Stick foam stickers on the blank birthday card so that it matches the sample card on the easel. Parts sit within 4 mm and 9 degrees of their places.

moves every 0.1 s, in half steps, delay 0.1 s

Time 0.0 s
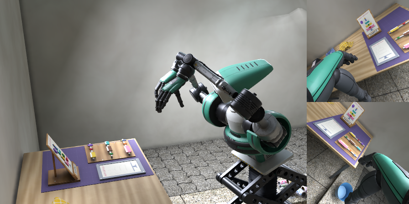C517 R517641752499600500408499461096t515488623i521606624m504606625r487607622l472604602e566656811 L515626653499600500592501538096t515512623i521394624m504394625r487393622l472396602e586610599

hold
Rm500498500
Ri498500500m500481499r500489501l500498501
Ri496500500m500456485r500458494l502476507
Ri495500500m502445462r502437467l506446496
Rm502460457r503451448l507440468
Ri498500500m502484470l505463455
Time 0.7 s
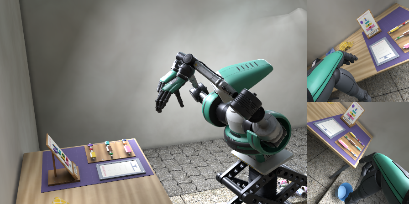C517 R517641752499600500408499461073t515488623i516604624m505547590r489543590l477549597e566656811 L515626653499600500592501538096t515512623i521394624m504394625r487393622l472396602e586610599

Rm501496487l501490465
Rm500499494l500500486
Rm500500496r500500495l500501494
R502496500m500500497 L502496500
R502486500e492494498 L504486502e492500500
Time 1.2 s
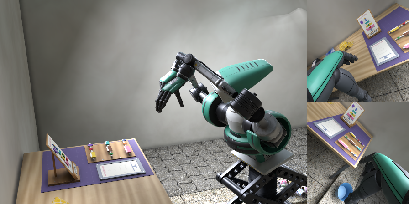C517 R517641752499600500408499461072t515488623i515606624m506544575r490540567l478539560e565656811 L515626653499600500592501538096t515512623i521394624m504394625r487393622l472396602e586610599

R504476502500500502500e492484500 L504474502500500502500e488496500
R504466502e498472502 L504464502e490484502
R506458502e502460502 L504458502e494474504
R504450500e502450502 L504452502e498466508
R502446500e498448502 L502446500498500500500e498466510
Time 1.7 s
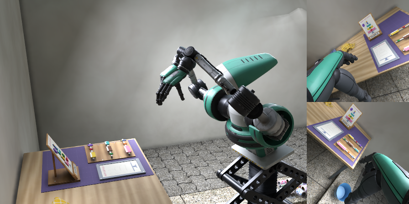C517 R518630753498600499408498461072t515488623i515606624m506543574r490540566l479539560e564647811 L517615654498600500592502538096t515512623i521394624m504394625r487393622l472396602e584605600

R500450500500500500500e502450502 L500450500e498466510
R500452498e508450504 L498454500500500500500e502464508
R500454500e510450504 L500454500e504462508
R500454500e510450504 L502454500e506462508
R500460500e512454504 L500460500e506464506
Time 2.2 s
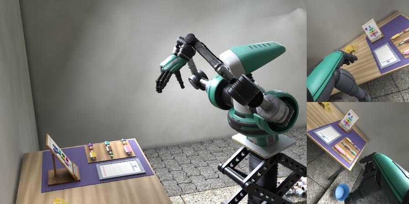C517 R518617753498600499408498461072t515488623i515606624m506543574r490540566l479539560e565633812 L517601654498600499592502538096t515512623i521394624m504394625r487393622l472396602e585595603

R500460500e510454504 L498462500e506466506
R500458500e510456504 L500460500e506466506
R500460498e508456504 L500460500e504468508
R500460498e506458502 L500460500e504468508
R500466500e508462504 L500466500e504470506
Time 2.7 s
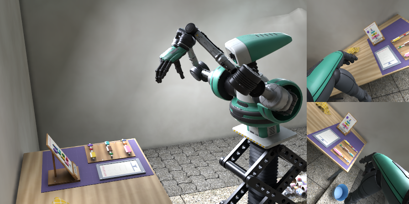C517 R518606752499600499408499461072t515488623i515606624m506543574r490540566l479539560e567620813 L517591654498600500592502538096t515512623i521394624m504394625r487393622l472396602e586586605

R500462500e508460504 L500464500e504470506
R500462500e506458502 L498462500e502470508
R500464500e506460502 L498464498e502470506
R500460500e508456504 L500462498e502468506
R500456498e508450504 L500458500e502464508
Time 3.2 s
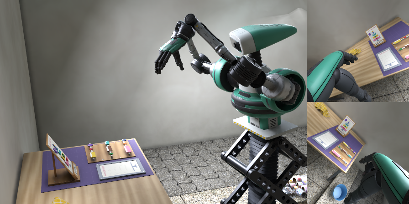C517 R517596753499600499408498461072t515488623i515606624m506543574r490540566l479539560e569609814 L516581654498600500592502538096t515512623i521394624m504394625r487393622l472396602e587577607

R500458498e508450502 L500458500e502464508
R498456500e506450502 L498458500e500466510
R498458500e506452502 L498458498e500470510
R498466500e504460502 L498466498500500498500e498476508
R500468500e504464502 L498470500e496478508
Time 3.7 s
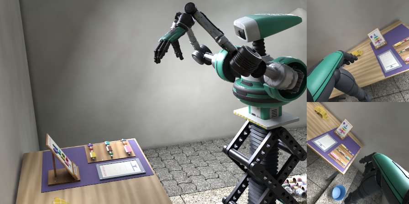C517 R517586752499600499408499461072t515488623i515606624m506543574r490540566l479539560e571596814 L516570653499600500592501538096t515512623i521394624m504394625r487393622l472396602e587569609

R500468500500500500500e504464502 L498472500e498478504
R500480500e504474502 L500480500e496488502
R500490500e500488500 L500490498e492504504
hold
R498500498
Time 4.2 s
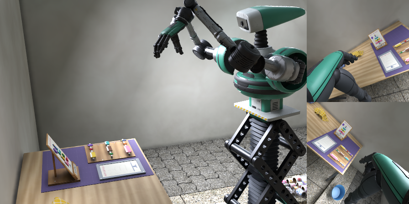C517 R517581752499600500408499461072t515488623i515606624m506543574r490540566l479539560e571591815 L516566653499600500592501538096t515512623i521394624m504394625r487393622l472396602e585567610

hold
hold
hold
B501500500
B505499500
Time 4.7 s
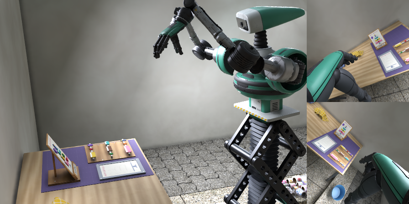C517 R517581752499600499408499461072t515488623i515606624m506543574r490540566l479539560e571591814 L515566653499600500592501538096t515512623i521394624m504394625r487393622l472396602e585567610

B510497500
B516495500
L492502500 B521494500
B526493500
R496500500 B530492500
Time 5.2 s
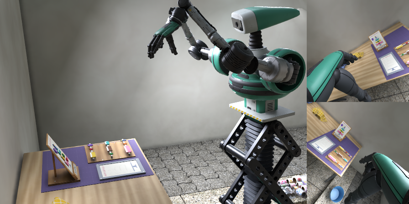C517 R507581751499600499408499461072t515488623i515606624m506543574r490540566l479539560e562591813 L506566652499600500592501538096t515512623i521394624m504394625r487393622l472396602e576567609

B534491500
B537490499
B539490499
B541489500
B542489500
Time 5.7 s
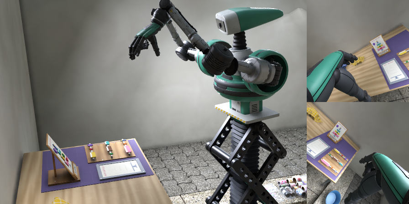C517 R487581748499600499408499461072t515488623i515606624m506543574r490540566l479539560e541591811 L485566650499600500592501538096t515512623i521394624m504394625r487393622l472396602e555567607

B542488500
B542489500
B541489500
B539489500
B537490500
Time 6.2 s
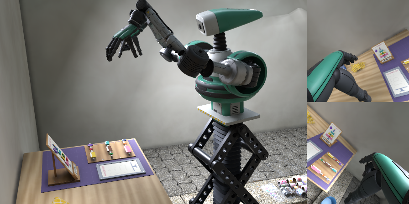C517 R463581745499600500408499461072t515488623i515606624m506543574r490540566l479539560e518591808 L462566647499600500592501538096t515512623i521394624m504394625r487393622l472396602e532567604

B534491500
B530492499
B526493500
B521494500
B516496500
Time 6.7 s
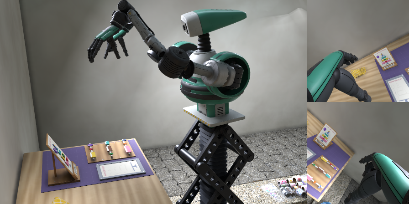C517 R447581743499600500408499461072t515488623i515606624m506543574r490540566l479539560e503591806 L446566645499600500592501538096t515512623i521394624m504394625r487393622l472396602e516567602

B510497500
B505499500
hold
hold
hold
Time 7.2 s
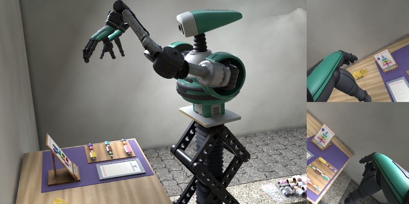C517 R445581743499600499408499461072t515488623i515606624m506543574r490540566l479539560e500591805 L444566644499600500592501538096t515512623i521394624m504394625r487393622l472396602e514567601

hold
hold
R500510496t500504501i500497501
R504518492t500509502i500491502
R504514494t500511501i500489501
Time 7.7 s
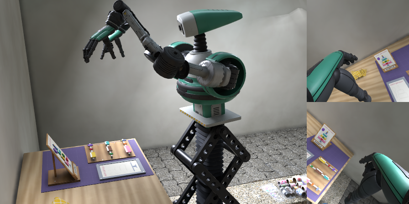C517 R445583742499600500408499461065t515492624i515601625m506543574r490540566l479539560e500592805 L443566644499600500592501538096t515512623i521394624m504394625r487393622l472396602e513567601

Rt500512500i500488499
Rt500510495i500489492
R500500500t500510490i500488485
Rt501512483i501489484
Rt501510486i501490490
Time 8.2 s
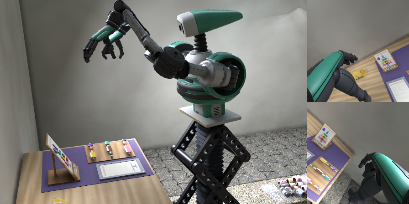C517 R445584742499600499408499461032t517514611i516578609m506543574r490540566l479539560e500593805 L444566644499600500592501538096t515512623i521394624m504394625r487393622l472396602e514567601

Rt501511492i501491497
Rt499503498i500498499
Rt500501499i500499500
R498502500t500503500i500498500
R490514502500504498500
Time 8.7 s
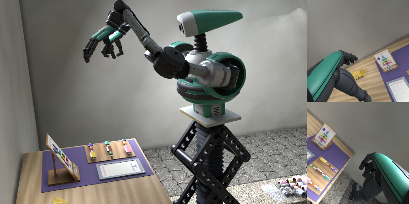C517 R445584742499600499408499461023t517520607i517572608m506543574r490540566l479539560e500593805 L444566644499600500592501538096t515512623i521394624m504394625r487393622l472396602e514567601

R480532504500508498500i500499500
R472550504502512496500t500505498i501493498m500500498r500500498l500500499
R464570506502516496500t500500499i500499500m500501500r500501500l501500500
R460588506504520496500t501500500i500501500m500500501e502538496
R460604504506520494500t500499501m500500501r500500501e500548494
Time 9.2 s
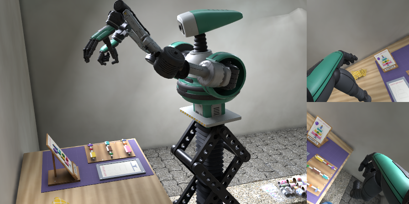C517 R436602744504600502403504475018t517524606i517570607m506544574r490541566l479539560e501599805 L444566644499600500592501538096t515512623i521394624m504394625r487393622l472396602e514567601

R464618500506520496500e504552492
R472634494506518496500e510558492
R484642486506516498500e512560488
R496644476508512498500e514564488
R512644464506506500500e516564482
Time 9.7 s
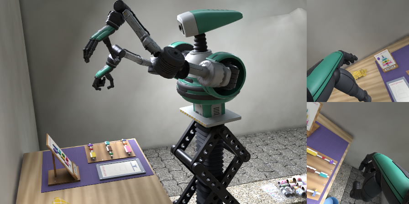C517 R431636742509599507401509489018t517524607i517570607m506544574r490540566l479539560e503614802 L444566644499600500592501538096t515512623i521394624m504394625r487393622l472396602e514567601

R524638454504502502500e520564480
R537628444502498504500e522562478
R547614434500496504500e522558476
R555600425498492504500e520554474
R559582423494490506500
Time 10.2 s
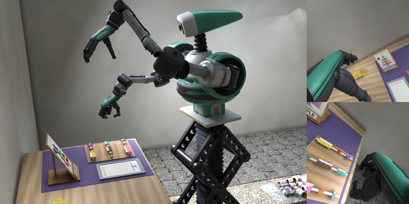C517 R440669726506599509401507487018t517524607i517570607m506544574r490540566l479539560e508630796 L444566644499600500592501538096t515512623i521394624m504394625r487393622l472396602e514567601

R563568425492490506500
R561552429490488506500
R555538435490490504500e518528482
R547524448492492504500e510520486
R536514460494492502500
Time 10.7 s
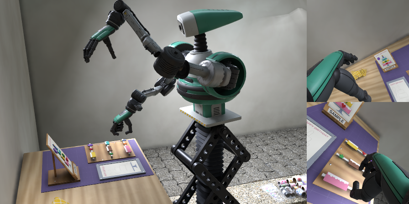C517 R456683706500600502403501477018t517524607i517570607m506544574r490540566l479539560e513639791 L444566644499600500592501538096t515512623i521394624m504394625r487393622l472396602e514567601

R524510474496494500500
R510504488496498500500
hold
hold
R500512508
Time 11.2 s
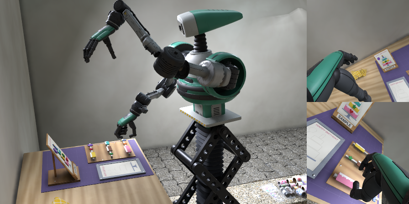C517 R458684704500600500403500476018t517524607i517570607m506544574r490540566l479539560e515641790 L444566644499600500592501538096t515512623i521394624m504394625r487393622l472396602e513567601

R502526514
R502542524
R502552530500502500500
R502548528
R500536520
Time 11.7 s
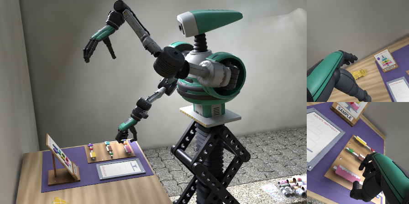C517 R459695710500600500403500476018t517524607i517570607m506544574r490540566l479539560e519638794 L444566644499600500592501538096t515512623i521394624m504394625r487393622l472396602e513567601

R500518510
hold
R500500500
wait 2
R498504496
R494510494
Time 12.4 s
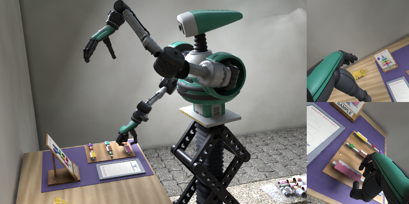C517 R459697711500600500403500476018t517524607i517570607m506544574r490540566l479539560e519638794 L444566644499600500592501538096t515512623i521394624m504394625r487393622l472396602e513567601

R494512496
R498512498
R500510500500502502500
R500506500
R500502500500500500500
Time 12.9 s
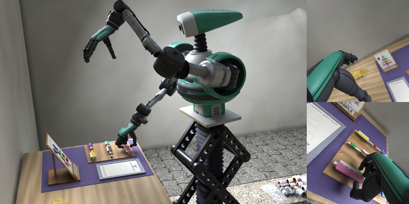C517 R458700710500600500403500477018t517524607i517570607m506544574r490540566l479539560e520640792 L444566644499600500592501538096t515512623i521394624m504394625r487393622l472396602e513567601

hold
R500498500
Rt500503500i500498501
Rt501509500i501492501
Ri501493500
Rt500503498i500497498m500500499r500500499l500500499
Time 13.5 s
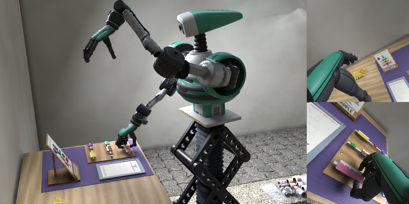C517 R458700710500600500403500477012t517528607i517567609m506544574r490540566l479539560e520640793 L444566644499600500592501538096t515512623i521394624m504394625r487393622l472396602e513567601

Rt501507496i501493495m500500497r500500497l500500498
Rt501512494i502488493l500500497
Rm500500497r500500497
Rt501514494i502487494m500500497r500500497l501500497
Rm500500497r500500497
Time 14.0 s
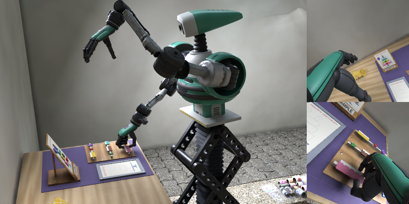C517 R458700710500600500403500477012t517528607i517567607m506544570r490540562l479539556e520640793 L444566644499600500592501538096t515512623i521394624m504394625r487393622l472396602e513567601

Rm500500497r500500497l501501498
Rm500500497r500500497l500500498
hold
R500498500m500500497r499501498l500500498e494496502
R500496500
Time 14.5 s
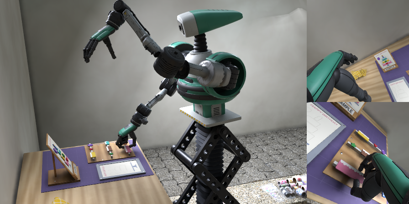C517 R458700710500600500403500477012t517528607i517567607m506544566r491540559l479539553e519639793 L444566644499600500592501538096t515512623i521394624m504394625r487393622l472396602e513567601

R500492500
R500490498m500501498r500501499l500501499
R500484490498500500500
R502478478496500500500
R505482450496500500500r500501499l500501499
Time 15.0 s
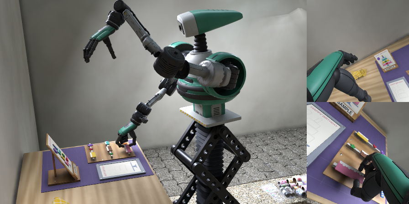C517 R458697709500600499403500477013t517528607i517567607m506545563r490541557l478541552e519640792 L444566644499600500592501538096t515512623i521394624m504394625r487393622l472396602e514567601

R507490424496500500500
R507496408496500500500
R507498404496500498500
R509500404494500498500e487546418
R509500406494500500500e487538420
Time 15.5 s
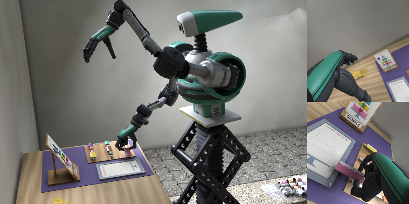C517 R460696684501600495403500477013t517528607i517567607m506545563r490542556l478542551e516654772 L444566644499600500592501538096t515512623i521394624m504394625r487393622l472396602e514567601

R509502408494500500500e489532420
R507508416
R505520442496500500500
R504528472494500498500
R502518492
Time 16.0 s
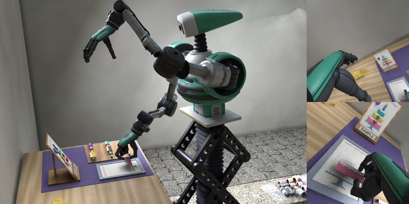C517 R461700666502600491403500477013t517528607i517567607m506545563r490542556l478542551e515660757 L444566644499600500592501538096t515512623i521394624m504394625r487393622l472396602e513567601

R500506502
R500500502
hold
R500500500
R502506500502500498500
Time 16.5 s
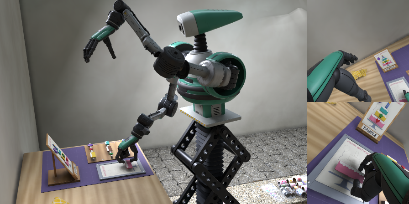C517 R461700666502599490403500477013t517528607i517567607m506545563r490542556l478542551e516660757 L444566644499600500592501538096t515512623i521394624m504394625r487393622l472396602e514567601

R506512500502502496500
R504512498
R502510500
R500508500
R500506500t501511495i502490496r500501500
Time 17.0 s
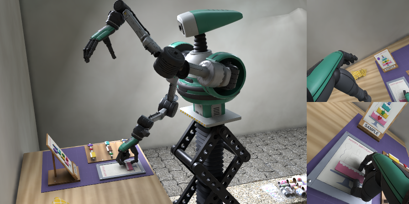C517 R462703666504599491403502478013t517528607i517567607m506545563r490542556l478542551e516660756 L444566644499600500592501538096t515512623i521394624m504394625r487393622l472396602e513567601

Rt500504499i500496499
Rt500499500i500501500r500499500
Rt500498500r500499500
Rt500497501i500502500
Rt500498500i500502500
Rt500498500m500499503r500499502l500499502
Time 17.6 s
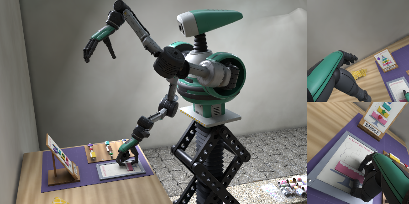C517 R462704666504599491403502478016t517526607i517569608m506545563r490542556l478542551e516661756 L444566644499600500592501538096t515512623i521394624m504394625r487393622l472396602e513567601

Rm500499505r500500503l500499503
Rm500499507r500499503
Rm500500506r500499506l501499505
Rm500500506l500500503
Rr500500504l500500503
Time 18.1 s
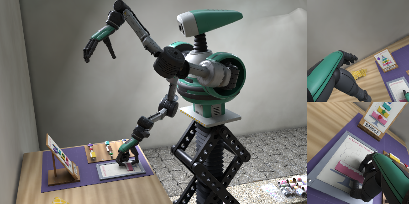C517 R462704666504599491403502478017t517525607i517570608m506543572r491540563l478540556e516661756 L444566644499600500592501538096t515512623i521394624m504394625r487393622l472396602e513567601

Rl500500502
Rm500500501r500500502l501499503
R500492500504500502500l500500501
R500486496506500504500l500500501
R492488484508500504500l500500501
R484496474510500504500
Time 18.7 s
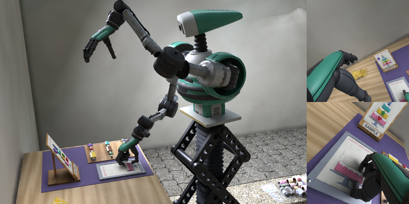C517 R462702665502600494403501478017t517525607i517570608m506543574r490540566l478540559e515661753 L444566644499600500592501538096t515512623i521394624m504394625r487393622l472396602e513567601

R480502470510500504500
R480504470508500504500
R488506482
R496510494
R500516500
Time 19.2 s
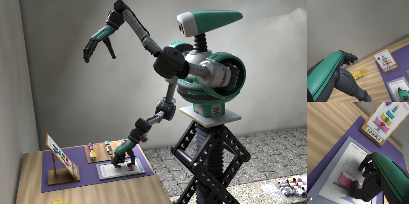C517 R458703659500600500403500478017t517525606i517570608m506543574r490540566l478539560e512661745 L444566644499600500592501538096t515512623i521394624m504394625r487393622l472396602e513567601

R502522502
R502522504t500498502
hold
hold
Rt502496504
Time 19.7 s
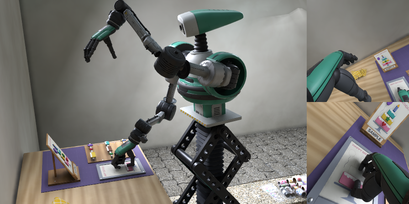C517 R458704659500600500403500478015t515527603i517570608m506543574r490540566l478539560e512661745 L444566644499600500592501538096t515512623i521394624m504394625r487393622l472396602e514567601

R500514502
R500494502t503495505
R498472504e492496506
R480458518t502497504e482492518
R458458538t500501500
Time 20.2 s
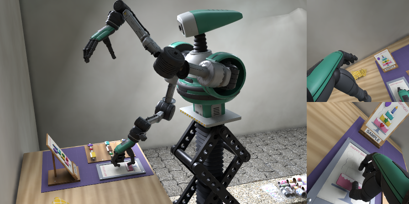C517 R455698662500600500403500478020t518522609i517570608m506543574r490540566l478539560e510661747 L443566644499600500592501538096t515512623i521394624m504394625r487393622l472396602e513567601

R439476557t499502498
R425490567
R421498571
R421500571
R421500571
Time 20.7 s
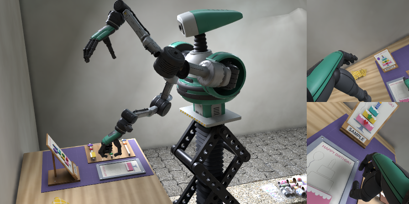C517 R437696678500600500403500478018t517524606i517570608m506543574r490540566l478539560e504656758 L444566644499600500592501538096t515512623i521394624m504394625r487393622l472396602e514567601

R421500571
R425500569500498500500e472474538
R431502565
R445506551
R464508532
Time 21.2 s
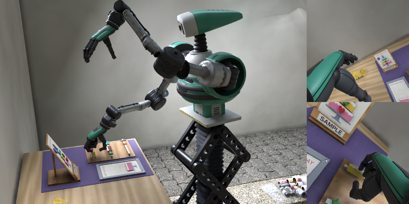C517 R417696696500600499403500477018t517524606i517570608m506543574r490540566l478539560e498651766 L443566644499600500592501538096t515512623i521394624m504394625r487393622l472396602e514567601

R484506516
hold
R500500500
hold
R500500498
R498502492502500500500
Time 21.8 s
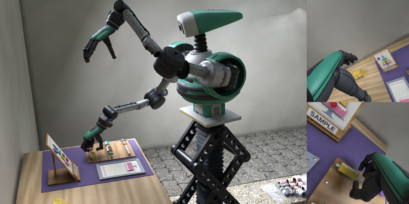C517 R416697697500600499403500477018t517524606i517570608m506543574r490540566l478539560e498650766 L444566644499600500592501538096t515512623i521394624m504394625r487393622l472396602e514567601

R496506488
R498510490
R500514498
R502510500
R502506500
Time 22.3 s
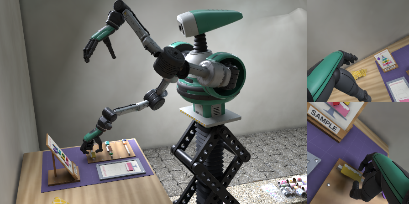C517 R415700695500600500403500477018t517524606i517570608m506543574r490540566l478539560e497651764 L444566644499600500592501538096t515512623i521394624m504394625r487393622l472396602e513567601

hold
hold
Rt500502500i500497500
Rt500508500i501492500
Rt500511500i501489500
Rt500510500i500495500
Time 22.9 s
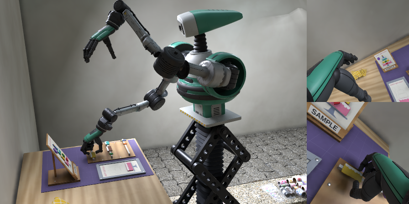C517 R415700695500600500403500477011t517528607i518565608m506543574r490540566l478539560e497651764 L444566644499600500592501538096t515512623i521394624m504394625r487393622l472396602e513567601

Rt500500498i501497497l501500499
Rt500502497i501495496m500500497r500500498l501500498
Rt501504497i502492496r500500497l500500497
Ri501492497m500500497
Rt500506498i501492497m500500497r500500497l500500498
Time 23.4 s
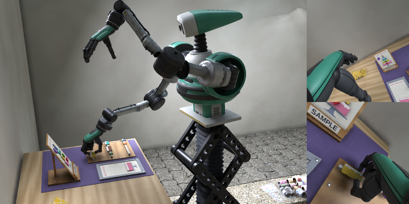C517 R415700695500600500403500477011t518528606i518565608m506543571r491540564l479540557e497651764 L443566644499600500592501538096t515512623i521394624m504394625r487393622l472396602e513567601

Rt500507497i501491496m500500497l500500498
Rm500500497r499501498l500501498
Rt501508497i502490496r499501498l500501498
R500498500t501509496i502489495m500501498l500501498
R500494498m500501498r500501498
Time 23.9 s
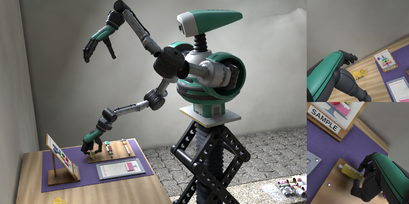C517 R415700695500600500403500477011t517528607i518565608m506544567r490541560l478541554e497651764 L444566644499600500592501538096t515512623i521394624m504394625r487393622l472396602e513567601

R500492498
R502488498t501511495i502488494m500500498r500501498l501500499
R510482492
R522478480498500496500t501512494i503487493r500501498l500501499
R548484462496500494500
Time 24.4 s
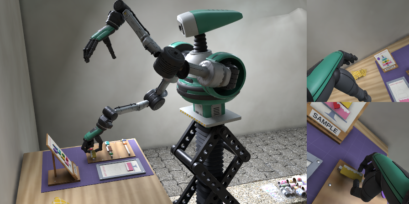C517 R418696692502600499403501477011t518528607i518564608m506544564r490542557l478541552e497651764 L444566644499600500592501538096t515512623i521394624m504394625r487393622l472396602e514567601

R569492443496500494500t501513494i503486493m500501499l500501499
R581498435496500494500
R585496431496500494500
R587498429496500494500
R585500429e522518466
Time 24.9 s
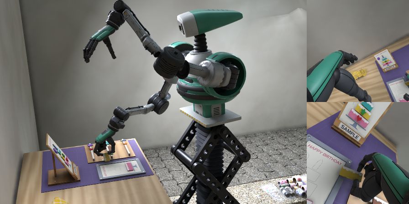C517 R439695676506600496403505477012t518528607i520564608m506545564r490543557l478542552e504657757 L444566644499600500592501538096t515512623i521394624m504394625r487393622l472396602e514567601

R581504433498500494500
R575510439496500494500
R552522459496500494500
R526532480496500494500
R508524494
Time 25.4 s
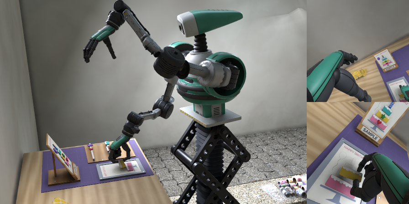C517 R455700663511599493403509477012t518528607i520564608m506545564r490543557l478542552e509660750 L444566644499600500592501538096t515512623i521394624m504394625r487393622l472396602e513567601

hold
hold
hold
R500500502492502496500
R500500502484504492500
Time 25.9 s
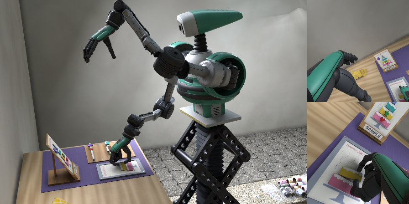C517 R455701662512599490403510477012t518528607i520564608m506545564r490543557l478542552e510660750 L444566644499600500592501538096t515512623i521394624m504394625r487393622l472396602e514567601

R502502504480506490500
R500502504480506492500
R500506502488504494500
R502510500496502498500
R500508500
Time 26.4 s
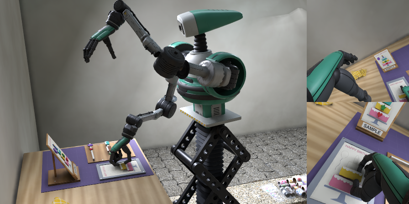C517 R455702663518596477403513480012t518528607i520564608m506545564r490543557l478542552e513660754 L444566644499600500592501538096t515512623i521394624m504394625r487393622l472396602e514567601

R500504500t501510495i500490495m500500499
Rt501504499i500496499m500500499
R500500500t500499500i500501500m500500501
Rt500498500m500500501
Rt499497500i500503500
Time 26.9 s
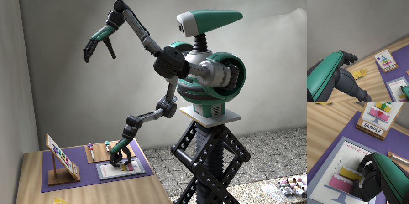C517 R455703663517596477403513480014t518527607i519565608m506545564r490543557l478542552e513660754 L444566644499600500592501538096t515512623i521394624m504394625r487393622l472396602e513567601

Rt499497500i499504500m500499502r500499502l500499501
Rt499499500m500499505r500499504l501497503
Rt500500499i499502499m500500506l500499503
Ri499501499m500500506r500497504l501498503
Ri499500500m500499505r500498504l500499505
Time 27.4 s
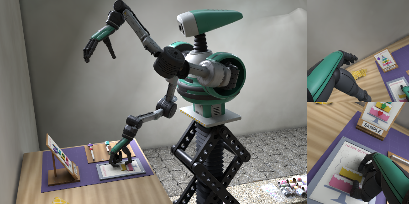C517 R455703663517596477403513480017t517525606i518569607m506544571r490540562l479539555e513660754 L444566644499600500592501538096t515512623i521394624m504394625r487393622l472396602e513567601

Rm500499504
Rr500500502
Rr500500502
hold
R500494500508500506500r500501501
R500488496516498512500r500501501
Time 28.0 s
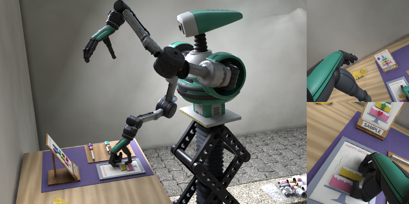C517 R455703663517596478403513480016t517525606i517568608m506544574r490539565l478539559e513660753 L444566644499600500592501538096t515512623i521394624m504394625r487393622l472396602e513567601

R496490486522498518500
R490496478526498522500
R486500474522498520500
R486504476516498512500
R490510486508500506500
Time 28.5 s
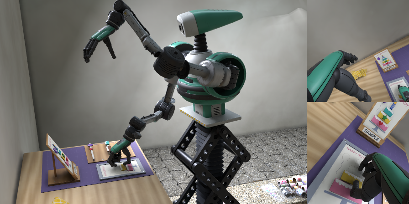C517 R452702659502600498402501479016t517525606i517568608m506544574r490540566l478539559e509661743 L444566644499600500592501538096t515512623i521394624m504394625r487393622l472396602e513567601

R498512496
R500516500e496498504
R500520502t500500501
R498520502
hold
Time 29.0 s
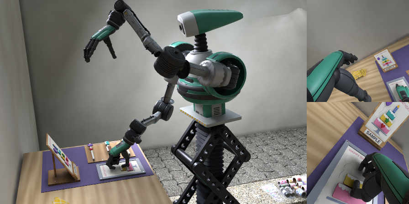C517 R452703657500600499402500479015t517526605i517568608m506544574r490540566l478539559e508660742 L444566645499600500592501538096t515512623i521394624m504394625r487393622l472396602e514567601

hold
hold
R498494502t501498503
R500470506
R492456524t500502500i500497499m500500499r500500499l501500500
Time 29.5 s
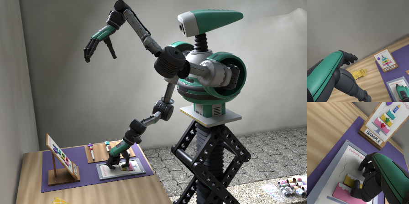C517 R452702657500600500402500479016t517525607i517568608m506544574r490540566l478539559e508660743 L444566644499600500592501538096t515512623i521394624m504394625r487393622l472396602e514567601

R487460552500498500500t500501500i500499500m500500501r499500500
R479476578m500500501r499500500
R473490592r500500501
R471498598500498500500e501478588
R471500598e501472588
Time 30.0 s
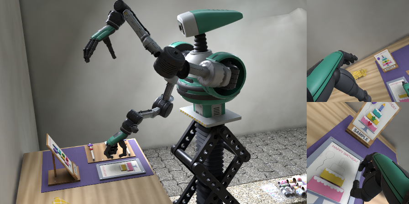C517 R446695675500600500402500478014t517526607i517567608m506543575r490540566l479539559e508657760 L444566644499600500592501538096t515512623i521394624m504394625r487393622l472396602e514567601

R471500598e505468584
R471500596e509462580
R471500596
R471500598500498500500
R473502598
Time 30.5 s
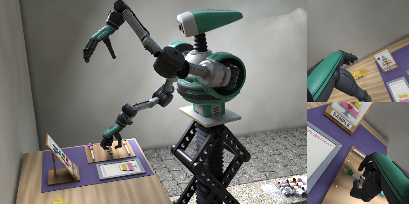C517 R438695702500600499403500478015t517526607i517567608m506543575r490540567l479539559e510646782 L444566644499600500592501538096t515512623i521394624m504394625r487393622l472396602e514567601

R471502596
R471502594
R475502588502500498500
R481506568
R486510544
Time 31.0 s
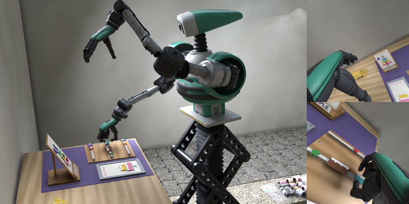C517 R431696727500600500403500477015t517526607i517567608m506543575r490540567l479539559e512633796 L444566644499600500592501538096t515512623i521394624m504394625r487393622l472396602e514567601

R494508522
hold
R500500500500498502500
hold
R500498500500500500500
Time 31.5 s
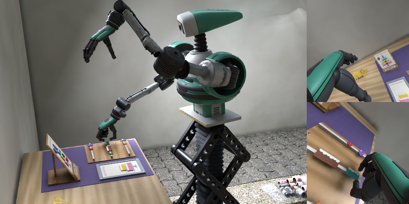C517 R430697731500600500403500476015t517526607i517567608m506543575r490540567l479539559e513631797 L444566644499600500592501538096t515512623i521394624m504394625r487393622l472396602e514567601

hold
hold
R498504496
R494508494
R496512496
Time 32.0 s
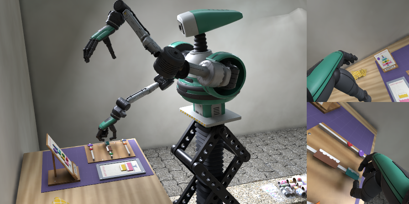C517 R429698730500600500403500476015t517526607i517567608m506543575r490540567l479539559e512632796 L444566644499600500592501538096t515512623i521394624m504394625r487393622l472396602e514567601

R498512498
R500508500
R500506500
hold
R502500500
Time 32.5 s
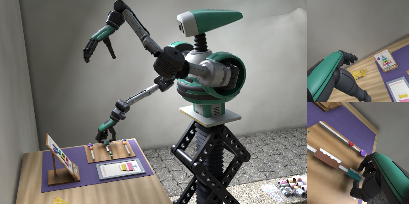C517 R429700730500600500403500476015t517526607i517567608m506543575r490540567l479539559e512634795 L444566644499600500592501538096t515512623i521394624m504394625r487393622l472396602e514567601

Rt500503500i500497500
Rt500505500i500495500
Ri500495500
Ri501495500
Rt500498499i500499499
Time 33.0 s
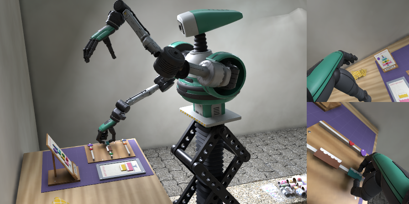C517 R429700730500600500403500476009t517530607i518563608m506543575r490540567l479539559e512633795 L444566644499600500592501538096t515512623i521394624m504394625r487393622l472396602e514567601

Rt501502498i501496498m500500498r500500498
Rm500500497r500500497l500500498
R500500500i501496499m500500497
Rt500504498i501495498m500500497r500500497l500500498
Rt500505498i501494498m500500497l500501498
Ri501493498m500500497r500501498
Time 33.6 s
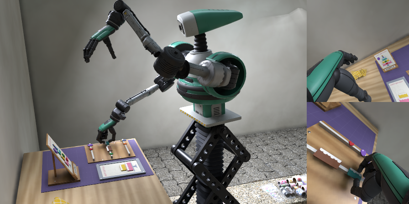C517 R429700730500600500403500476008t518530606i518562608m506544570r490540563l478539556e512633795 L444566644499600500592501538096t515512623i521394624m504394625r487393622l472396602e514567601

Rt500506497i501492497m500500497r500501498l501501498
R500498500
R500496498t500507497i501492496r500501498l500501498
R500494498t500508496i501491495m500501498r500501498
R502490498t500509496i502490495r500501498
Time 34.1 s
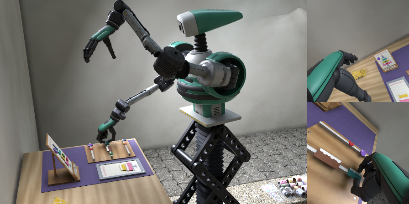C517 R429699730500600500403500476007t518531607i518561608m506544567r490542560l478541554e512633795 L444566644499600500592501538096t515512623i521394624m504394625r487393622l472396602e514567601

R504482488500500498500t500510495i502489495r500501498l500500499
R508478472498500496500
R515482444498500496500t501512494i502488494m500500498r499501498l500500499
R523490416498500496500
R527496400498500496500l500501499
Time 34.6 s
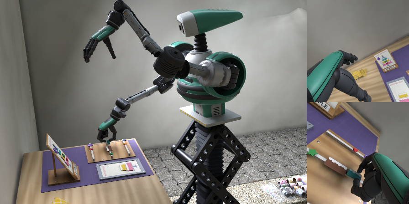C517 R432695719503600498403503476007t518531607i519560608m506545564r490543557l478541552e510638790 L444566644499600500592501538096t515512623i521394624m504394625r487393622l472396602e514567601

R529498396496500496500e483552438
R529498396
R529498396496500498500
R529498396496500496500
R529498396
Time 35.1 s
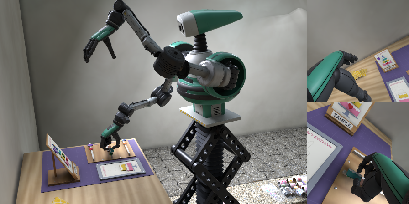C517 R441695687507600495403506476007t518531607i519560608m506545564r489543557l478542552e506652771 L444566644499600500592501538096t515512623i521394624m504394625r487393622l472396602e513567601

R529500396498498496500
R531500396496498496500
R529504400496500496500e489518420
R525510408496500496500e491512426
R517522438498500496500e497508450
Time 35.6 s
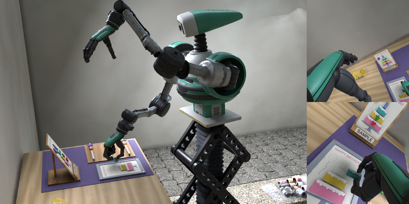C517 R448696663510599493403508475007t518531607i519560608m506545564r489543557l478542552e504658749 L444566644499600500592501538096t515512623i521394624m504394625r487393622l472396602e513567601

R510530470498500496500
R502522492
R500508500498500500500
hold
hold
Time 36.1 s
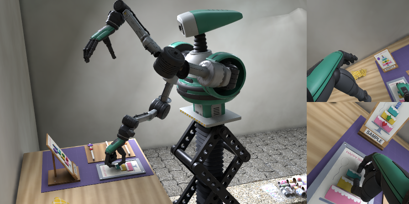C517 R449701659512599492404510475007t518531607i519560608m506545564r489543557l478542552e504659746 L444566644499600500592501538096t515512623i521394624m504394625r487393622l472396602e513567601

R500500502496498498500
R500502504492498494500
R500506504
R500508502
R500508500
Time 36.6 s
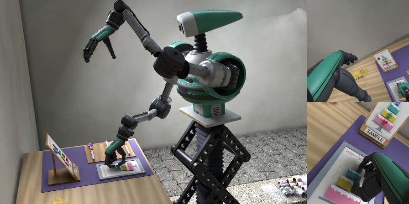C517 R449702659515598489404511474007t518531607i519560608m506545564r489543557l478542552e505659748 L444566644499600500592501538096t515512623i521394624m504394625r487393622l472396602e513567601

Rt500509495i501491495m500500499r500500499l500500499
R500502500t500503499i500497499l500500499
Rt500499500i500501500m500500501r500500501l500500501
Rt500498500m500500501r500500501l500500501
Rt500497501i500502500
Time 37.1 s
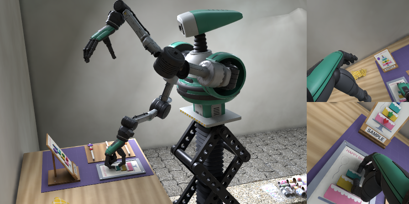C517 R449703659515598489404511474009t518529607i519561608m506545564r490543557l477542552e505659748 L444566644499600500592501538096t515512623i521394624m504394625r487393622l472396602e513567601

Rt500495500i500506500m500499502r500500502l501500501
Rt500498499i499505500m500499506r500500503l501497503
Rm500499507r500498505l501499503
Rm500500506r500499504l501497504
Rm500500504r500500502
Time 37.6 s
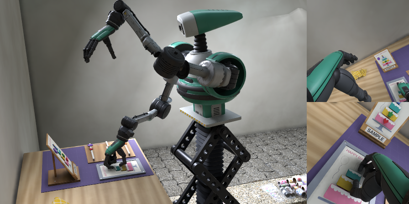C517 R449703659515598489404511474013t518527607i518567608m506543571r490541562l478540556e505659748 L444566644499600500592501538096t515512623i521394624m504394625r487393622l472396602e513567601

Rm500500503r500500502l501499504
Rr500500502l501500502
Rr500500502
Rr500500501l500501501
R502494500502500506500t499500500r500499501
R500490498506500510500
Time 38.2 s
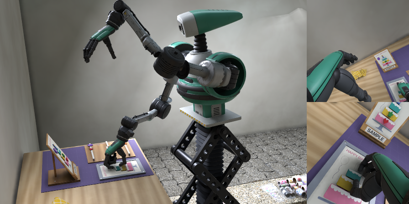C517 R449702659514598489404511474013t518527607i518567608m506543574r490541565l479539559e505659748 L444566644499600500592501538096t515512623i521394624m504394625r487393622l472396602e513567601

R494492494512500514500r500499501
R488496486514498518500
R484502484510498516500
R484506486506500510500
R490508490504500506500
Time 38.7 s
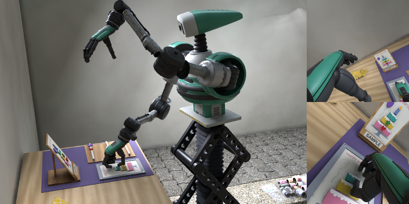C517 R446702657501600498404501474013t517527607i518567608m506543574r490540566l479539560e503659743 L444566644499600500592501538096t515512623i521394624m504394625r487393622l472396602e513567601

R498512496502500502500
R500516500
R500520502
R500520502t501500501
hold
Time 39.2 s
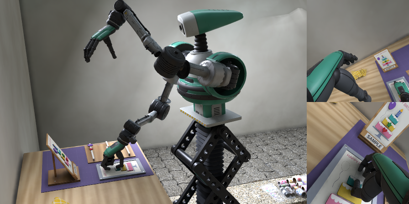C517 R445703656500600499404500474012t516528604i518567608m506543574r490540566l479539560e503659742 L444566645499600500592501538096t515512623i521394624m504394625r487393622l472396602e514567601

hold
R498494502500500500500t502498503
R502470506500498500500t502500503i500497499
R504454516498484502500t501500501
R504456534500470500500t500505498i501494498m500500498r500500499l500500498
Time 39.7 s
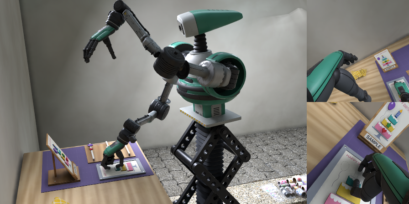C517 R445699656500600499404500472011t518528607i518565608m506543574r490540566l479539560e502658745 L443566644499600500592501538096t515512623i521394624m504394625r487393622l472396602e513567601

R505472556500464500500t500502500i500498500m500501500r500500501l501500500
R505486570500462500500t500502499i500498499r501500500e487470598
R505494576500462500500t500505498i500496498m500500498r500500498l500500498
R505498576500462498500t500499500i500500501m500500501r499500500l500499500
R507502574500462498500t500499501i500502501r500500501l500500501
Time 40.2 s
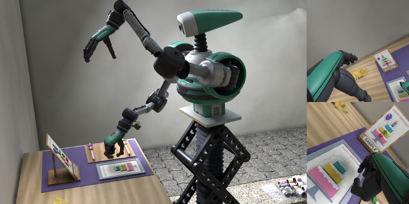C517 R446694675500600499421499439004t518533605i518560606m507544572r490540565l479539558e500650769 L444566644499600500592501538096t515512623i521394624m504394625r487393622l472396602e514567601

R507502576500462498500i499503502
R505500578500462500500
R505500576500462500500
R505502576500462498500
R505500576500464498500
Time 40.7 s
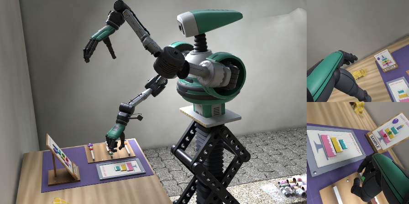C517 R448694693499600499444499417007t518531606i518563608m506544574r490540566l479539560e498631791 L444566644499600500592501538096t515512623i521394624m504394625r487393622l472396602e514567601

R505502578500464498500
R505502578500462498500
R505502578500462498500
R505500576502462498500
R505500576502462498500
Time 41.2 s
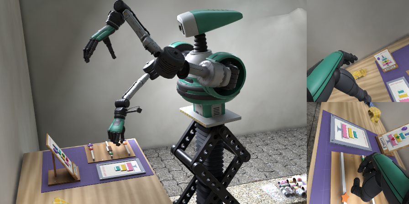C517 R449694714500600500476499403007t518531606i518563608m506544574r490540566l479539560e497610801 L444566644499600500592501538096t515512623i521394624m504394625r487393622l472396602e513567601

R505500576500462500500
R505502574498462500500
R505502568500462498500
R505506550500462498500
R502508532500464500500
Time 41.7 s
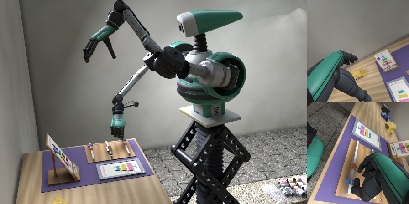C517 R450695733500600500510500401007t518531606i518563608m506544574r490540566l479539560e498603803 L444566644499600500592501538096t515512623i521394624m504394625r487393622l472396602e514567601

R500506516500478500500
hold
hold
hold
hold
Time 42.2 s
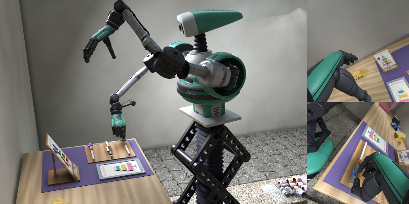C517 R450696736500600499523499403007t518531606i518563608m506544574r490540566l479539560e498605803 L444566644499600500592501538096t515512623i521394624m504394625r487393622l472396602e513567601

R506508492500498500500
R510514484
R506516488
R502512494502500500500
R500510500
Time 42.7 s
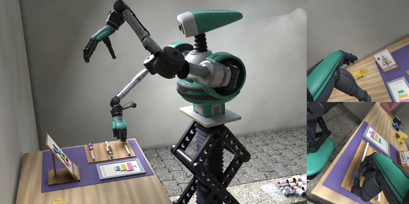C517 R451699734500600500524500403007t518531606i518563608m506544574r490540566l479539560e498609802 L444566644499600500592501538096t515512623i521394624m504394625r487393622l472396602e513567601

hold
R500502500
Rt499502500i500497500
Rt500505500i501495500
hold
Rt500502500i501495500
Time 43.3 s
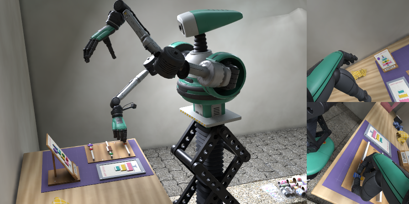C517 R451700734500600500524500403002t518534606i519559608m506544574r490540566l479539560e498609802 L444566644499600500592501538096t515512623i521394624m504394625r487393622l472396602e513567601

Rt500497500i500495500
Rt500498500i500499500
Rt500502498i500498498m500500499r500500499l500500499
Rt501504498i501497498m500500497r500500497l500500497
Rt501505498i501496498
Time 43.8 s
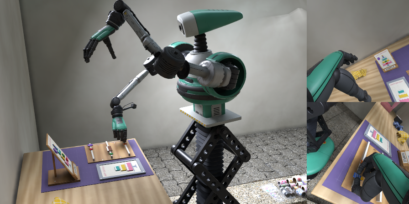C517 R451700734500600500524500403002t518534606i519557607m507544573r490540565l479539559e498609802 L444566644499600500592501538096t515512623i521394624m504394625r487393622l472396602e514567601

Rt500504499i501495498m500500497r500500497l501500497
Rt500505498i501494497m500500497r500500497
Rm500500497l501501498
Rt500506498i501493497m500500497r500500497l500500498
R500500502498500500500
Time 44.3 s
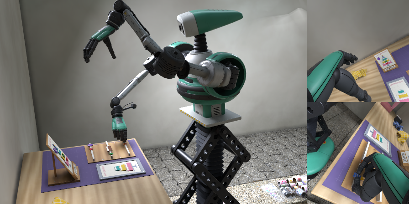C517 R451699734500600500524500403001t518534606i519556608m507544568r491540560l479540554e498609802 L444566644499600500592501538096t515512623i521394624m504394625r487393622l472396602e513567601

R500498500496500500500m500500497r499500497l500500498
R500496500492500498500
R500494500488500496500m500500497r500501498l500501498
R502492500486500496500
R500484490
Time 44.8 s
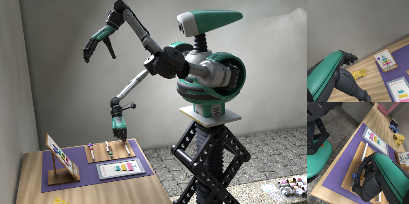C517 R452698734502600492524492403001t517534607i519556608m507544564r490541557l479540552e499609802 L444566644499600500592501538096t515512623i521394624m504394625r487393622l472396602e513567601

R496478474m500501498r499501499l500501499
R493482444502500500500
R493490416504500500500
R489496402r500502499
R489498398502500502500
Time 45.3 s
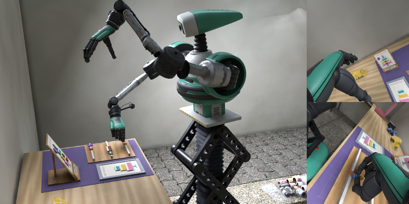C517 R450695717503600493524493403001t517534607i519556608m507545562r490542556l478541551e496619797 L444566644499600500592501538096t515512623i521394624m504394625r487393622l472396602e514567601

R489500398504500502500
R489498398
R489498398502500502500
R489498398502500504500
R489500400
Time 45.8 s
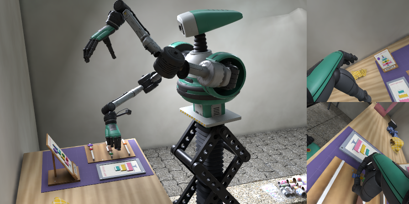C517 R447695690502600496525496403001t517534607i519556608m507545562r490543556l478541551e487634779 L444566644499600500592501538096t515512623i521394624m504394625r487393622l472396602e514567601

R489500400502500502500
R491500398504500502500e465520416
R489498398
R489502402502502502500
R491508410502502502500
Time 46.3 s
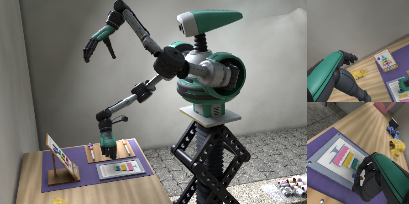C517 R444695663501600499524499403001t517534607i519556608m507545562r490543556l478541551e479639756 L444566644499600500592501538096t515512623i521394624m504394625r487393622l472396602e514567601

R495518440502500502500
R498526470502500502500
R500520492
R500508500
hold
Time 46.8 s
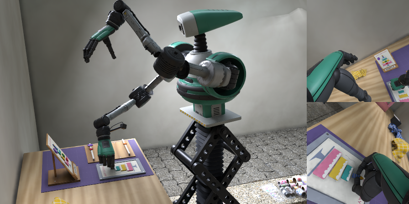C517 R443700654500600501524501403001t517534607i519556608m507545562r490543556l478541551e478641747 L444566644499600500592501538096t515512623i521394624m504394625r487393622l472396602e513567601

hold
R502500496500506500500
R502502494500512498500
R500508498
R500512500
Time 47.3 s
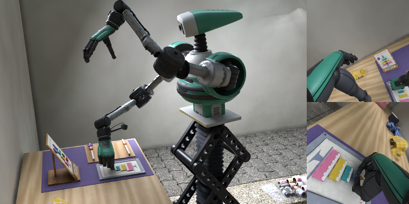C517 R443701654501600501519501402001t517534607i519556608m507545562r490543556l478541551e479642747 L444566644499600500592501538096t515512623i521394624m504394625r487393622l472396602e514567601

R500510500t502507497
R500506500t501505497i500496497
Rt500502499i500499499
Rt499500500i500501500
Rt499498500i500501500
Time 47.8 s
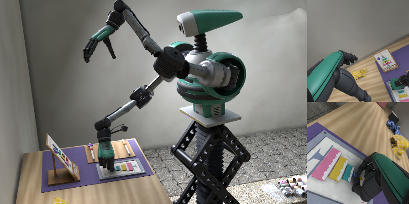C517 R443702654501600501519500402002t517534607i519556608m507545562r490543556l478541551e479642747 L444566644499600500592501538096t515512623i521394624m504394625r487393622l472396602e513567601

Rt500497500i500502500
Rt500496500i499505500m500499502r500499501l500499501
Rt500499500m500499506r500499502l501498503
Rt500501500r500498506l501498505
Ri500501500m500500506r500499504
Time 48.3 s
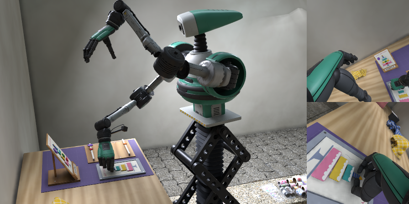C517 R443702654501600501519500402006t517531607i518561608m507544567r490542559l479539554e479642747 L444566644499600500592501538096t515512623i521394624m504394625r487393622l472396602e514567601

Rm500500506r500499506
Rr500499505l500500502
Rr500499503
Rm500500502r500500502l500500502
hold
R500494500l500500502
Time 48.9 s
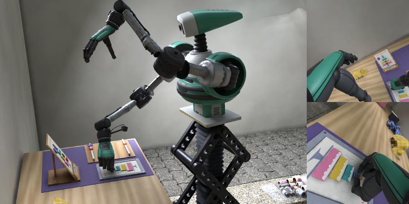C517 R443702654501600501519500402006t517532607i518562608m507544574r490540566l478539558e479642747 L444566644499600500592501538096t515512623i521394624m504394625r487393622l472396602e513567601

R502490500
R502490494498500502500
R502496490l501500500
R502502486
R502506488500500502500
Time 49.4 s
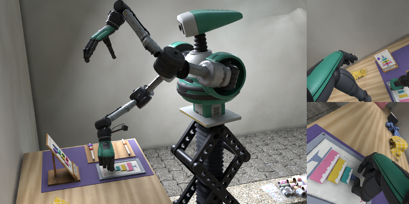C517 R443701652500600500519500402006t517532607i518562608m507544574r490540566l479539559e479642746 L444566644499600500592501538096t515512623i521394624m504394625r487393622l472396602e513567601

R502506492
R502508498
R500514500
R500520500
R500520500
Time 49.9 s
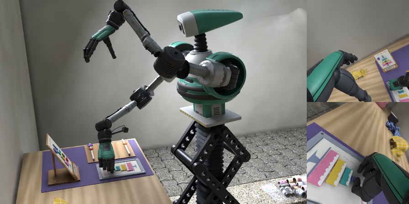C517 R443703651499600499519500402004t517533604i518562608m507544574r490540566l479539559e479642744 L444566645499600499592501538096t515512623i521394624m504394625r487393622l472396602e513567601

hold
R502518502t501498503
Rt501497504
hold
Rt501496505
hold
Rt501496506
R502516502t501495506
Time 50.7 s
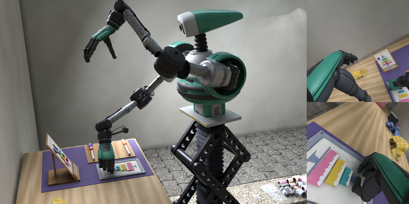C517 R443703651499600500519500402004t517534604i518562608m507544574r490540566l479539559e479642744 L444566644499600500592501538096t515512623i521394624m504394625r487393622l472396602e514567601

R502498502t502495507
R500476502500500500500t502492507i500502500
R488462522t501488504i499507500
R474458546t499492500
R463472574500498500500t498498497
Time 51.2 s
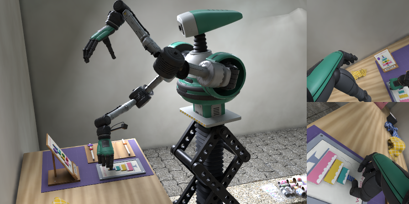C517 R439695657498600500519500402018t518523610i517568608m507544574r490540566l479539559e478640749 L444566644499600500592501538096t515512623i521394624m504394625r487393622l472396602e513567601

R455488588t499502497
R451498595500498498500
R451500597500498498500t500501499
R449500597t500501499
R449500595502498500500e496476536
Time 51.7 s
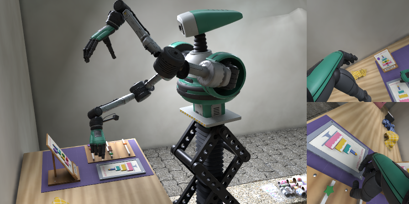C517 R426695683499600499521499402016t517525607i517569608m507544574r490540566l479539559e479636762 L444566644499600500592501538096t515512623i521394624m504394625r487393622l472396602e514567601

R451500595502496500500
R451500597
R451502597
R449500595502498498500
R451500593
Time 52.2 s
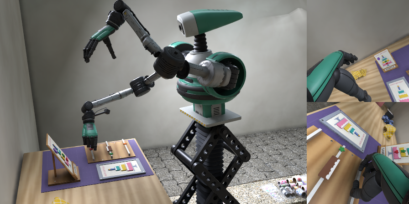C517 R414695706499600500523500403016t517525606i517569608m507544574r490540566l479539559e477631768 L444566644499600500592501538096t515512623i521394624m504394625r487393622l472396602e514567601

R453500588500498500500
R463506570
R474510546502498500500
R488508524
hold
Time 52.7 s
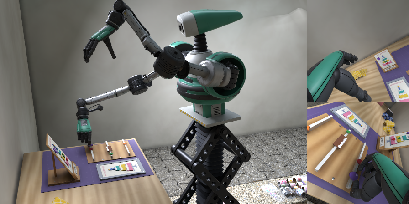C517 R406696722500600500524500403016t517525606i517569608m507544574r490540566l479539559e474628766 L443566644499600500592501538096t515512623i521394624m504394625r487393622l472396602e514567601

R500500500
hold
hold
R506504496
R512506492
R512510494
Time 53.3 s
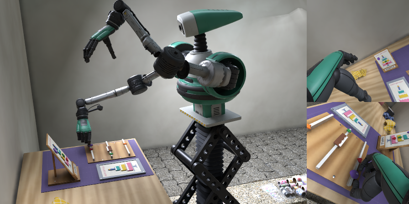C517 R407697722500600500524500403016t517525606i517569608m507544574r490540566l479539559e475629767 L444566644499600500592501538096t515512623i521394624m504394625r487393622l472396602e514567601

R506510498
R500510500
R498508500
hold
hold
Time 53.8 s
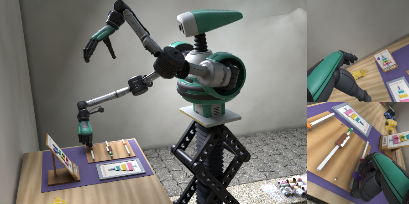C517 R408699721500600500524500403016t517525606i517568608m507544574r490540566l479539559e475630766 L444566644499600500592501538096t515512623i521394624m504394625r487393622l472396602e514567601

R502500500t500501500i500499500
Rt500505500i500495500
hold
Ri500495500
Rt500498500i501495500
Rt500499499i500499499
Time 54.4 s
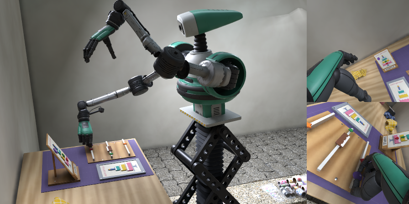C517 R408699721500600500524500403010t517529607i518564608m507544574r490540566l479539559e475630766 L444566644499600500592501538096t515512623i521394624m504394625r487393622l472396602e514567601

Rt500502498i500497498m500500498r500500498l500500498
Rt500506498i501495497m500500497r500500497
Rt500505498i501495498m500500497r500500497l501500497
Rt500504499m500500497r500500497
Rt500501499i500497499m500500497r500500497l501501498
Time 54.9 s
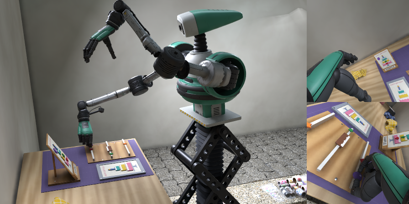C517 R408699721500600500524500403009t517529606i518563607m507544571r490540563l479539557e475630766 L444566644499600500592501538096t515512623i521394624m504394625r487393622l472396602e514567601

Rm500500497r500500497l500500498
Rm500500497r500501498l500501498
hold
R500498500496500500500
R500496500492500498500
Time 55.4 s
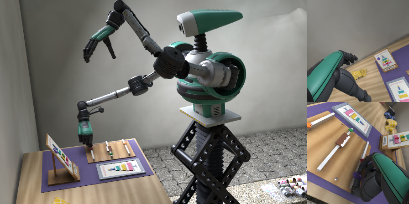C517 R408699721500600499524499403009t517529606i518563607m507544567r490541560l479540554e475630766 L444566644499600500592501538096t515512623i521394624m504394625r487393622l472396602e514567601

R500492502488500496500
R500490502486500496500
R504484492490500498500
R512480478498500500500
R524482452e510500520
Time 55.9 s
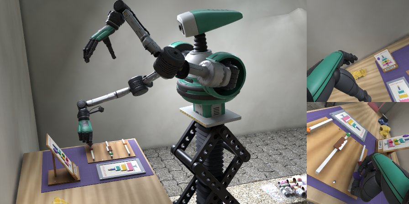C517 R409696719502600491524491403009t517529606i518563607m507544567r490541560l479540554e476630767 L443566644499600500592501538096t515512623i521394624m504394625r487393622l472396602e514567601

R537490424502500500500
R547496408504500500500
R549498399
R549498399502500502500
R549500401
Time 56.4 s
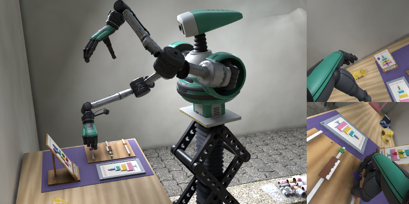C517 R420695695501600494524494403009t517529606i518563607m507544567r490541560l479540554e478634766 L444566644499600500592501538096t515512623i521394624m504394625r487393622l472396602e513567601

R549500401502500502500
R549498401
R549498401502502500500e494510460
R549498401502502500500
R549498399502500502500
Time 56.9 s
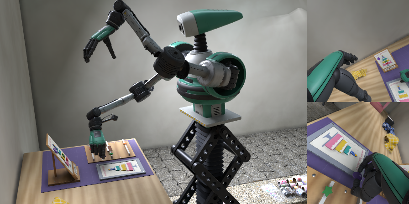C517 R433695669501600497524497403009t517529606i518563607m507544567r490541560l479540554e477637756 L444566644499600500592501538096t515512623i521394624m504394625r487393622l472396602e514567601

R549500401502500502500
R547502404502500502500
R543508410
R529520436502500500500
R516534468502500502500t500502499i501496498r499501499
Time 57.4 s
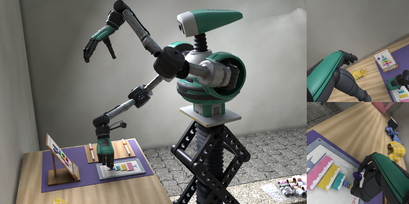C517 R444697645500600499524499403009t518529606i518563607m507544567r490541560l479540554e477640740 L444566644499600500592501538096t515512623i521394624m504394625r487393622l472396602e514567601

R506526492i501497499m500500499r499501498l500500499
R502512500500500500500t500501500r500501499
Ri500497499
Rl500500501
Rm500500501
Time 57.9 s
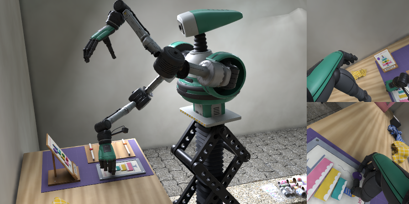C517 R445701644500600500524500403009t518529607i518563608m507544566r490542559l478540553e478641738 L444566644499600500592501538096t515512623i521394624m504394625r487393622l472396602e514567601

R502500502502500500500
R504502504502498498500
R504504504502496498500
R502506502
R500506500
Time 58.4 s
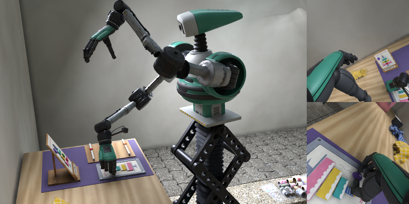C517 R446702645501600501526501403009t518529607i518563608m507544567r490542559l478540554e478641738 L444566644499600500592501538096t515512623i521394624m504394625r487393622l472396602e514567601

R500506498
Ri500499500
Rt500499500i500501500
hold
Rt500497501i500502500
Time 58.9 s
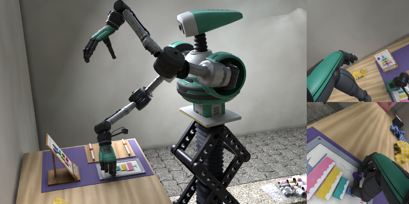C517 R446702644501600501526501403010t518528607i518564608m507544567r490542559l478540554e478641737 L444566644499600500592501538096t515512623i521394624m504394625r487393622l472396602e514567601

Rt500497500i500504500m500500503r500500502l500500502
Rm500500505r500498503
Rm500500505r500498504
Ri499502500l500500502
Rr500500502
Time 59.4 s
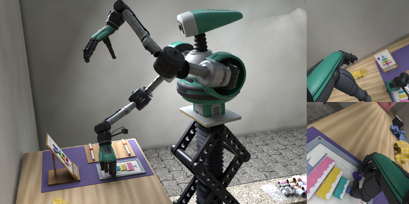C517 R445703644501600501526501403014t518526607i518566607m507544572r490540563l478540557e478641737 L444566644499600500592501538096t515512623i521394624m504394625r487393622l472396602e514567601

Ri499502501r500500502
hold
Rl501499501
hold
R500494502498500500500
R500488500496500500500
R502488492494500500500i500499500m500500501l500500501
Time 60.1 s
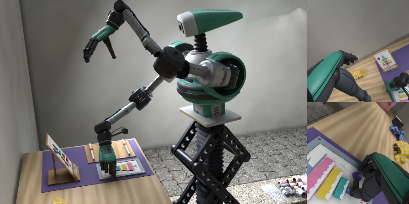C517 R445702644501600500526500403015t518526607i517568608m507544573r490540565l479539558e478641738 L444566644499600500592501538096t515512623i521394624m504394625r487393622l472396602e514567601

R504494482492500500500r500500501
R506500476494500500500t499501500
R504504476496500500500m499500501
R502506484
R500508494m500500501
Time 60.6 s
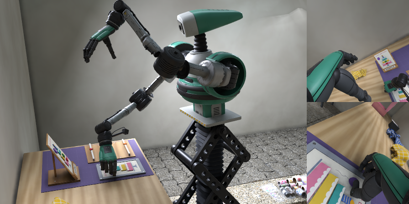C517 R446701639501600496526495403014t517526607i517567608m506544574r490540566l479539559e479642735 L444566644499600500592501538096t515512623i521394624m504394625r487393622l472396602e514567601

R500512500
R500520502
R502520502
Rt500499502
R500518500500500498500
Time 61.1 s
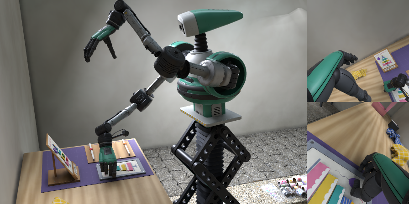C517 R446702639500600495525495403013t516528604i517567608m506544574r490540566l479539559e479642734 L444566645499600499592501538096t515512623i521394624m504394625r487393622l472396602e514567601

Rt501498503
hold
R502516500t500497504
R502498500500500500500
R500474502
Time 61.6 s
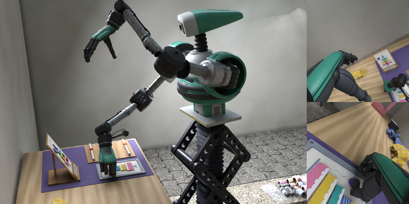C517 R446702639500600496525496403014t517527606i517567608m506544574r490540566l479539559e479642734 L444566644499600500592501538096t515512623i521394624m504394625r487393622l472396602e514567601

R488460522500502500500t500498503e486488532
R474458548t500501500e482484546
R465474574t500502498
R457488586502500500500
R453498592
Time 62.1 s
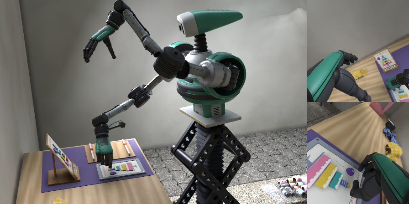C517 R439694653499600496524496403014t517526607i517567608m506544574r490540566l479539559e477639747 L444566644499600500592501538096t515512623i521394624m504394625r487393622l472396602e513567601

R451500591
R451500591502500498500
R451500593
R453500594504500500500
R453500592
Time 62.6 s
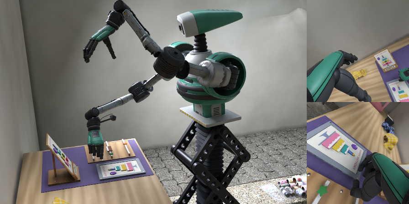C517 R426694678500600497524498403014t517527606i517567608m506544574r490540566l479539559e477636759 L444566644499600500592501538096t515512623i521394624m504394625r487393622l472396602e514567601

R451500591
R451500593502502500500
R453500590504502500500
R455500586
R463504568502500500500
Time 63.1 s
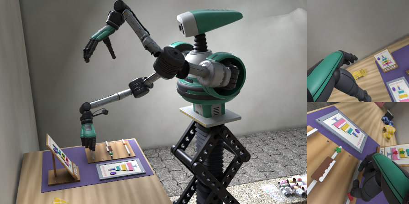C517 R413694702500600499523499403014t517527606i517567608m506544574r490540566l479539559e476632765 L444566644499600500592501538096t515512623i521394624m504394625r487393622l472396602e514567601

R476510546e492488502
R488508522
hold
R500500500502500500500
hold
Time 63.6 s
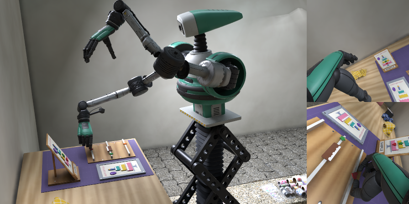C517 R410696709500600500523500403014t517527606i517567608m506544574r490540566l479539559e475630765 L444566644499600500592501538096t515512623i521394624m504394625r487393622l472396602e513567601

hold
R502502496
R504508494
R504512494
R502512498
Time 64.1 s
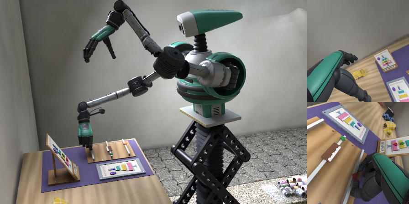C517 R410698708500600500523500403014t517527606i517567608m506544574r490540566l479539559e475631764 L444566644499600500592501538096t515512623i521394624m504394625r487393622l472396602e513567601

R502510500
R502508500
hold
R500500500
Rt500501500i500498500
Rt500504500i501495500
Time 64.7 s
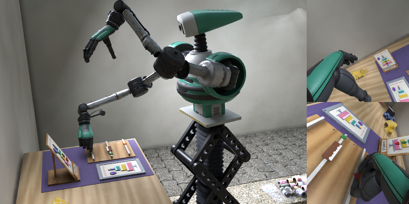C517 R411699708500600500523500403013t517527606i517567608m506544574r490540566l479539559e475631764 L444566644499600500592501538096t515512623i521394624m504394625r487393622l472396602e513567601

Rt500504500i501495500
Rt500504500i501495500
Ri500495500
Rt500498499i500499499
Rt500501498i500497498m500500499r500500499
Rt500503498i501495497m500500497r500500497l500500497
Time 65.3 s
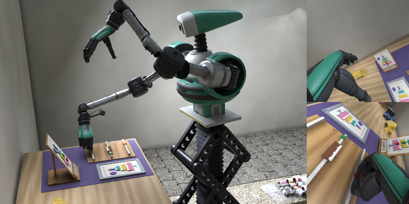C517 R411699708500600500523500403008t517530606i518561608m506544574r490540566l479539559e475631764 L444566644499600500592501538096t515512623i521394624m504394625r487393622l472396602e514567601

Rt501505498i501494497l501500497
Rt500506498i501493497m500500497r500500497
Rm500500497r500500497l501501498
Rt500505498m500500497l500500498
Rm500500497r500500497l500500498
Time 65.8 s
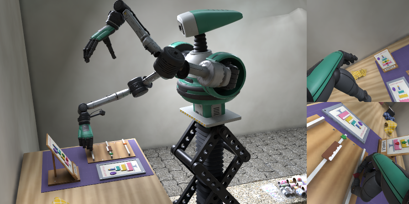C517 R411699708500600500523500403006t517531606i518561608m507544569r491540561l479540555e475631764 L444566644499600500592501538096t515512623i521394624m504394625r487393622l472396602e513567601

Rm500500497r500500497l500500498
hold
Rm500500497r499501498l500501498
R500498500496500500500
R500494502492500498500
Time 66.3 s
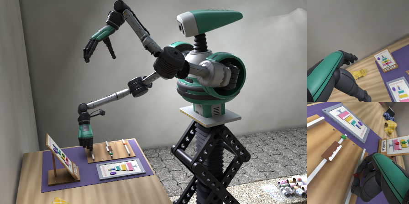C517 R411699708500600499523499403006t518531607i518561608m507544565r490540557l479541552e475631764 L444566644499600500592501538096t515512623i521394624m504394625r487393622l472396602e513567601

R500492502488500498500m500501498r500501499l500501499
R500490500486500498500
R508486494490500498500
R518480482498500498500t500505497r500502499
R540484464502500500500
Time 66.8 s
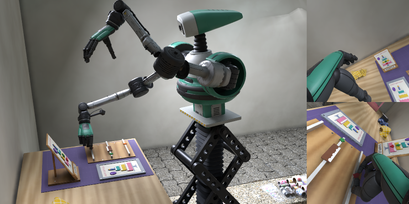C517 R412696707501600491523491403006t518531607i518561608m507545563r490541557l478542551e477632766 L444566644499600500592501538096t515512623i521394624m504394625r487393622l472396602e513567601

R559492445504500500500
R573498433
R575498427502502500500
R577498427502502502500e514508510
R577498427502500502500e508508504
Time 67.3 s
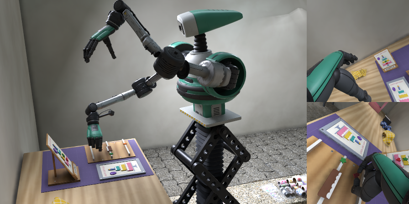C517 R428694691501600494523494403006t518531607i518561608m507545563r490543556l478542551e482635770 L444566644499600500592501538096t515512623i521394624m504394625r487393622l472396602e514567601

R577500429502500500500e506512494
R577500429502500500500
R575498427502500500500
R577500427502500500500
R575502429502500500500
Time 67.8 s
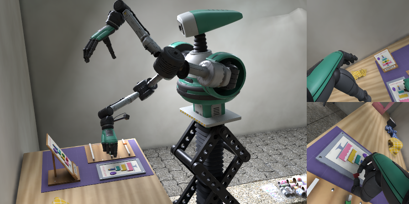C517 R451695670500600498523498403006t518531607i518561608m507545563r490543556l478542551e483639766 L444566644499600500592501538096t515512623i521394624m504394625r487393622l472396602e513567601

R571506435502500502500
R552516453504500502500
R528526474
R510524490502500500500
hold
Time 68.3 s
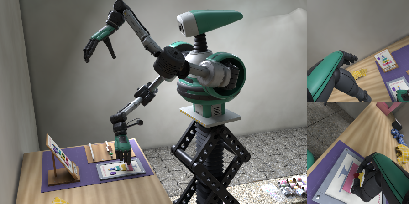C517 R462699659499600501523501403006t518531607i518561608m507545563r490543556l478542551e485644759 L444566644499600500592501538096t515512623i521394624m504394625r487393622l472396602e513567601

hold
hold
R498502502500504498500
R496504502502506498500
R496508502502504498500
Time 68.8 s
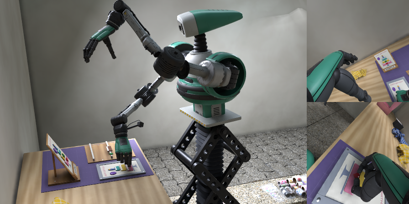C517 R462700659500600501521501402006t518531607i518561608m507545563r490543556l478542551e485644759 L444566644499600500592501538096t515512623i521394624m504394625r487393622l472396602e513567601

R498508500
R500506500
R502504500t500504498i501495498
Rt500501499i500498499
Rt500499500i500501500
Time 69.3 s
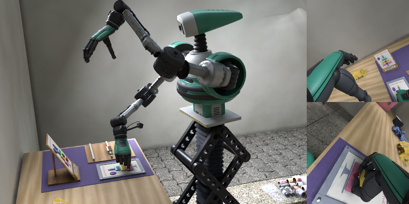C517 R461701659501600501520501402006t517531607i518561608m507545563r490543556l478542551e485644759 L444566644499600500592501538096t515512623i521394624m504394625r487393622l472396602e513567601

Rt500498500
Rt500497501i500502500
Rt500497500i500503500
Ri499503500
Ri499503500m500499505r500498504l501498502
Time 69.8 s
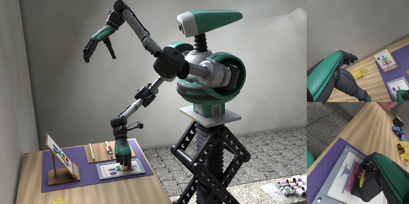C517 R462702659501600501520501402011t517528607i518564608m507545563r490543556l478542551e485644759 L444566644499600500592501538096t515512623i521394624m504394625r487393622l472396602e513567601

Rm500498507r500499504l501497503
Ri500501500m500498507r500498507l500498505
Rm500500506
Rr500500503l500500502
Rm500501503r500500502l501500502
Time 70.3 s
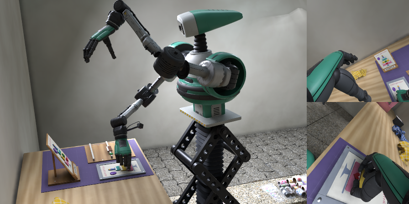C517 R462702659501600501520501402012t517528607i517566608m507543573r490540563l478539556e485644759 L444566644499600500592501538096t515512623i521394624m504394625r487393622l472396602e513567601

R500498500r500500502
R500492500l500500502
R500488500498500500500r500500501l500500502
R504490492r500500501
R508496486498500502500
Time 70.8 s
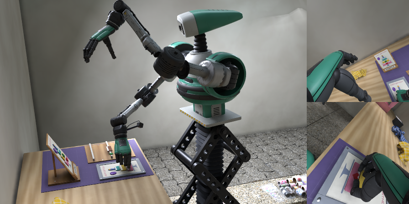C517 R462700659501600501520500402012t517528607i517566608m507544574r490540565l479539559e485644759 L444566644499600500592501538096t515512623i521394624m504394625r487393622l472396602e513567601

R508500480
R510506480
R506508488
R502510498
R500514500
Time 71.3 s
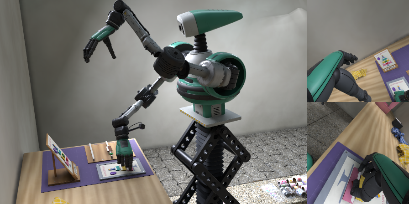C517 R463701655500600500520500402012t518528606i517566608m507544574r490540566l479539560e485645756 L444566644499600500592501538096t515512623i521394624m504394625r487393622l472396602e513567601

R500518502
R502518502
R502518500
hold
hold
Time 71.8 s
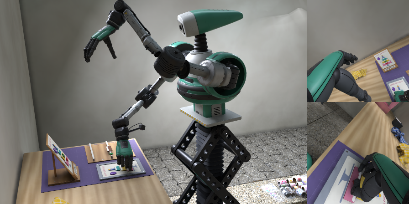C517 R463702655499600500520500402011t517529604i517566608m507544574r490540566l479539560e485645756 L444566645499600499592501538096t515512623i521394624m504394625r487393622l472396602e513567601

Rt500498504
R500502500
R500480502
R490466516498504500500t500496504i500501500
R474460536498508500500t500498501
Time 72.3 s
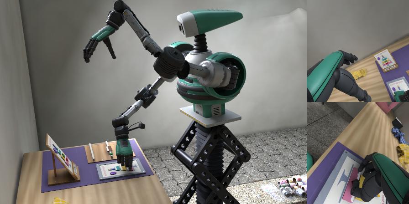C517 R462698656499600500519500402013t517527608i517566608m507544574r490540566l479539560e485644758 L443566644499600500592501538096t515512623i521394624m504394625r487393622l472396602e514567601

R461472560500512500500t500500499
R449486577500514500500t500501498
R443496583500514498500
R441500583500514498500
R443502583500514500500
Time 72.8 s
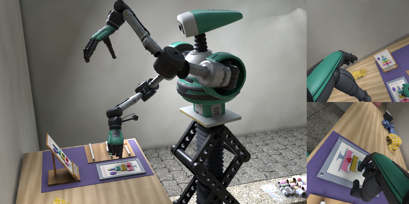C517 R449694676500600499507499400014t517527607i517567608m507544574r490540566l479539560e486638773 L444566644499600500592501538096t515512623i521394624m504394625r487393622l472396602e514567601

R445502581500514500500
R453504568502514500500
R466508548502514500500
R480510528500510500500
hold
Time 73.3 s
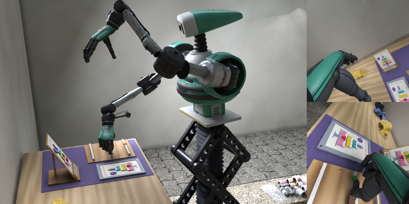C517 R438696692500600499494499400014t517527607i517567608m507544574r490540566l479539560e488633781 L444566644499600500592501538096t515512623i521394624m504394625r487393622l472396602e514567601

hold
hold
hold
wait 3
R504504496
R506510494502500500500
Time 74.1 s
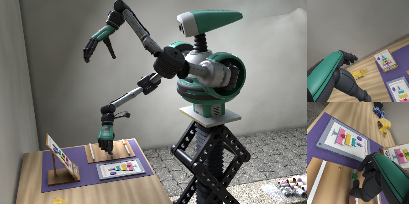C517 R438696691500600499494499400014t517527607i517567608m507544574r490540566l479539560e488633781 L444566644499600500592501538096t515512623i521394624m504394625r487393622l472396602e513567601

R504514496
R500512498
R500508500
R500506500
hold
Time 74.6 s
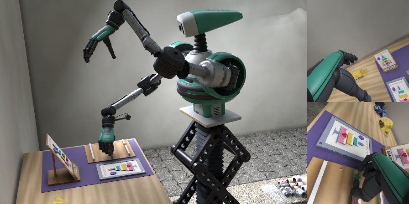C517 R439699691500600500494500400014t517527607i517567608m507544574r490540566l479539560e488634780 L444566644499600500592501538096t515512623i521394624m504394625r487393622l472396602e513567601

hold
Rt500503500i500497500
Rt500505500i500495500
Ri500495500
Ri500495500
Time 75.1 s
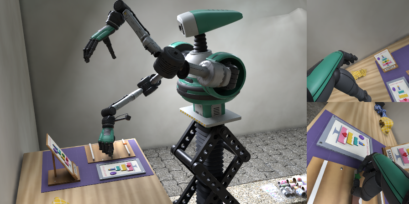C517 R439699691500600500494500400008t517530607i518563608m507544574r490540566l479539560e488634780 L444566644499600500592501538096t515512623i521394624m504394625r487393622l472396602e513567601

Rt500497500i501495500
Rt500499499i500499499
Rt501502498i501497497m500500499r500500498l500500499
Rt501505498i501495497m500500497r500500497l501500497
Rt501505498
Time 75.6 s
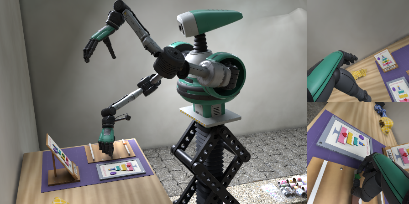C517 R439699691500600500494500400007t518530606i518561608m507544572r490540564l479539558e488634779 L444566644499600500592501538096t515512623i521394624m504394625r487393622l472396602e513567601

Rt500502499i501496499m500500497r500500497l501501497
Rt499500499i500498499m500500497r500500497
Rm500500497l500500498
Rm500500497r500501498l500501498
Rt500503499i500496499
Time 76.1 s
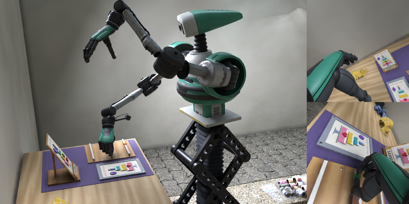C517 R439699691500600500494500400007t517530606i518561607m507544568r491541560l479540554e488634779 L444566644499600500592501538096t515512623i521394624m504394625r487393622l472396602e513567601

hold
hold
R502498498506500498500
R502496498510500498500
R500494496514500500500i501496498
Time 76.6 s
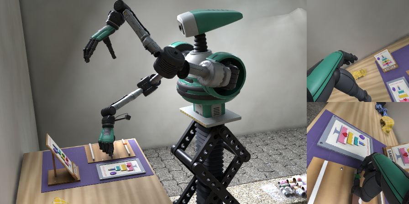C517 R439699691501600505494505400006t517531607i518561608m507544567r491541560l479541554e487634779 L444566644499600500592501538096t515512623i521394624m504394625r487393622l472396602e514567601

R500490496514500500500
R506482488
R514478476498502500500
R527484450494502502500e496506486
R539492426494502502500
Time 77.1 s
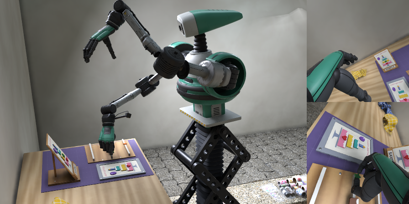C517 R442695685500600508493508401006t517531607i518561608m507544567r491541560l479541554e485635776 L444566644499600500592501538096t515512623i521394624m504394625r487393622l472396602e513567601

R547494412494502500500
R549498409494502500500
R547502410494502500500
R545508418494502500500
R531518444494504500500
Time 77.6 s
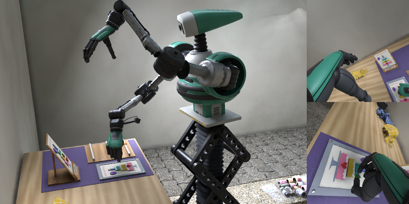C517 R454696661501600503492503400006t517531607i518561608m507544567r491541560l479541554e485643762 L444566644499600500592501538096t515512623i521394624m504394625r487393622l472396602e514567601

R516526472494504502500
R506520492
R502508500498500500500
R500500500
hold
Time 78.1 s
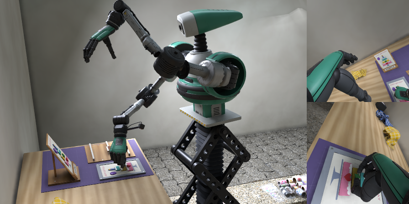C517 R456699657500600501490501401006t517531607i518561608m507544567r491541560l479541554e487645760 L444566644499600500592501538096t515512623i521394624m504394625r487393622l472396602e514567601

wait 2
R500502502
R498504504500498498500
R498508502
R500508500
R502506500
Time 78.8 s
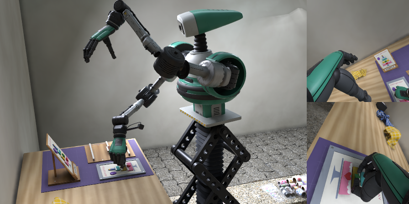C517 R456701658501600501491501400006t517531607i518561608m507544567r491541560l479541554e487645760 L444566644499600500592501538096t515512623i521394624m504394625r487393622l472396602e514567601

R500504500t500501499i500497499
R500502500i500499500
Rt500499500i500501500
Rt500498500
Rt500497501i500502500
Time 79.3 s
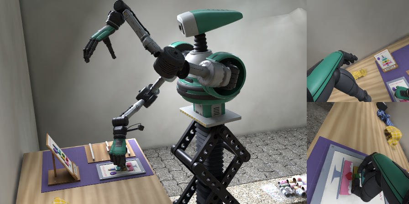C517 R456702658501600500491501400007t517531606i518562608m507544567r491541560l479541554e487645759 L444566644499600500592501538096t515512623i521394624m504394625r487393622l472396602e514567601

Rt500497500i500505500m500500502r500500502l500500502
Rm500500505r500499504
Ri499502499m500500506r500499505
Rl500500502
hold
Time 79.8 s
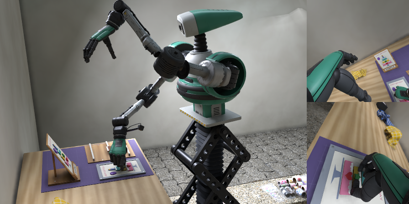C517 R456702658501600501491501400012t518527606i517566608m507543572r491540564l479541556e487645759 L444566644499600500592501538096t515512623i521394624m504394625r487393622l472396602e514567601

Rm499500501r499500501
Rl500499501
Rm500500501
Rl500499501
R500494500l500500501
R500490500498500502500l500500501
R498490492
R496496484
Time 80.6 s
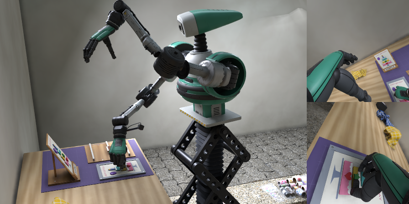C517 R456700657500600500491500400012t518527606i517566608m506543574r490540566l478540559e487645759 L444566644499600500592501538096t515512623i521394624m504394625r487393622l472396602e514567601

R496502480
R496506482500500502500l501499501
R496508488
R498508496
R500512502
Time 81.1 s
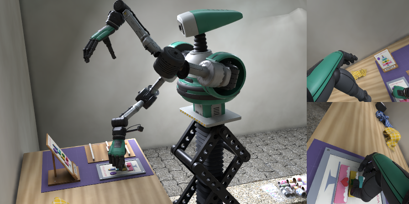C517 R455701653499600500491500400012t518528606i517566608m506543574r490540566l479539560e486646756 L444566644499600500592501538096t515512623i521394624m504394625r487393622l472396602e514567601

R500518502
R500518502t500500501
hold
hold
hold
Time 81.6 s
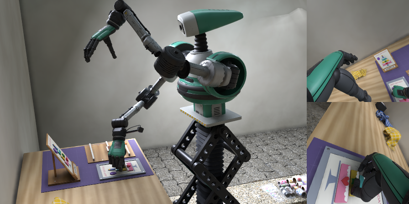C517 R455702654499600500491500400011t518529604i517566608m506543574r490540566l479539560e486646756 L444566645499600499592501538096t515512623i521394624m504394625r487393622l472396602e514567601

R500488500t499498503
R504460504t499494504i500503500
R524442518498500502500t499489502i499509500
R550440537t499491500i499510500
R573450553
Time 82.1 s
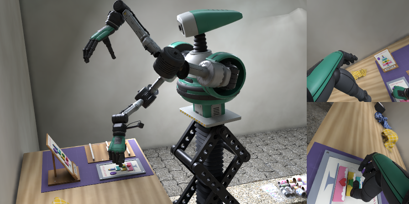C517 R458694656498600500491499400022t517521608i517572608m506544574r490540566l479539560e487644762 L443566644499600500592501538096t515512623i521394624m504394625r487393622l472396602e513567601

R583458559
R585466559500500498500
R581470555
R564476543
R544482532
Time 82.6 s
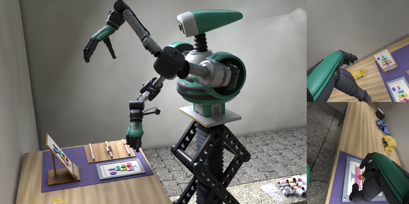C517 R479684671498600499491499400027t516518607i516576608m506544574r490540566l479539560e494639780 L444566644499600500592501538096t515512623i521394624m504394625r487393622l472396602e514567601

R524490516
R508498506
hold
hold
hold
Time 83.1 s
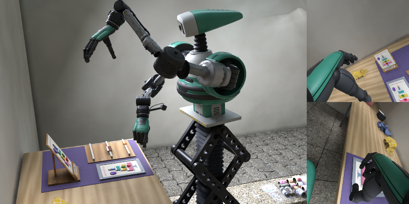C517 R483682674498600499491499400027t516518607i516576608m506544574r490540566l479539560e495637782 L444566644499600500592501538096t515512623i521394624m504394625r487393622l472396602e514567601

hold
hold
hold
hold
hold
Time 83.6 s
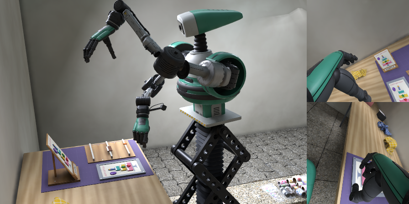C517 R483682674498600499491499400027t516518607i516576608m506544574r490540566l479539560e495637782 L444566644499600500592501538096t515512623i521394624m504394625r487393622l472396602e514567601

hold
hold
hold
hold
hold
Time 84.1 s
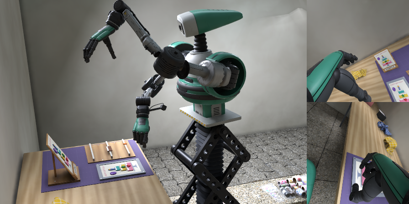C517 R483682674498600499491499400027t516518607i516577608m506544574r490540566l479539560e495637782 L444566644499600500592501538096t515512623i521394624m504394625r487393622l472396602e514567601

done
